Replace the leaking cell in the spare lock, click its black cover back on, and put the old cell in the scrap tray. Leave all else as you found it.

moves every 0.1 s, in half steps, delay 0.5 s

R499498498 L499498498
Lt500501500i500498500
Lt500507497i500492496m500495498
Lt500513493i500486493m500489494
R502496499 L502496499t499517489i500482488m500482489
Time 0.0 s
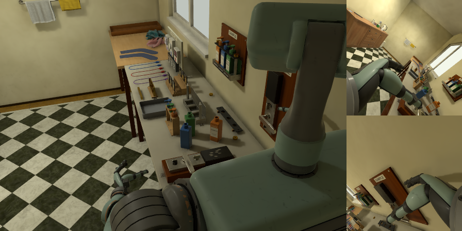C532 R600638478464520591593497537081t513490603i518589604m503590605e621668373 L458670437558506581581491442081t513510603i518411604m503411605e460667316

Lt499514489i500485489m500487490
Lt499509492i500490492m500491493
Li500493493m500494494
Lt501502498i500495495m500496497
Li500496496
Rm500499500 Li500497495
Ri498500500m500484499
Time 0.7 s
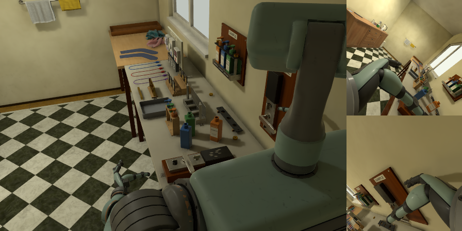C532 R600638478464520591593497537081t513490603i518589604m503590605e621668373 L459670437558506581581491442081t512527594i518395596m503395596e460667316

Ri496500500m500463488 Li500497496
Ri496500500m501453468 Li500500499
Ri497500500m502464463
Rm501483472
hold
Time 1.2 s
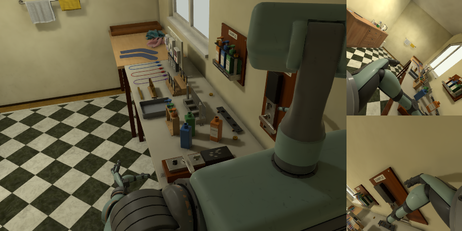C532 R600638478464520591593497537081t513490603i518589604m503589605e621668373 L459670437558506581581491442081t513531590i517390592m503389591e460667316

Rm500498494
Rm500500496
R499496498502500499500
R496488499506498498500
R490472501514496498500
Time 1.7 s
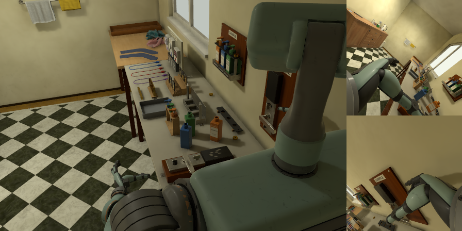C532 R600638478464520591593497537061t513490603i513589604m505538569e621668373 L459670437558506581581491442081t513531589i518390590m503389591e460667316

R482456501522494497500
R473442500530490495500
R459430496539484492500
R445418490545478490500
R430412477550472487500e507494517
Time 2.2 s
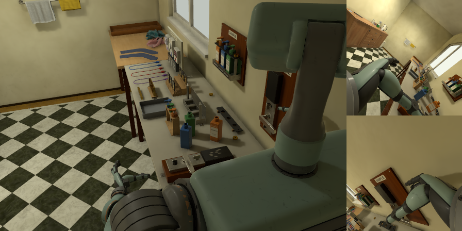C532 R600637478464519591593496538061t513489603i513589604m505537563e621668373 L459670437558506581581491442081t513531589i518390590m503389591e460667316

R414412464554462484500
R396418448553452482500
R381432432551444476500
R368456417547436469500
R364484406538430459500
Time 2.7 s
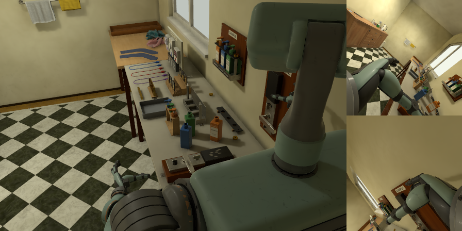C532 R589619478453493588587478545061t513489603i513589604m505537563e621668376 L459670437558506581581491442081t513531589i518390590m503389591e460667316

R366514397528428449500e513488529
R373546393519426440500e504490528
R387578399508432431500e499490532
R409600407497440423500e501486537
R432618421486452414500e501484544
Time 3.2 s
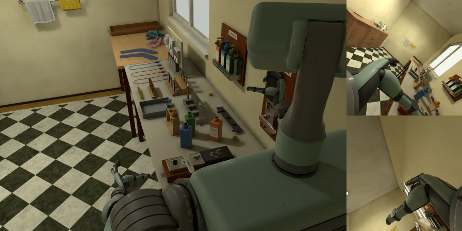C532 R558600461416473547553438558061t513489603i513589604m505537562e621666381 L459670438558506581581491442081t513531589i518390590m503389591e460667316

R457622442481468410500e498480549
R481620466478488408500e494478554
R502610493481510410500e490476555
R520592517487530418500e487474554
R534570536497544428500e488474550
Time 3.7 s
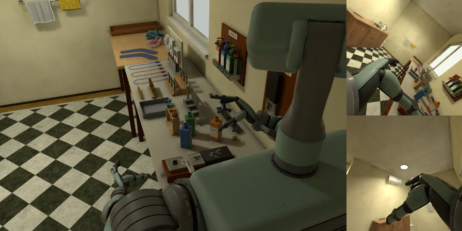C532 R527615434402518489479422559061t513489603i513589604m505537562e622664388 L459670438558506581581491442081t513531589i518390590m503389591e460667316

R543548552505554440500e485476546
R547524559513560452500e486476542
R548504561520560464500e486478538
R547486557527556473500e487478531
R542476550528552483500e487482527
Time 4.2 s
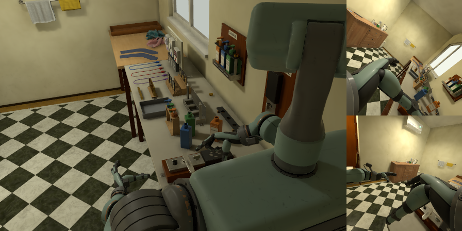C532 R521649424447578468428477565061t513489603i513589604m505537562e620659401 L458670438558506581581491442081t513531589i518390590m503389591e460667316

R536470543528544489500e490484522
R529472533525534494500e490488516
R522472523522526497500e493492511
R515480514516518497500e494494508
R508488506e497496505
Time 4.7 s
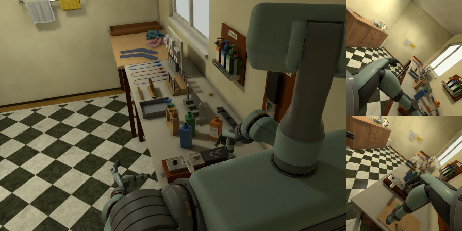C532 R536659442480598500471494596061t513489603i513589604m505537562e616652411 L458670438558506581581491442081t513531589i518390590m503389591e460667316

R504494499502502499500e499500502
Re500502500
hold
hold
hold
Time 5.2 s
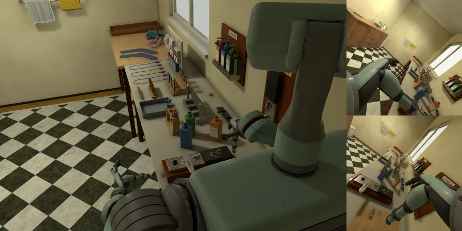C532 R543652452490596526500474596061t513489603i513589604m505537562e614649416 L458670438558506581581491442081t513531589i518390590m503389591e460667316

hold
R501494496
R503494495
hold
hold
Rt500501500i500499500 L506494505502508514500i500501500m500501500
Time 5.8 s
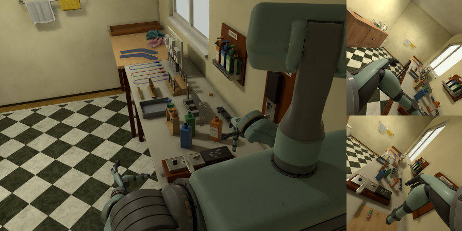C532 R543652452490596527501473596061t513489603i513589604m505537562e614649416 L458670438558506581581491442081t513531589i518390590m503389591e460667316

Rt500506501i500494501 L512492513504516526500t500499500
Rt500512501i500489501 L514494517505520530500t500496502i500503502m500502501
Rt500515501i500485501 L514492517505520530500t500498502i500501502m500502502
Rt500513500i500486500 L513492515505520530500t500496503i500503502m500502501
Rt500512500i500487500 L515490514506520532500t500488508i500509505m500505502
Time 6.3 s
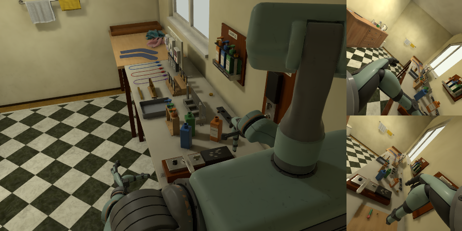C532 R544651452490596527501473596061t513489603i513589604m505537562e614649416 L458670438558506581581491442081t513531589i518390590m503389591e460667316

R503498497t500513500i500488500 L515490514506518532500t500499501i500502501m500501500
Rt500513500i500488500 L517490514505520530500t500494504i500506504m500503502
Rt500510500i500488500 L517490516505520530500t500505497i500497499m500499501
Rt500509500i500492500 L515492516503518530500t500499501i500502501m500500501
Rt500508500 L515492516503520530500t500488506i500508504m500505502
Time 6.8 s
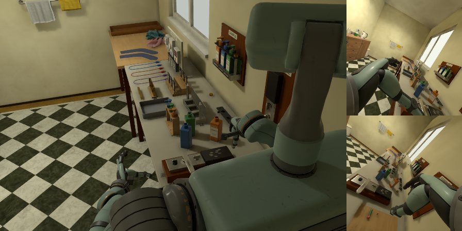C532 R543651452490596527501473596035t513506605i513571605m505537562e614649416 L463669442569521569567518428081t513527592i517393592m503392593e443659322

Rt500503500i500497500 L517490516505520530500t500501500i500499500m500499500
Rt500499500i500499500 L517490516506520532500t500496502i500503502m500503502
Rt500510497i501488497m500500499 L517490514506520532500t500507496i500496498m500499501
Rt500502500i500499500m501500500 L517490514505518530500t500501499i500500501
Rt501510497i501492497m500500499 L519490515505518530500t500495503i500504502m500502501
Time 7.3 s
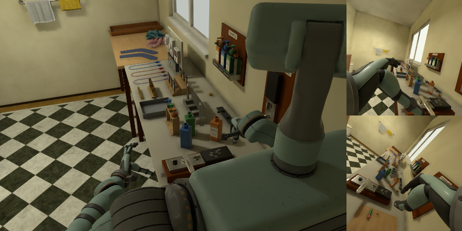C532 R544651452490596527501473596012t513522605i513555605m505537562e614649415 L467668447572539558545538419081t513523595i517397595m503394594e431647332

Rt500498501i499505501m500500501 L519492515503520530500t500500501i501500500m500501500
L517492516503520530500t500493504i500505502m500504502
L517490516506520532500t500503498i500498499m500499500
L519490515506520532500t500494502i500506503m500503502
L519490515505518530500t500504498i500498500m500501501
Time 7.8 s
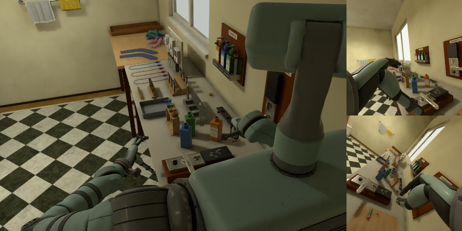C532 R544651452490596527501473596002t513528604i514549604m505537562e614650415 L471667451567557547516551416081t513522596i517398596m503396596e424634344

Rt500499500 L519490515505518530500t500497501i500501500
L519492515504520532500t500488504i500506502m500504501
L519492513503520530500t500501500i500499500m500499500
L519492513505518530500t500497502i500503502m500502501
L521492514505518530500t500508497i500496499m500500501
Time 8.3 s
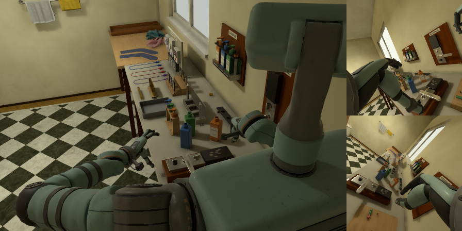C532 R544651452490596527501473596005t513527604i513552605m505537563e614650415 L475666456557572539487556418081t513518599i518402598m503398597e422621357

L519490515505518530500t500500499i500501500
L519492513506520532500t500490502i500506502m500504501
L521492513504520532500t500501500i500499500m500499500
L521492514503518530500t500495502i500503502m500502501
L519492515505518530500t500507498i500497499m500500501
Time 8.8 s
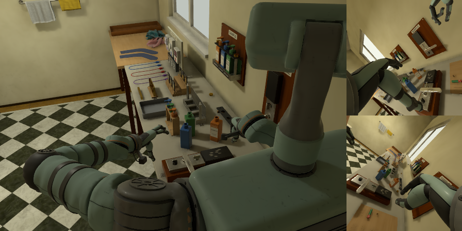C532 R544651452490596527501473596006t513526604i513552605m505537563e614650415 L480665461539586534454550427081t513514601i518404600m503401599e425608369

L519492513506518532500t500499500i500501500
L519492513506518532500t500487503i500508503m500505501
L521494513505520530500t500501500i500501501m500503502
L518494511505518530500t500495502i500503501m500503501
L518494511504516528500t500508498i500497499m500499500
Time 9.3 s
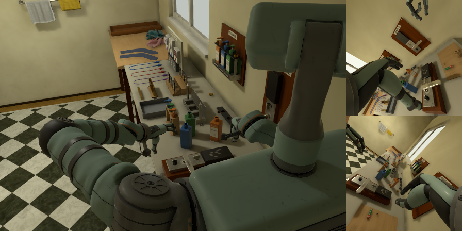C532 R544651452490596527501473596006t513526604i513552605m505537563e614650415 L484664465520592533431537438081t512512601i518405600m503402600e433594380

L516494510504516526500t500501500i500500501m500499500
L513494509503514522500t500489502i500507502m500504501
L510494505503510518500t500501500i500499500m500499500
L507496502502506512500t500505498i500498499m500501501
L504496499500504506500
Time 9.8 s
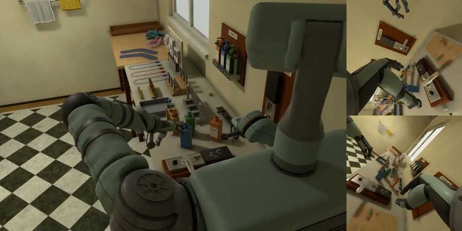C532 R544651452490596527501473596006t513526604i513552605m505537563e614650415 L488663469497593536412515456081t512509603i518409602m503406602e445583389

hold
hold
hold
hold
hold
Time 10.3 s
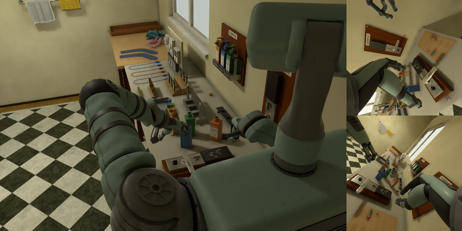C532 R544651452490596527501473596006t513526604i513552605m505537563e614650415 L491663472485591539406500465081t512511602i518408602m503406603e455578394

L501496496
hold
L501496496
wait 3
B501503497
B502507492
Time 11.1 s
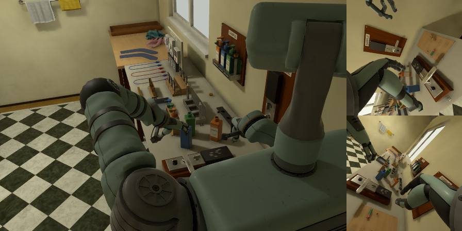C532 R544651452490596527501473596006t513526604i513552605m505537563e614650415 L491662472485591539406500466081t512514601i518407602m503407603e455577394

B504512486
R493496498502500499500 B505517480
B507523475
B508527470
B510532464
B512536459
B513540454
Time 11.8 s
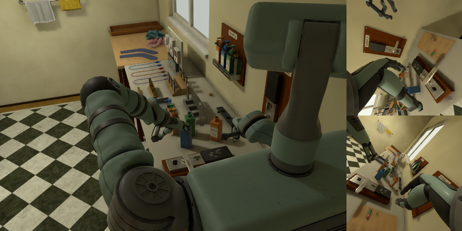C532 R544651452490596527504473596006t513526604i513552605m505537563e613650414 L492662473486591540405499468081t512514601i518407602m503407603e453577396

B514544450
B516548445
B518551441
B519555438
R496498499 B520558435
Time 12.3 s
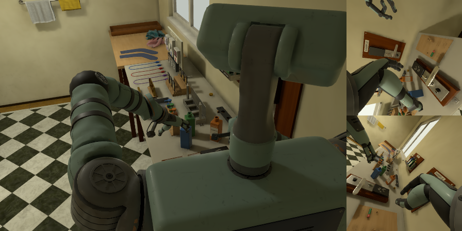C532 R541651451494595529516472595006t513526604i513552605m505537563e605649404 L492662478491591541402500480081t512514601i518407602m503407603e444577407

B521560432
B522562429
B523564426
B523565424
B524566424
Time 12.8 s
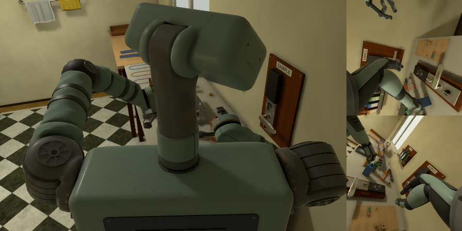C532 R536651449501595530536472589006t513526604i513552605m505537563e589649390 L494662487500591542400499502081t512514601i518407602m503407603e432577428

B524568423
B524568422
B525568421
B525568422
B524567423
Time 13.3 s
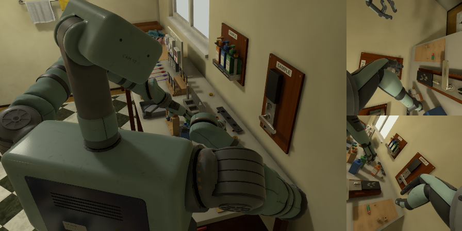C532 R530651450509596528559472576006t513526604i513552605m505537563e564649378 L500662497512591540405500530081t512514601i518407602m503407603e424577458

B524566423
B523565425
B523564427
B522562430
B520558433
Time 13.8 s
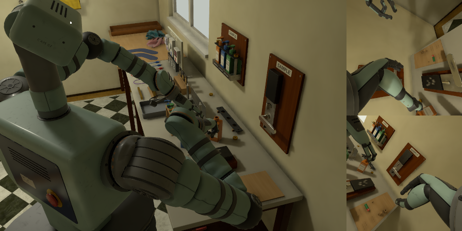C532 R523651452517595524579472555006t513526604i513552605m505537563e535649373 L509662506524591535418500557081t512514601i518407602m503407603e425577491

B519556436
B519554439
B517550443
B516546447
B514542451
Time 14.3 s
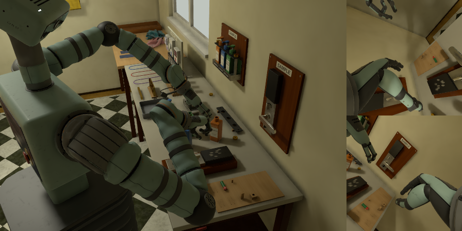C532 R518651456523596518591472530006t513526604i513552605m505537563e506649377 L520662512533591527438500578081t512514601i518407602m503407603e435577521

B513538456
B511535461
B509530466
B508525472
B506520477
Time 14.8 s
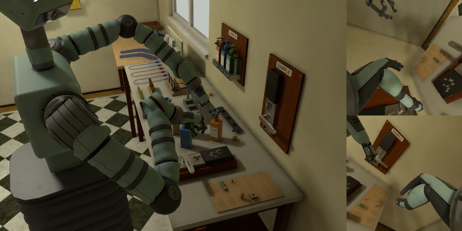C532 R515651460527596513596472510006t513526604i513552605m505537563e485649386 L529662515538591519455500590081t512514601i518407602m503407603e449577543

B505516482
B503511488
B502505494
hold
hold
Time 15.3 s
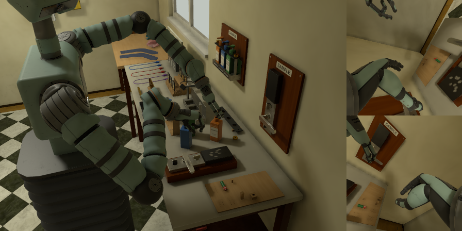C532 R513651463528596508596472495006t513526604i513552605m505537563e473650394 L536662515540591513470500595081t512514601i518407602m503407603e460577554

hold
hold
hold
hold
R497500503 L497500503
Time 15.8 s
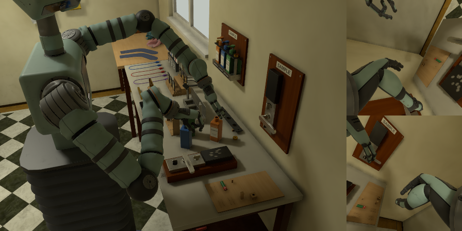C532 R513651464529596507595472490006t513526604i513552605m505537563e470650397 L538662515541591511475500597081t512514601i518407602m503407603e464577557

R498508501e502510499 L498508501e501512498
R498520499e502522499 L498520499e501524498
R498532499e502536501 L498532499e502536499
R498540499e502542499 L498538499e502544499
R498548501e501544498 L498548501e504552499
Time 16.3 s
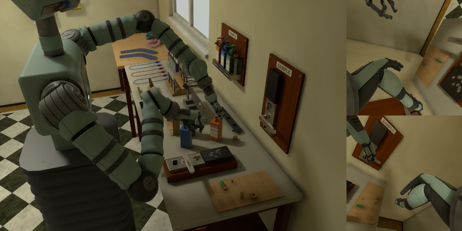C532 R513651464529596507596472490006t513526604i513552605m505537563e470649396 L538662514541591511475500597081t512514601i518407602m503407603e464577557

R498546501e501544498 L498548501e504550499
R498538501e502544501 L496540501e504542501
R498538501e502544501 L496538501e504542501
R498536501e503544503 L498536501e504540501
R498536501e503544503 L498534501500500500500e504538501
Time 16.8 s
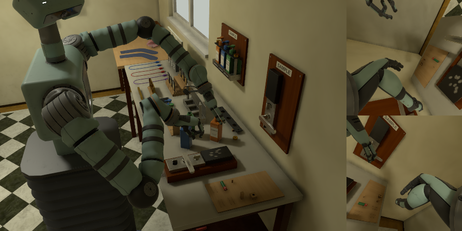C532 R513659463529596507596472490006t513526604i513552605m505537563e470656396 L538670514541591511475500597081t512514601i518407602m503407603e464584557

R498536501e503544503 L498536501e505540503
R496536501e503544503 L498536501e505540503
R496536501e503544503 L498536501e507538502
R498536501e505544503 L496536501e507538502
R498536501e506546505 L498536501e507538504
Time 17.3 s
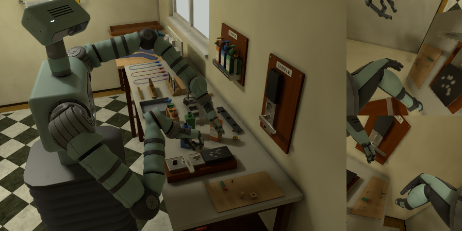C532 R513672464529596507596472490006t513526604i513552605m505537563e470669396 L538684514541591511475500597081t512514601i518407602m503407603e465597558

R498538501e504548505 L498536499e507540504
R498536501e504548505 L498536499e507536504
R496532499e504548507 L498532501e507534504
R496526499e504550511 L498526501e507528504
R498518501e504542513 L496516501e505520503
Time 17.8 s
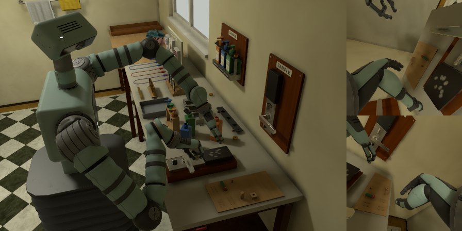C532 R513684464529596507596472490006t513526604i513552605m505537563e471682396 L538695514540591511475500597081t512514601i518407602m503407603e467607559

Re504520507
hold
R496496499
hold
L498500499
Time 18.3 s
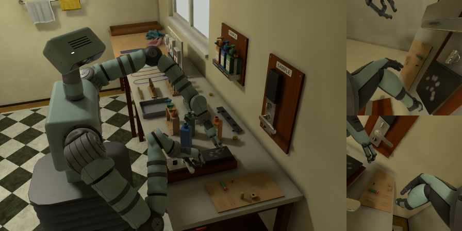C532 R513694464529596507596472490006t513526604i513552605m505537563e472696399 L538705514540591511475500597081t512514601i518407602m503407603e469616560

L498502501
R498500501 L500518506
L500540515
L500550519499498498500
L501552518
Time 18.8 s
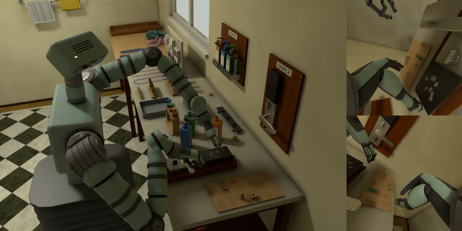C532 R513694464529595507595472490006t513526604i513552605m505537563e472699400 L538705514541591511475500597081t512514601i518407602m503407603e469617560

L503550516
L501544510
L502540506
L502536501
L500522500
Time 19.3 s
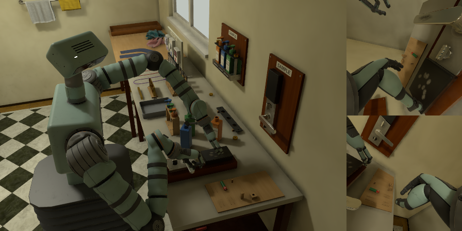C532 R513695464529596507596472490006t513526604i513552605m505537563e472699400 L538713517541591511474500597081t512514601i518407602m503407603e469624562

L498508501
hold
Lm500501501
Lt500495503i500506503m500506502
Lt500491503i500510503m500511502
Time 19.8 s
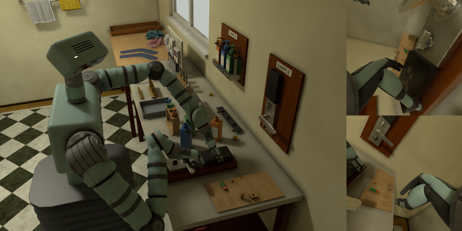C532 R513695464529596507596472490006t513526604i513552605m505537563e472699400 L540726519541591511474500597081t512514601i518407602m503407603e470636563

Lt500490503i500511503m500511501
Lt500491501i500498499m500511500
Lt500501500i500506502m500502501
Lt501480503i500520503m500508501
Lt502460499i499535501m500515500
Lt503449495i499539499m500519499
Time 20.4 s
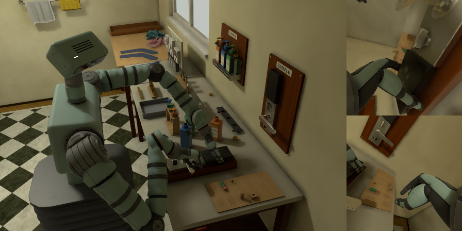C532 R513695464529596507596472490006t513526604i513552605m505537563e472699400 L540727519541591511474500597081t512510603i518410604m503412605e470637563

Lt503450494i499536499
Lm500519499
hold
hold
R509502516496494501500 L499492502
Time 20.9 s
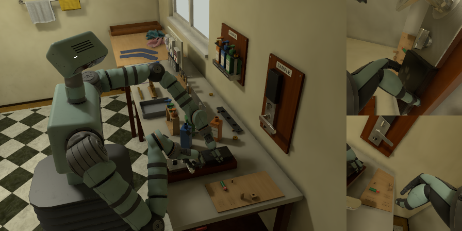C532 R513695463529596507596472490006t513526604i513552605m505537563e472699400 L540727519541591511474500597077t512506604i517416605m503417605e470637563

R520508531495486504500 L499486502
R524508537495482504500 L498480501
R521506535493482504500 L498468501
R519506536493482504500 L496432501
R521508535495484504500e535464506 L495404504
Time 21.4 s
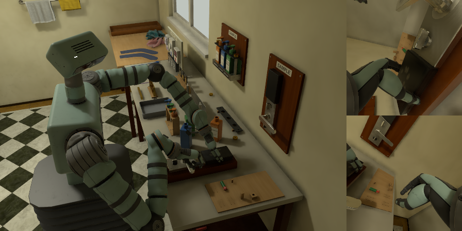C532 R513695464528596507596472491006t513526604i513552605m505537563e472699400 L540727519541591511474500597075t512504604i517417605m503417606e470637563

R524510537495484504500 L494400514
R528514544495482506500 L492412530500500500500
R534518557495486512500 L488434556499500498500
R540522569495490516500 L483454581501500496500
R544528581495490518500 L477468597503500495500t501451494m501519498
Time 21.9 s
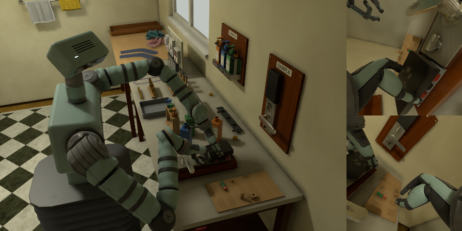C532 R520698473524597505597476506006t513526604i513552605m505537563e481691401 L540719519541590511474500596074t513504604i517418605m503417606e470630564

R543530585498492520500 L476476606501500496500
R535534581499494517500 L476478606501502496500
R529536573500496513500 L475478604503502495500
R516538558500496506500 L477476601503500495500
R503538545501498502500 L479476594503500495500
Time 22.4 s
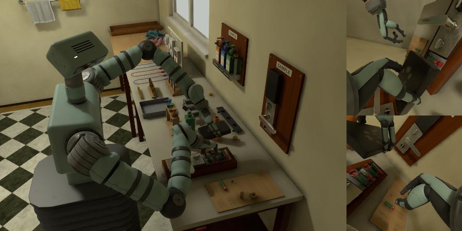C532 R531705489513599501597487521006t513526604i513552605m505537563e489684410 L537698534544589512474500596074t513504604i517418605m503417606e462613572

R498530534 L486484557
R496522522
R499510509
hold
L497496497
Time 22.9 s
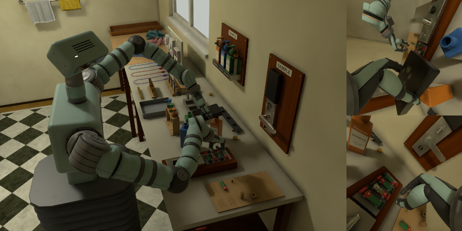C532 R539716509500600499597500526006t513526604i513552605m505537563e493679430 L531692563548587512475500597074t512504604i517418605m504417606e447612588

hold
hold
hold
hold
hold
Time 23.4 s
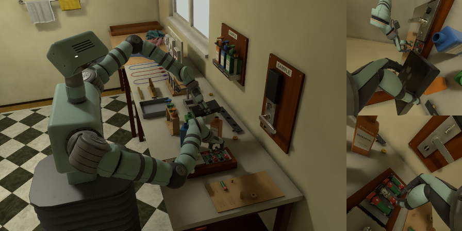C532 R538720513500600499597500526006t513526604i513552605m505537563e491679436 L530691568548587513475500597074t512504604i517418605m504417606e444612591

L501496496
R499496496 L500496494
L500496494
R499496496
hold
hold
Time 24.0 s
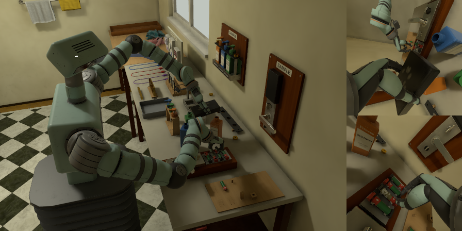C532 R538720513500600499597500526006t513526604i513552605m505537563e491679436 L530691568548587513475500597074t512504604i517418605m504417606e444612591

R490512516
R483526532e493498531
R486526523
R495518506
R498516499
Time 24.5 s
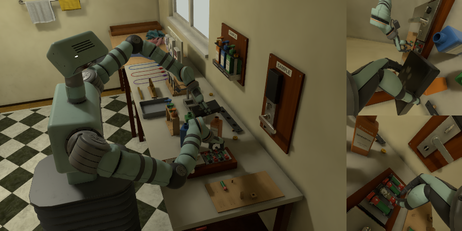C532 R539720513500600499597500526006t513526604i513552605m505537563e491679436 L530691568548587513475500597074t512504604i517418605m504417606e444612591

R497516497
R497508497
hold
hold
R499500498
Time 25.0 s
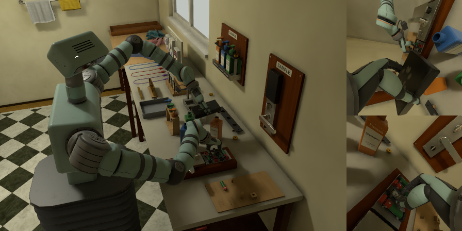C532 R537726518500600499597500526006t513526604i513552605m505537563e490680441 L530692568548587513475500597074t512504604i517418605m504417606e444612591

R499498498t500502500i500498500
Rt500504500i500496500
Rt500500501
hold
Rt501512496i502490496m500500498
Rt503524490i504479490m500500497
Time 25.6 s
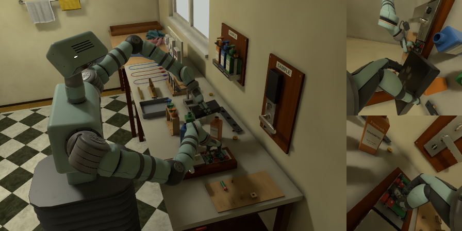C532 R536727518500600500597500526006t513526604i513552605m505537563e489680441 L530691568548587513475500597074t512504604i517418605m504417606e444612591

R499496496t504532484i506472484
R499484496t504530485m500500497 Li501535499m499519498
R499474496t504530485i506472485m500500497
R498476499
Rm500500497
R497494497
hold
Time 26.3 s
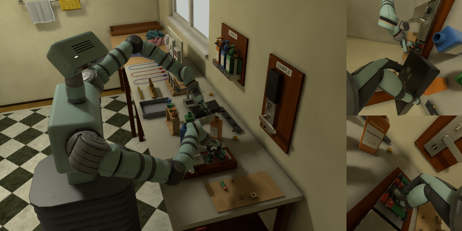C532 R536727518500600499597500526002t513529604i514549605m505537560e489680441 L530691568548587513475500597074t512504604i517418605m504417606e444612591

R499494496t504527487i506474486m500500498
R500468494t503523490i504477489m500500498
R501444483t503520491i504480491m500500498 Lt504451494
R505454456t502518493i503482493m500500498
R511478428t502517493i502484493m500501498e514502435
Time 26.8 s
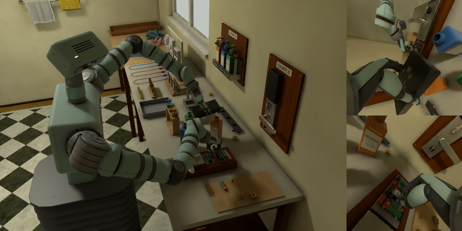C532 R536724518500600500597500526001t513529604i513549605m505537556e490680440 L530691568548587513475500597074t511504604i519418605m503417606e444612591

R517492411t502516494i503485494e511504419
R519500404t502515495e503506415
R519500404500498500500t502514495i503486494e498504417 Lt505451493i498534498
R519500404e496500418
R519500404t502514495i501487495e492496421
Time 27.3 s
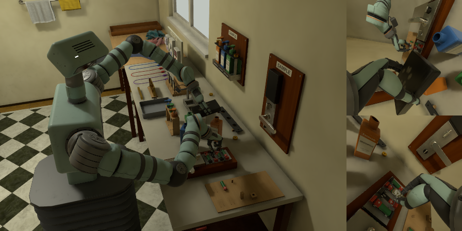C532 R537716513500600500597500526002t513529604i513550605m505537554e492679436 L530691568548587513475500597074t511504604i519418605m503417606e444612591

R517502407e489494424
R515510414t502513496
R514522423
R514534435 L498496499
R509538449
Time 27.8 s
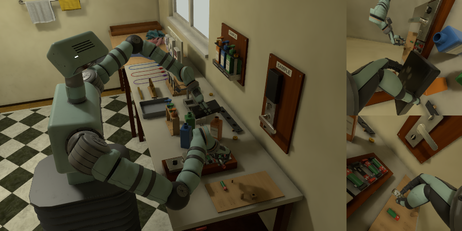C532 R542716491501600500596499527003t513529604i515550605m505538553e492680412 L530691568548587513475500597074t512504604i518418605m503417606e444612591

R505532463
R503524474
R500512485
hold
hold
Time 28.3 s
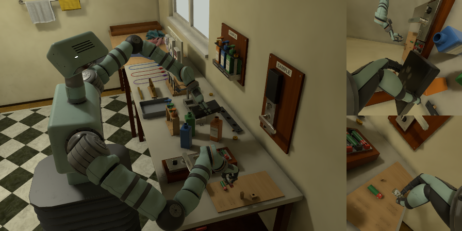C532 R547722466500600500596500527003t513529604i513550605m505538552e488680394 L530691568548587513475500597074t513504604i517418605m503418606e444612591

R500496500
hold
Lt502451494
hold
hold
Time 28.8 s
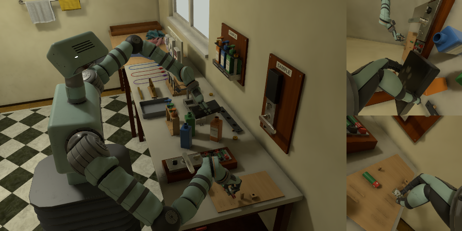C532 R548728459500600500596500527003t513529604i513550605m505538552e485681390 L530691568548587513475500597074t513504604i517418605m503418606e444612591

R496496501
hold
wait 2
R498526501
R496552501 Lt501451494i500534499m501519499
R496544501500502500500
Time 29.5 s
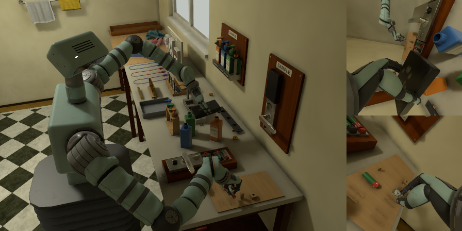C532 R549727460500600500596500527003t513529604i513550605m505538552e485681390 L530691568548587513475500597074t513504604i517418605m503418606e444612591

R498524501t502510497i502490497
R498508501t500503499i500497499
Rt500499500i500501500
Rt500499500
Rt500498500i500502500
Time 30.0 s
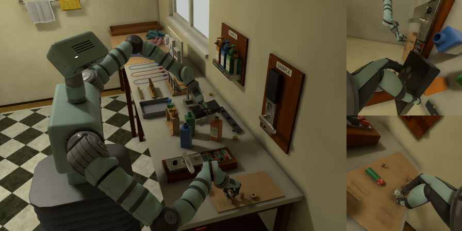C532 R548735460500600500596500526003t513529604i513550605m505538552e484683392 L530691568548587513475500597074t513504604i518418605m503417606e444612591

hold
hold
Rt500499500 Lt504451494m499520498
hold
hold
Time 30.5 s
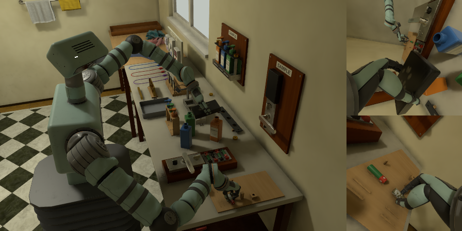C532 R548737460500600500597500526006t513527605i513552605m505538552e483685393 L530691568548587513475500597074t511504604i519418605m504417606e444612591

hold
R498496499
R498494499 Lt505451494i498534499
R498482499t500499500m500499504
R497466503i499501500m500499503
R493456519m500499506
R488454535t500498500i499502500m500500504
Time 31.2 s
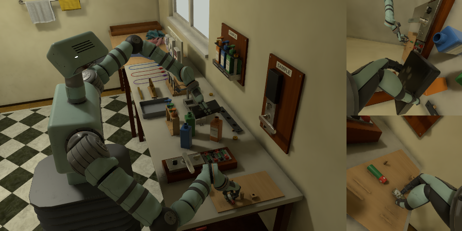C532 R548737460500600500597500526007t512525604i513553605m505538552e483685393 L530691568548587513475500597074t511504604i519418605m504417606e444612591

R482470558i500502500e519496540
R479490573m500500502
R483500555m500500502
R490500528
R493498512m500500502
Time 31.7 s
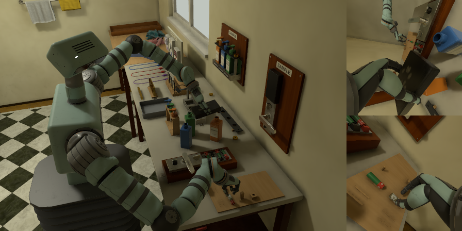C532 R548730463500600500597500526008t512525604i513554605m505537557e484683393 L530691568548587513475500597074t514504604i517418605m503418606e444612591

Rm500500502
Lt501450494
hold
Rm500500501
hold
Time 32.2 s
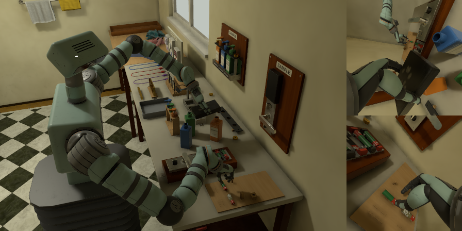C532 R544728476500600499597500526011t512523604i513556605m505537560e487684403 L530692568548587513475500597074t514504604i517418605m503418606e444612591

R498500501
R496516507
R494532514
R495534510
R497528503
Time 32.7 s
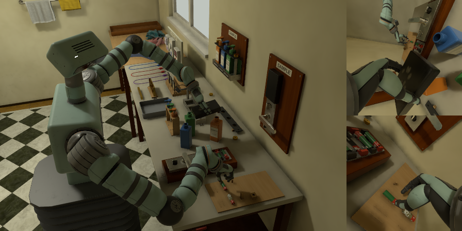C532 R544728477500600500597500526011t512523604i513556605m505536562e487685403 L530691568548587513475500597074t512504604i517418605m503417606e444612591

R498514499
hold
hold
Rt500503500i500497500
Rt500505500i500495500
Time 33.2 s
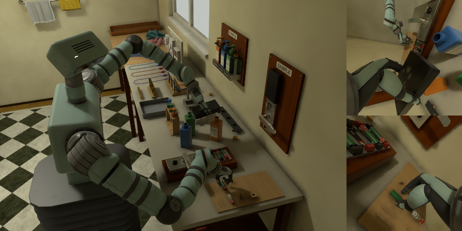C532 R543735479500600500597500526011t512523604i513556605m505536562e486687406 L530691568548587513475500597074t512504604i517418605m503417606e444612591

Ri500495500
Rt500504500i500495500
Rt501504500i501495500
Rt500502499i500497499
Rt501506498i501494498m500500498
Rt501508497i502492497m500500497
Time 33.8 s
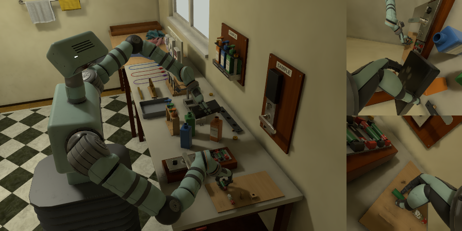C532 R543737479500600500597500526007t512525604i513554605m505536562e486688407 L530691568548587513475500597074t512504604i517418605m503417606e444612591

Ri501492497
Ri501492497m500500497
Rm500500497
hold
hold
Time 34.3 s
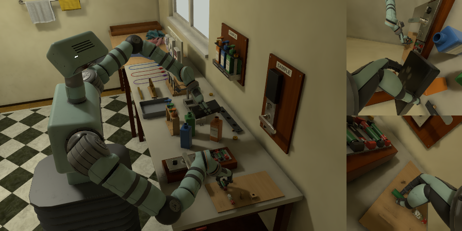C532 R543737479500600500597500526003t513528604i513551606m505537562e486688407 L530691568548587513475500597074t512504604i517418605m503417606e444612591

R498458499m500500497
R498420501
R496418514e523472506
R492432530m500500498
R489456552
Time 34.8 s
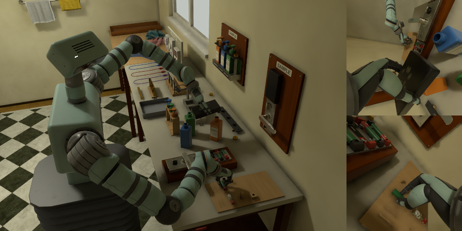C532 R543737479500600500597500526002t513528604i513550605m506537557e486688407 L530691568548587513475500597074t512504604i517418605m503417606e444612591

R485474574
R482484585m500501499
R481490587
R482494583
R483498574502498499500
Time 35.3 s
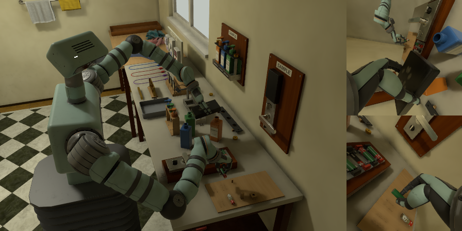C532 R542720484500600500597500526003t513528604i513550605m506537554e490683408 L530691568548587513475500597074t512504604i517418605m503417606e444612591

R485508559
R489514545e497490545
R493510531
R494506521
R497502509 Lt501450493m501519498
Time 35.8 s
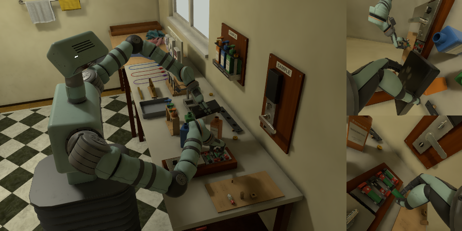C532 R539717505500600499597500526003t513528604i513550605m506538553e491682429 L530691568548587513475500597074t512504604i517418605m503417606e444612591

hold
R497498497
hold
hold
hold
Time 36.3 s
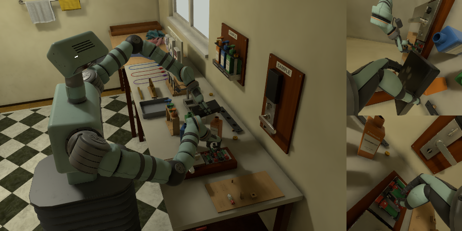C532 R536721518500600500597500526003t513528604i513550605m506538553e490680440 L530691568548587513475500597074t512504604i517418605m503417606e444612591

Lt505451494
hold
R499496496
hold
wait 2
R499508496500502500500
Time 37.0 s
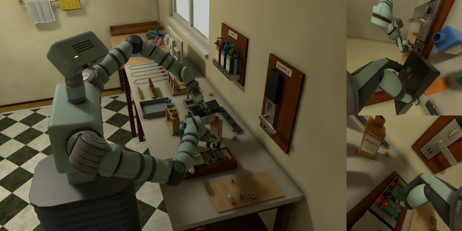C532 R536721518500600500596500526003t513528604i513550605m506538553e490680440 L530691568548587513475500597074t510504604i517418605m504417606e444612591

R501522496
R501522498 Lt505450494i499533499
R499516496t500506499i501494499
Rt500502500i500498500
R499502496t500499500i500501500
Rt500498500
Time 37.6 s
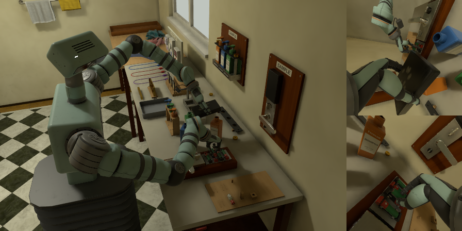C532 R536722518500600500597500526003t513528604i513550605m506538553e489680440 L530691568548587513475500597074t511504604i517418605m504417606e444612591

Ri500501499
hold
hold
hold
hold
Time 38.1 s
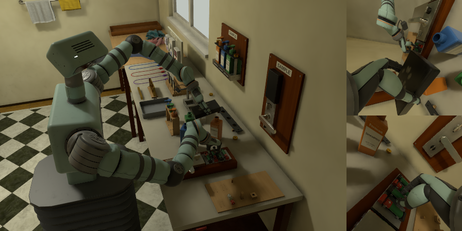C532 R536726518500600500597500526004t513527604i513551606m506538553e489681440 L530691568548587513475500597074t513504604i517418605m504417606e444612591

hold
R498494499
R498482499
R497470497
R497462497m500500502
R496460499i500501501m500500503
R496474499t500499500m500499506
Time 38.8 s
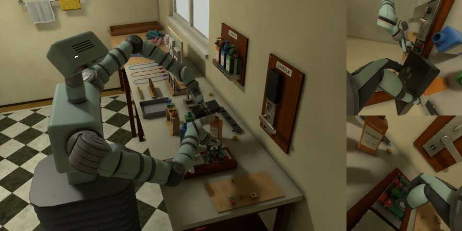C532 R537726518500600500597500525007t513526604i513552605m506538553e489681440 L530691568548587513475500597074t513504604i517418605m504417605e444612591

Rm500499503
R499496498m500498504
Rm500499503
Ri500501500m500500502
Rt512504500i499508501m499501506
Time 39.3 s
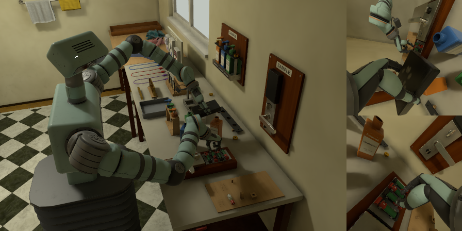C532 R536719518500600500597500525006t513526604i513553605m506538554e490680440 L530691568548587513475500597074t513504604i517418605m504417606e444612591

Rt532518493i500532498m498508526
Rt541534481i504552487m497542544
Rt531546468i509554478m498585525
Rt505548462i507536479m500580503
Rt490534472i506517486
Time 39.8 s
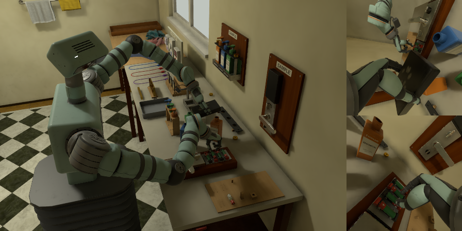C532 R536718518500600500597500525007t513525604i513554606m506536560e490680440 L530691568548587513475500597074t513504604i517418605m504417605e444612591

Rt491516487i503504496
Rt496503498i499491508m500501499
Rt499489507i493466521m499471513
Rt492476511i492440522m500429504
Rt482465508i496433511m501422475
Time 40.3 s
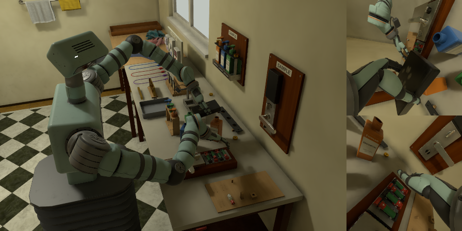C532 R536718518500600500597500525026t556577570i520616587m503616597e490680440 L530691568548587513475500597074t513504604i517418605m504417606e444612591

Rt473463498i499456502m502445461
Rt479473496m501480469
Rt488485495i500496499
Rt495494498i500497499m501499494
R497496497499500498500t498497499
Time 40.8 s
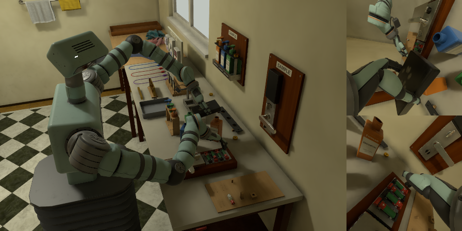C532 R536718518500600500597500525000t544572573i514576607m503573603e490680440 L530691568548587513475500597074t513504604i517418605m504417606e444612591

R494502495502500487500t499498499i501496499
R493508496507500475500t499499499m500500499e496514480
R492512494508500470500t499499499
R492512494508500470500 Lt502450493i500533499m499520498
R493514496505500482500t499500500
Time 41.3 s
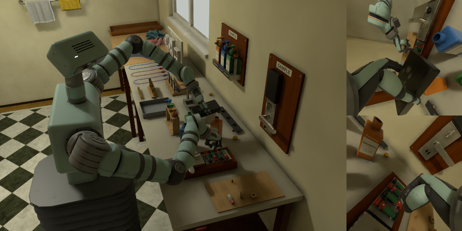C532 R536718518500600500597500525000t520539569i514543605m505537564e490680440 L530691568548587513475500597074t513504604i517418605m504417606e444612591

R497516497t499500500
R499516498
R499516498
R497520497
R499524496
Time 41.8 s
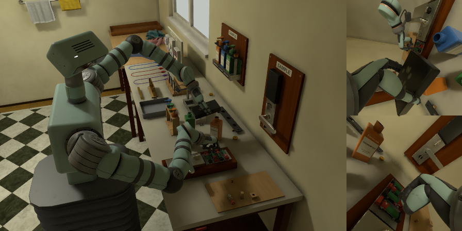C532 R535722517523597505594477525000t519537568i515540605m505537563e488684436 L530691568548587513475500597074t512504604i517418605m503417605e444612591

R499522498
R499518498i500498499
R499496498
R502474493497500505500i500496499e511490495
R504464478496500514500i501494498e517484486
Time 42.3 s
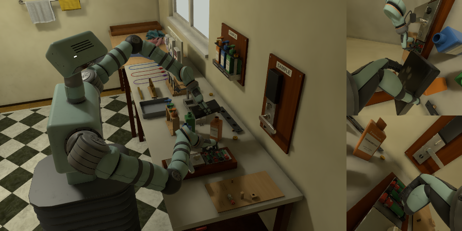C532 R535725517524597506594475525000t518537568i514542605m505537563e487685435 L530691568549586513475500597074t512504604i517418605m503417605e444612591

R501464462494500523500i500498500e514486479
R498470459495500525500i500501500e513486479
R499476463494500523500
R502482472495500516500
R502488480495500512500
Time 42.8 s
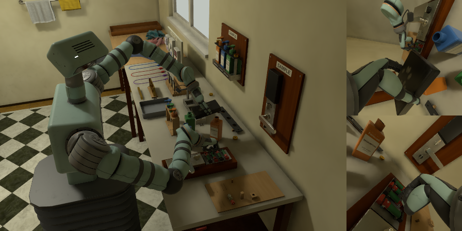C532 R536723517523597505594476525000t518537568i514541605m505537563e488685435 L530692568548587513475500597074t512504604i517418605m503417605e445612591

R501492489498500507500i500501501
hold
R497496497
R497496497i500501500
hold
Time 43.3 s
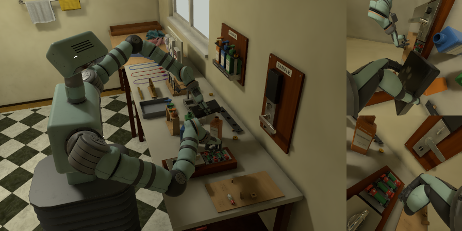C532 R536716507502600500597498526000t518537567i515538604m505537563e491682430 L530691568548587513475500597074t512504604i517418605m503417605e444612591

hold
hold
Rt499500507i498508503
Rt498493524i497524504
Rt496472536i498539502
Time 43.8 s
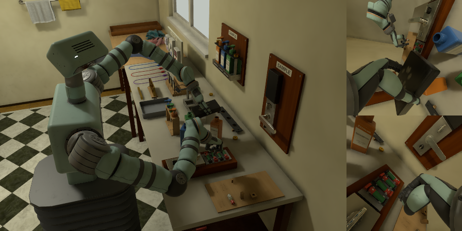C532 R536716507500600499597500526000t518537567i515539604m505537563e491681429 L530691568548587513475500597074t512504604i517418605m503417605e444612591

Rt496457529i500540498
Rt497460514i501528496
Rt499474500
hold
hold
R510496457t500506501i500493502 L505500456497500505500
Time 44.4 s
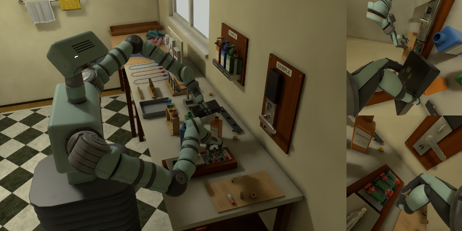C532 R536716507500600499597500526016t515524598i512569608m505537563e491681429 L530691568548587513475500597074t512504604i517418605m503417605e444612591

R520498416t500510502i500490503 L514506416495500510500
R524500401t500526503i500474504m500500498 L518506402493498511500
R526498400t499504500i499496500m500500499 L518506402493498511500
R525498403t499504499i499496498m500500501e496490420 L517506405493500512500
R522498408t500501498i500502497m500500501e495486422 L516508409493500512500
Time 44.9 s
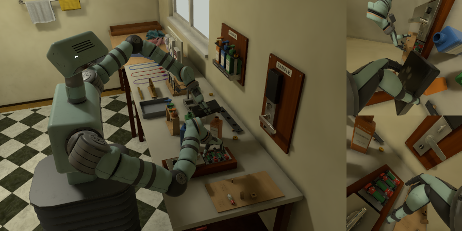C532 R536716506500600499597500526060t513490603i513589604m505537563e491681429 L530692567548587512475500597074t512504604i517418605m503417605e444612591

R521504410501500502500t500506499i500496499 L515514418493500511500
R521514412t500509500i500491500 L511522428494500508500
R521532418t500511500i500488500 L508536443
R518542430t500511500i500489500 L507548460498500501500
R509528460t500509500i500494500 L506552471
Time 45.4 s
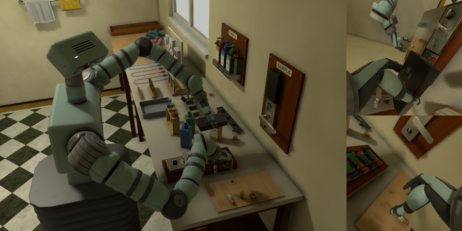C532 R543716479501600500597499526038t513505605i512573606m505536562e490682407 L535695540537593507474503596074t512504604i517418605m503417605e457611578

R502508487t500503500i500494500 L504552478
R498498501t500503500 L501548483
Rt501510497i502488497m500500499 L500544485
Rt500502500i500499500m499500500 L500532487
Rm499500500 L500520492
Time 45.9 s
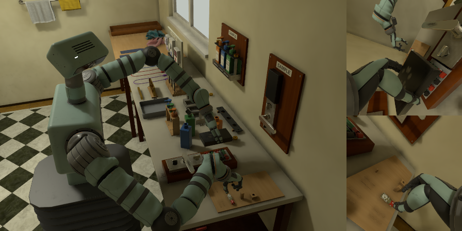C532 R549724457499600500597500526018t513518605i513561606m505537563e485681390 L539705524532595504473505596074t512504604i517418605m503417605e466618567

Ri499504501m500500501 L498510494
hold
hold
hold
hold
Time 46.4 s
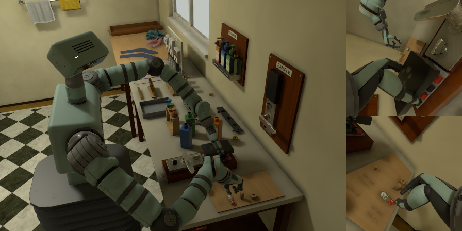C532 R549725457500600500597500526007t513525604i514553605m505537562e484681389 L540718519532595503473505596074t512504604i517418605m503417605e470630563

hold
R497496503 L495496506
R497496505
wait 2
L498512499
L498528499501500502500
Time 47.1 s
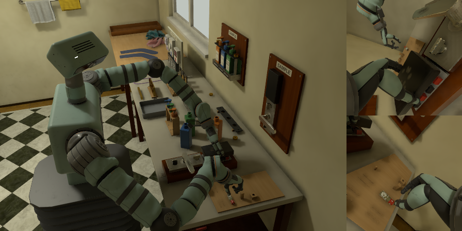C532 R549725457500600500597500526011t513523605i513555605m505537563e484681389 L540719519532595504473505596074t512504604i517418605m503417605e470631563

L496530499
L496524501t504450493i499532499m501520498
L498520501
L498516501
L496520501
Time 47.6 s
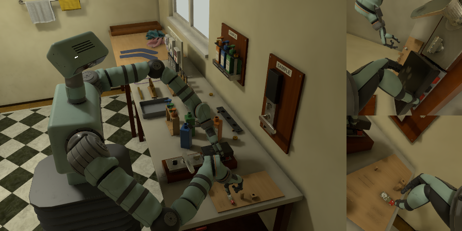C532 R549724457500600500597500526011t513523605i513555605m505537563e485681389 L540721519532595504473505596074t512504604i517418605m503417605e470633563

R500500500 L498526501
L501526502500502500500t504451494i500536498m501519499
L501524502
L501514502
L501506502
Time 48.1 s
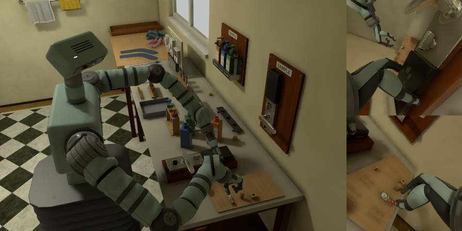C532 R549724457500600500597500526011t513523605i513555605m505537563e485681389 L540727519532595504473505596074t511504604i517417605m503417605e471638562

L501496502
L499488502
L499488502500500500500
hold
hold
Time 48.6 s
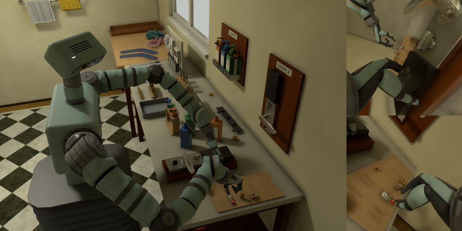C532 R549725457500600500597500526011t513523605i513555605m505537563e485681390 L539727519532595504473505596074t511505604i516418605m503418605e471639562

hold
R494514508 L496494501t500462498i499527500m500514499
R491530513499498498500 L496496501t500487501i500509501m500505500
R491534513 Lt500501500i500499500m500499500
R491534513499498498500 Lt500501500i500499500m500499500
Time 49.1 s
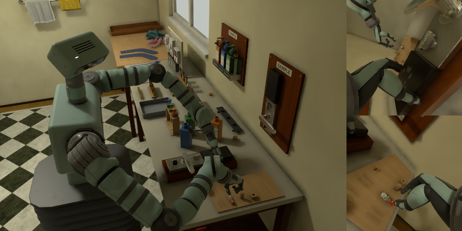C532 R549725457500600500597500526011t513523605i513555605m505537563e485681389 L540726519531595504474504596074t513504604i517418605m504418606e471637562

R495532510 Lt500502500i500499500m500499500
R497528503t500504500i500498500 L496490501t500501500i500499501m500498500
R496516501t500506500i500496500 L489460499t500504499i500496499m500494500
Rt500506500i500496500 L482428497t500507497i500492497m500491497
Rt500506500i500495500 L475420501t500506498i500494497m500493498
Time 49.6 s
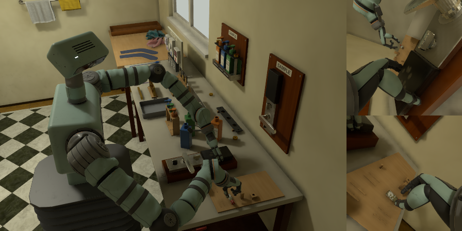C532 R548731459500600500596500527011t513523605i513555605m505537563e483684391 L540726519532595504474504596078t513507604i518416605m504416605e471638562

Rt500505500i499500500 L469424507498496499500i500495498
Rt500504499i501496499m500500499 L462434518491484499500m500499500
Rt500508497i501491497m500500498 L453446531484474496500
Rt501511495i502486495m500500497 L447454539482470495500
L444456542484470495500
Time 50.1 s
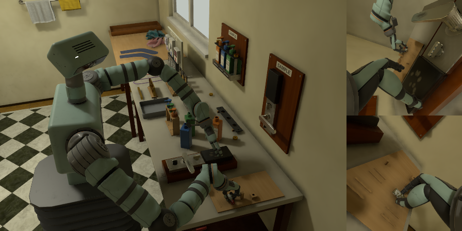C532 R548737460501600500596500527004t513528605i513553606m505537563e482686393 L538716519532595504474505596081t513512602i518411604m504409604e470630564

R498496501t501513496i502487496m500500497 L443456540484470495500
L443456538482470495500
Ri502488496m500500497 L445456538482470497500
L445458540484468496500
L445460540484468495500
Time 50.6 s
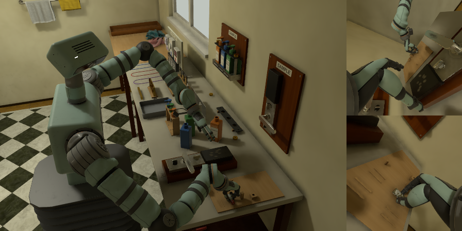C532 R548737460501600500596499527002t513529605i513551605m505537561e482686393 L527701525535594501457515589081t513514602i518409604m504406604e458617579

Rm500500497 L448460537484472495500
L467474523491484497500
hold
Rm500500498
hold
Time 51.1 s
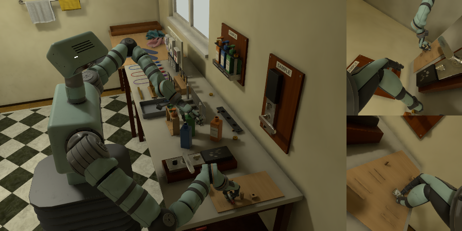C532 R548737460501600500596499527002t513530605i513551605m505537557e482686393 L511688537540592497432532566081t513515602i518409603m504406604e436618598

hold
hold
hold
R497496497 L497498497
hold
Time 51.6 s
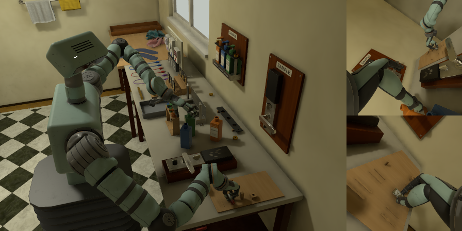C532 R548737460501600500596499527002t513530605i513551605m505537554e482686393 L505684541542590496427537557081t513515602i518409603m504406604e424619604

hold
hold
R496452501 L486498529496486499500
R492410502e519466486 L474500560490474501500
R474402512503496495500 L467502571488472502500
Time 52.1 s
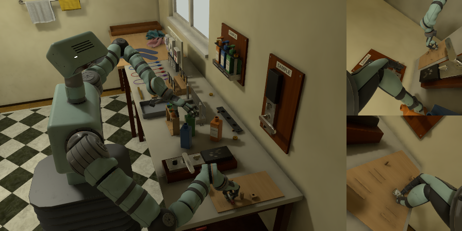C532 R548737460501600500596499527002t513530605i513551605m505537553e482686393 L505685541542591496427537557081t513515602i518409603m504406604e424619604

R458408519503492489500 L467502571489472499500
R445418525504490486500 L469502570489470499500
R436426530507488483500 L473502569488470502500
R433432535507486481500 L472502567488472502500
R433436539507486483500 L471502568490472501500
R431444548508486485500 L471502570490470501500
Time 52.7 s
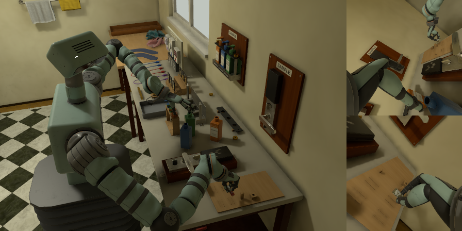C532 R546722461502600501596497528002t513530605i513551605m505537553e484681390 L501685551542591497419539543081t513515602i518409603m504406604e414621607

R433454556507486488500 L474502565490472501500
R436466564505486490500 L483500539494484500500
R436474570504486493500e514516560
R437482576505486494500
R438486578505484494500
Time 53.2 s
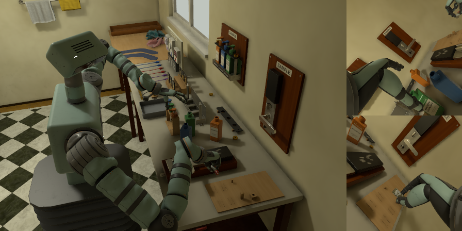C532 R529702471518598507590480539002t513530605i513551605m505537553e483681388 L493687571542591498410542514081t513515602i518409603m504406604e398621608

R438486578505484494500
R436484578505484494500e503510577
R436486578504484493500e501504577
R443488572505486494500e496504570
R465490542503492497500e498500542
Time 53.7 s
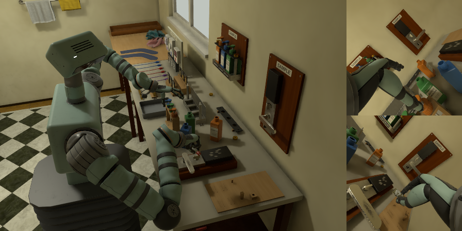C532 R512694490526595515582470549002t513530605i513551605m505537553e486686402 L490687581542591499409542500081t513515602i518409603m504406604e392620608

R487494512e500498513
Re502498499
hold
hold
hold
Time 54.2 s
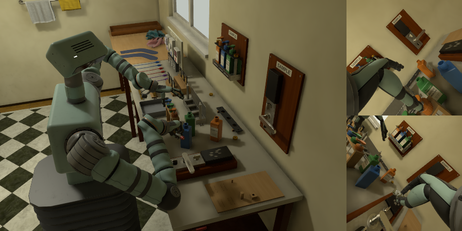C532 R495691512529593522572463559002t513530605i513551605m505537553e485690424 L489687581542591499409542500081t513515602i518409603m504406604e392620608

R499498498
hold
hold
hold
B500504500
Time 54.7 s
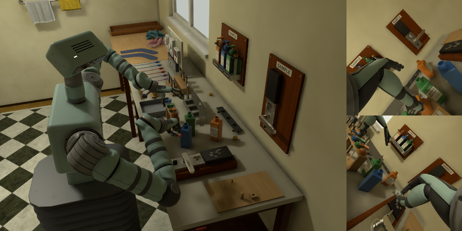C532 R494690514529593523571463559002t513530605i513551605m505537553e485689425 L490687580542591499409542501081t513515602i518409603m504406604e392620608

B500511500
B500518500
B500526500
B500533500
R497498505 B500539500
B500545500
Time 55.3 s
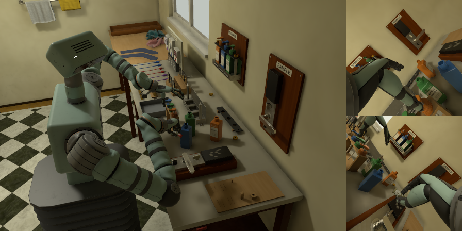C532 R494690514529593523571463559002t513530605i513551605m505537553e485689426 L490687581542591500409542501081t513515602i518409603m504406604e392620608

B500551500
B500556500
B500560500
B499563500
B499567500
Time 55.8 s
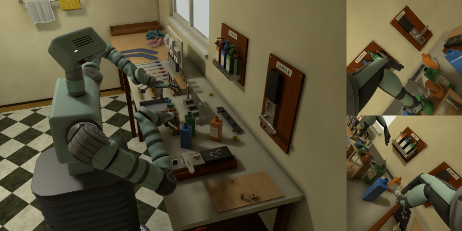C532 R490690529529593523571463559002t513530605i513551605m505537553e481689441 L486687596542591500409542501081t513515602i518409603m504406604e388620623

B500569500
B500569500
B500569500
B500568500
B500566500
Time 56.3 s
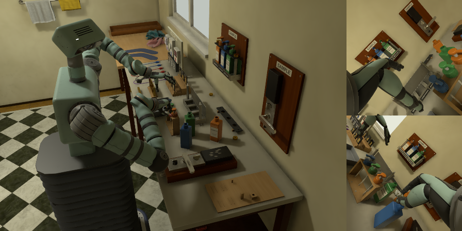C532 R482690560529593523571463559002t513530605i513551605m505537553e473689472 L477687627542591499409542501081t513515602i518409603m504406604e380620654

B500564500
B500561500
Rt502513496m500501499 B500557500
B500553500
B499548500
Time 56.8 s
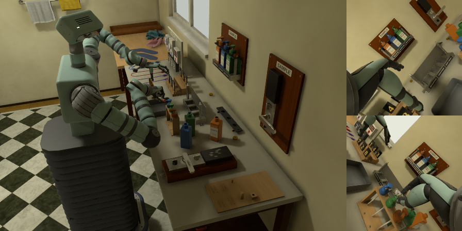C532 R472690598529593523571463559002t513530605i513551605m505537553e463689509 L467687664542591499409542500081t513515602i518409603m504406604e370620691

B499541500
B500535500
B500528500
B500521500
B500513500
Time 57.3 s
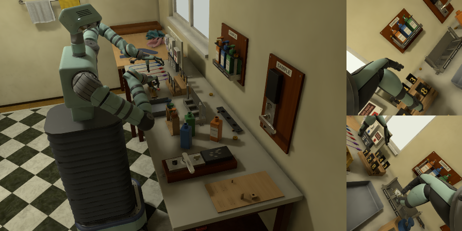C532 R463690630529593523571463559002t513530605i513551605m506538553e455689541 L459687697542591499409542501081t513515602i518409603m504406604e361620724

B500506500
hold
hold
hold
hold
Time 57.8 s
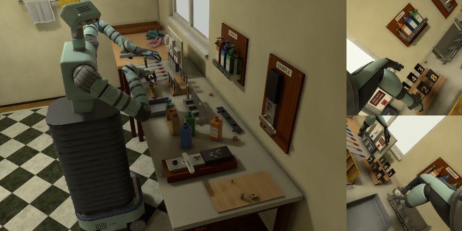C532 R458690648529593523571463559002t513530605i513551605m506538552e450689558 L454687714542591499409542501081t513515602i518409603m504406604e357620741

hold
hold
hold
hold
R499538498497500505500
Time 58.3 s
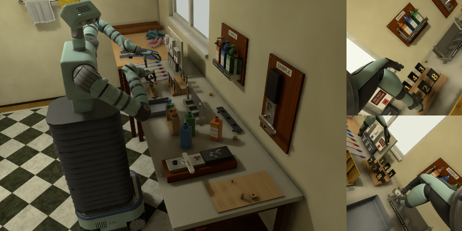C532 R458690648529593523571463559002t513530605i513551605m506538552e450689560 L454687715542591499409542501081t513515602i518409603m504406604e356620743

R499580502493500511500
R499592502491500511500e493510483
R501592502491500511500e495506485
R501590502491500511500e491508490
R498590501493500511500e490510495
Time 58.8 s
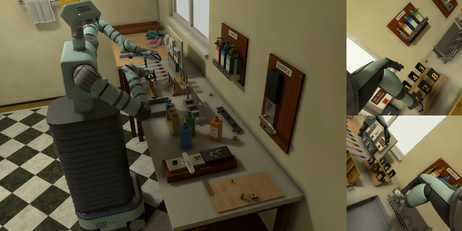C532 R458690649529593523571463559002t513530605i513551605m506538552e450689560 L454687715542591499409542501081t513515602i518409603m504406604e356620743

R498592501493498512500
R499586502493498512500
R498564501496500507500
R499540498t501510497i502491497
R499516498500500500500t500503499i500497499
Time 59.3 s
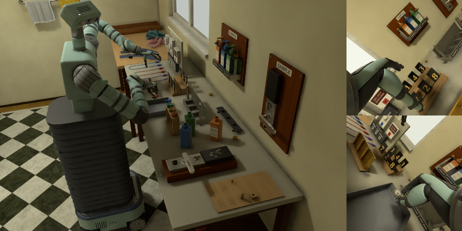C532 R458716650520597515575475562002t513530605i513551605m506538552e447693556 L454687715542591499409542501081t513515602i518409603m504406604e356620743

Rt500499500i500501500
Rt500498500
Rt500498500i500501500
Rt500497500i500502500
Rt500497500
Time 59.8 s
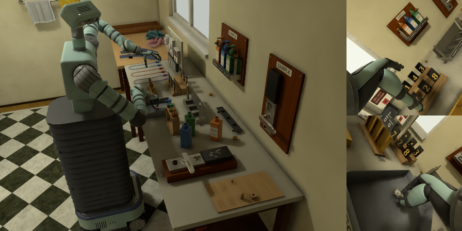C532 R458737650512599510576484563002t513530605i513551605m506538552e444696556 L454687715542591499409542501081t513515602i518409603m504406604e356620743

R499496496
Rt501497500i500499500
R498496499t500498500i500499500m500499502
Rt500499500m500499505
R499494498m500499504
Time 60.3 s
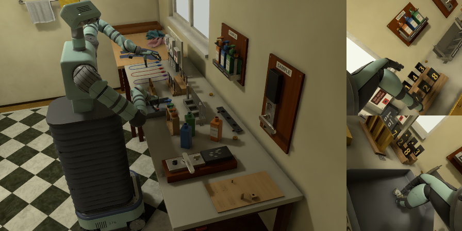C532 R458737651512599510576484563006t513527605i513554606m506538552e444696556 L454687715542591499409542501081t513515602i518409603m504406604e356620743

R499480498m500498504e509492501
R497462497i500501500m500500505e511490501
R484442488504500493500t500498500i500503500e503498491
R471426480512500486500t500499500i500501500e494506481
R461422476516500483500t500495500i500505500m500500502e487510479
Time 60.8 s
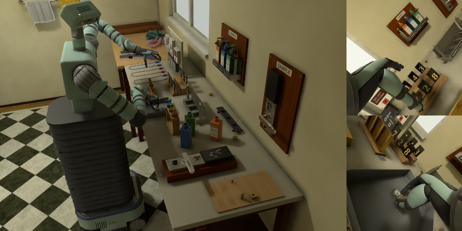C532 R458737650512599510576484563009t513524605i513554606m506537554e444696556 L454687715542591499409542501081t513515602i518409603m504406604e356620743

R461424474514500483500t500499500i500501500e486512483
R464430478512500484500t500494500i500506500e486512490
R469436482512500484500t500495500i500505500e488512495
R476450484509500489500e491508497
R482466489506500492500e493506498
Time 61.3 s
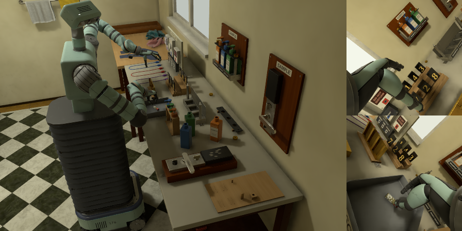C532 R455725649517597515575477563011t513523605i513556606m506537561e444695554 L454687715542591499409542501081t513515602i518409603m504406604e356620743

R489480493505502494500e496502501
Re498502501
R498496499
hold
hold
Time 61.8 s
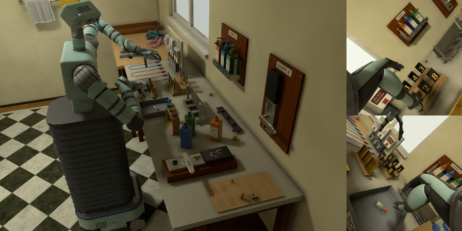C532 R447707644530592525570460559020t513517605i513562606m506536562e441698551 L454687715542591499409542501081t513515602i518409603m504406604e356620743

R499498496
hold
hold
hold
hold
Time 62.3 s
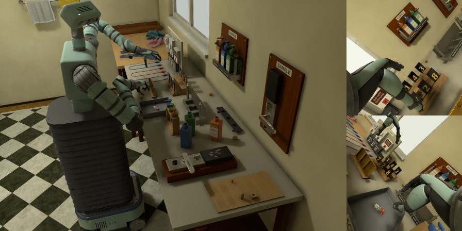C532 R445705643533591527570458558021t513516605i513563606m506536562e440699551 L454687715542591499409542501081t513515602i518409603m504406604e356620743

hold
hold
hold
hold
hold
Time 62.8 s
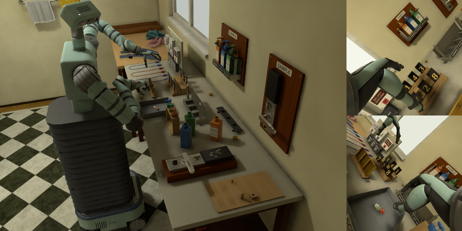C532 R445705643533591527570458558021t513516605i513563606m506536562e440699551 L454687715542591499409542501081t513515602i518409603m504406604e356620743

hold
hold
hold
hold
hold
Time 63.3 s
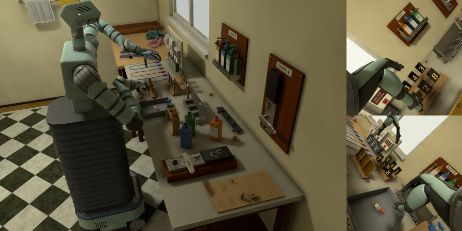C532 R445705643533591527570458558021t513516605i513563606m506536562e440699551 L454687715542591499409542501081t513515602i518409603m504406604e356620743

done
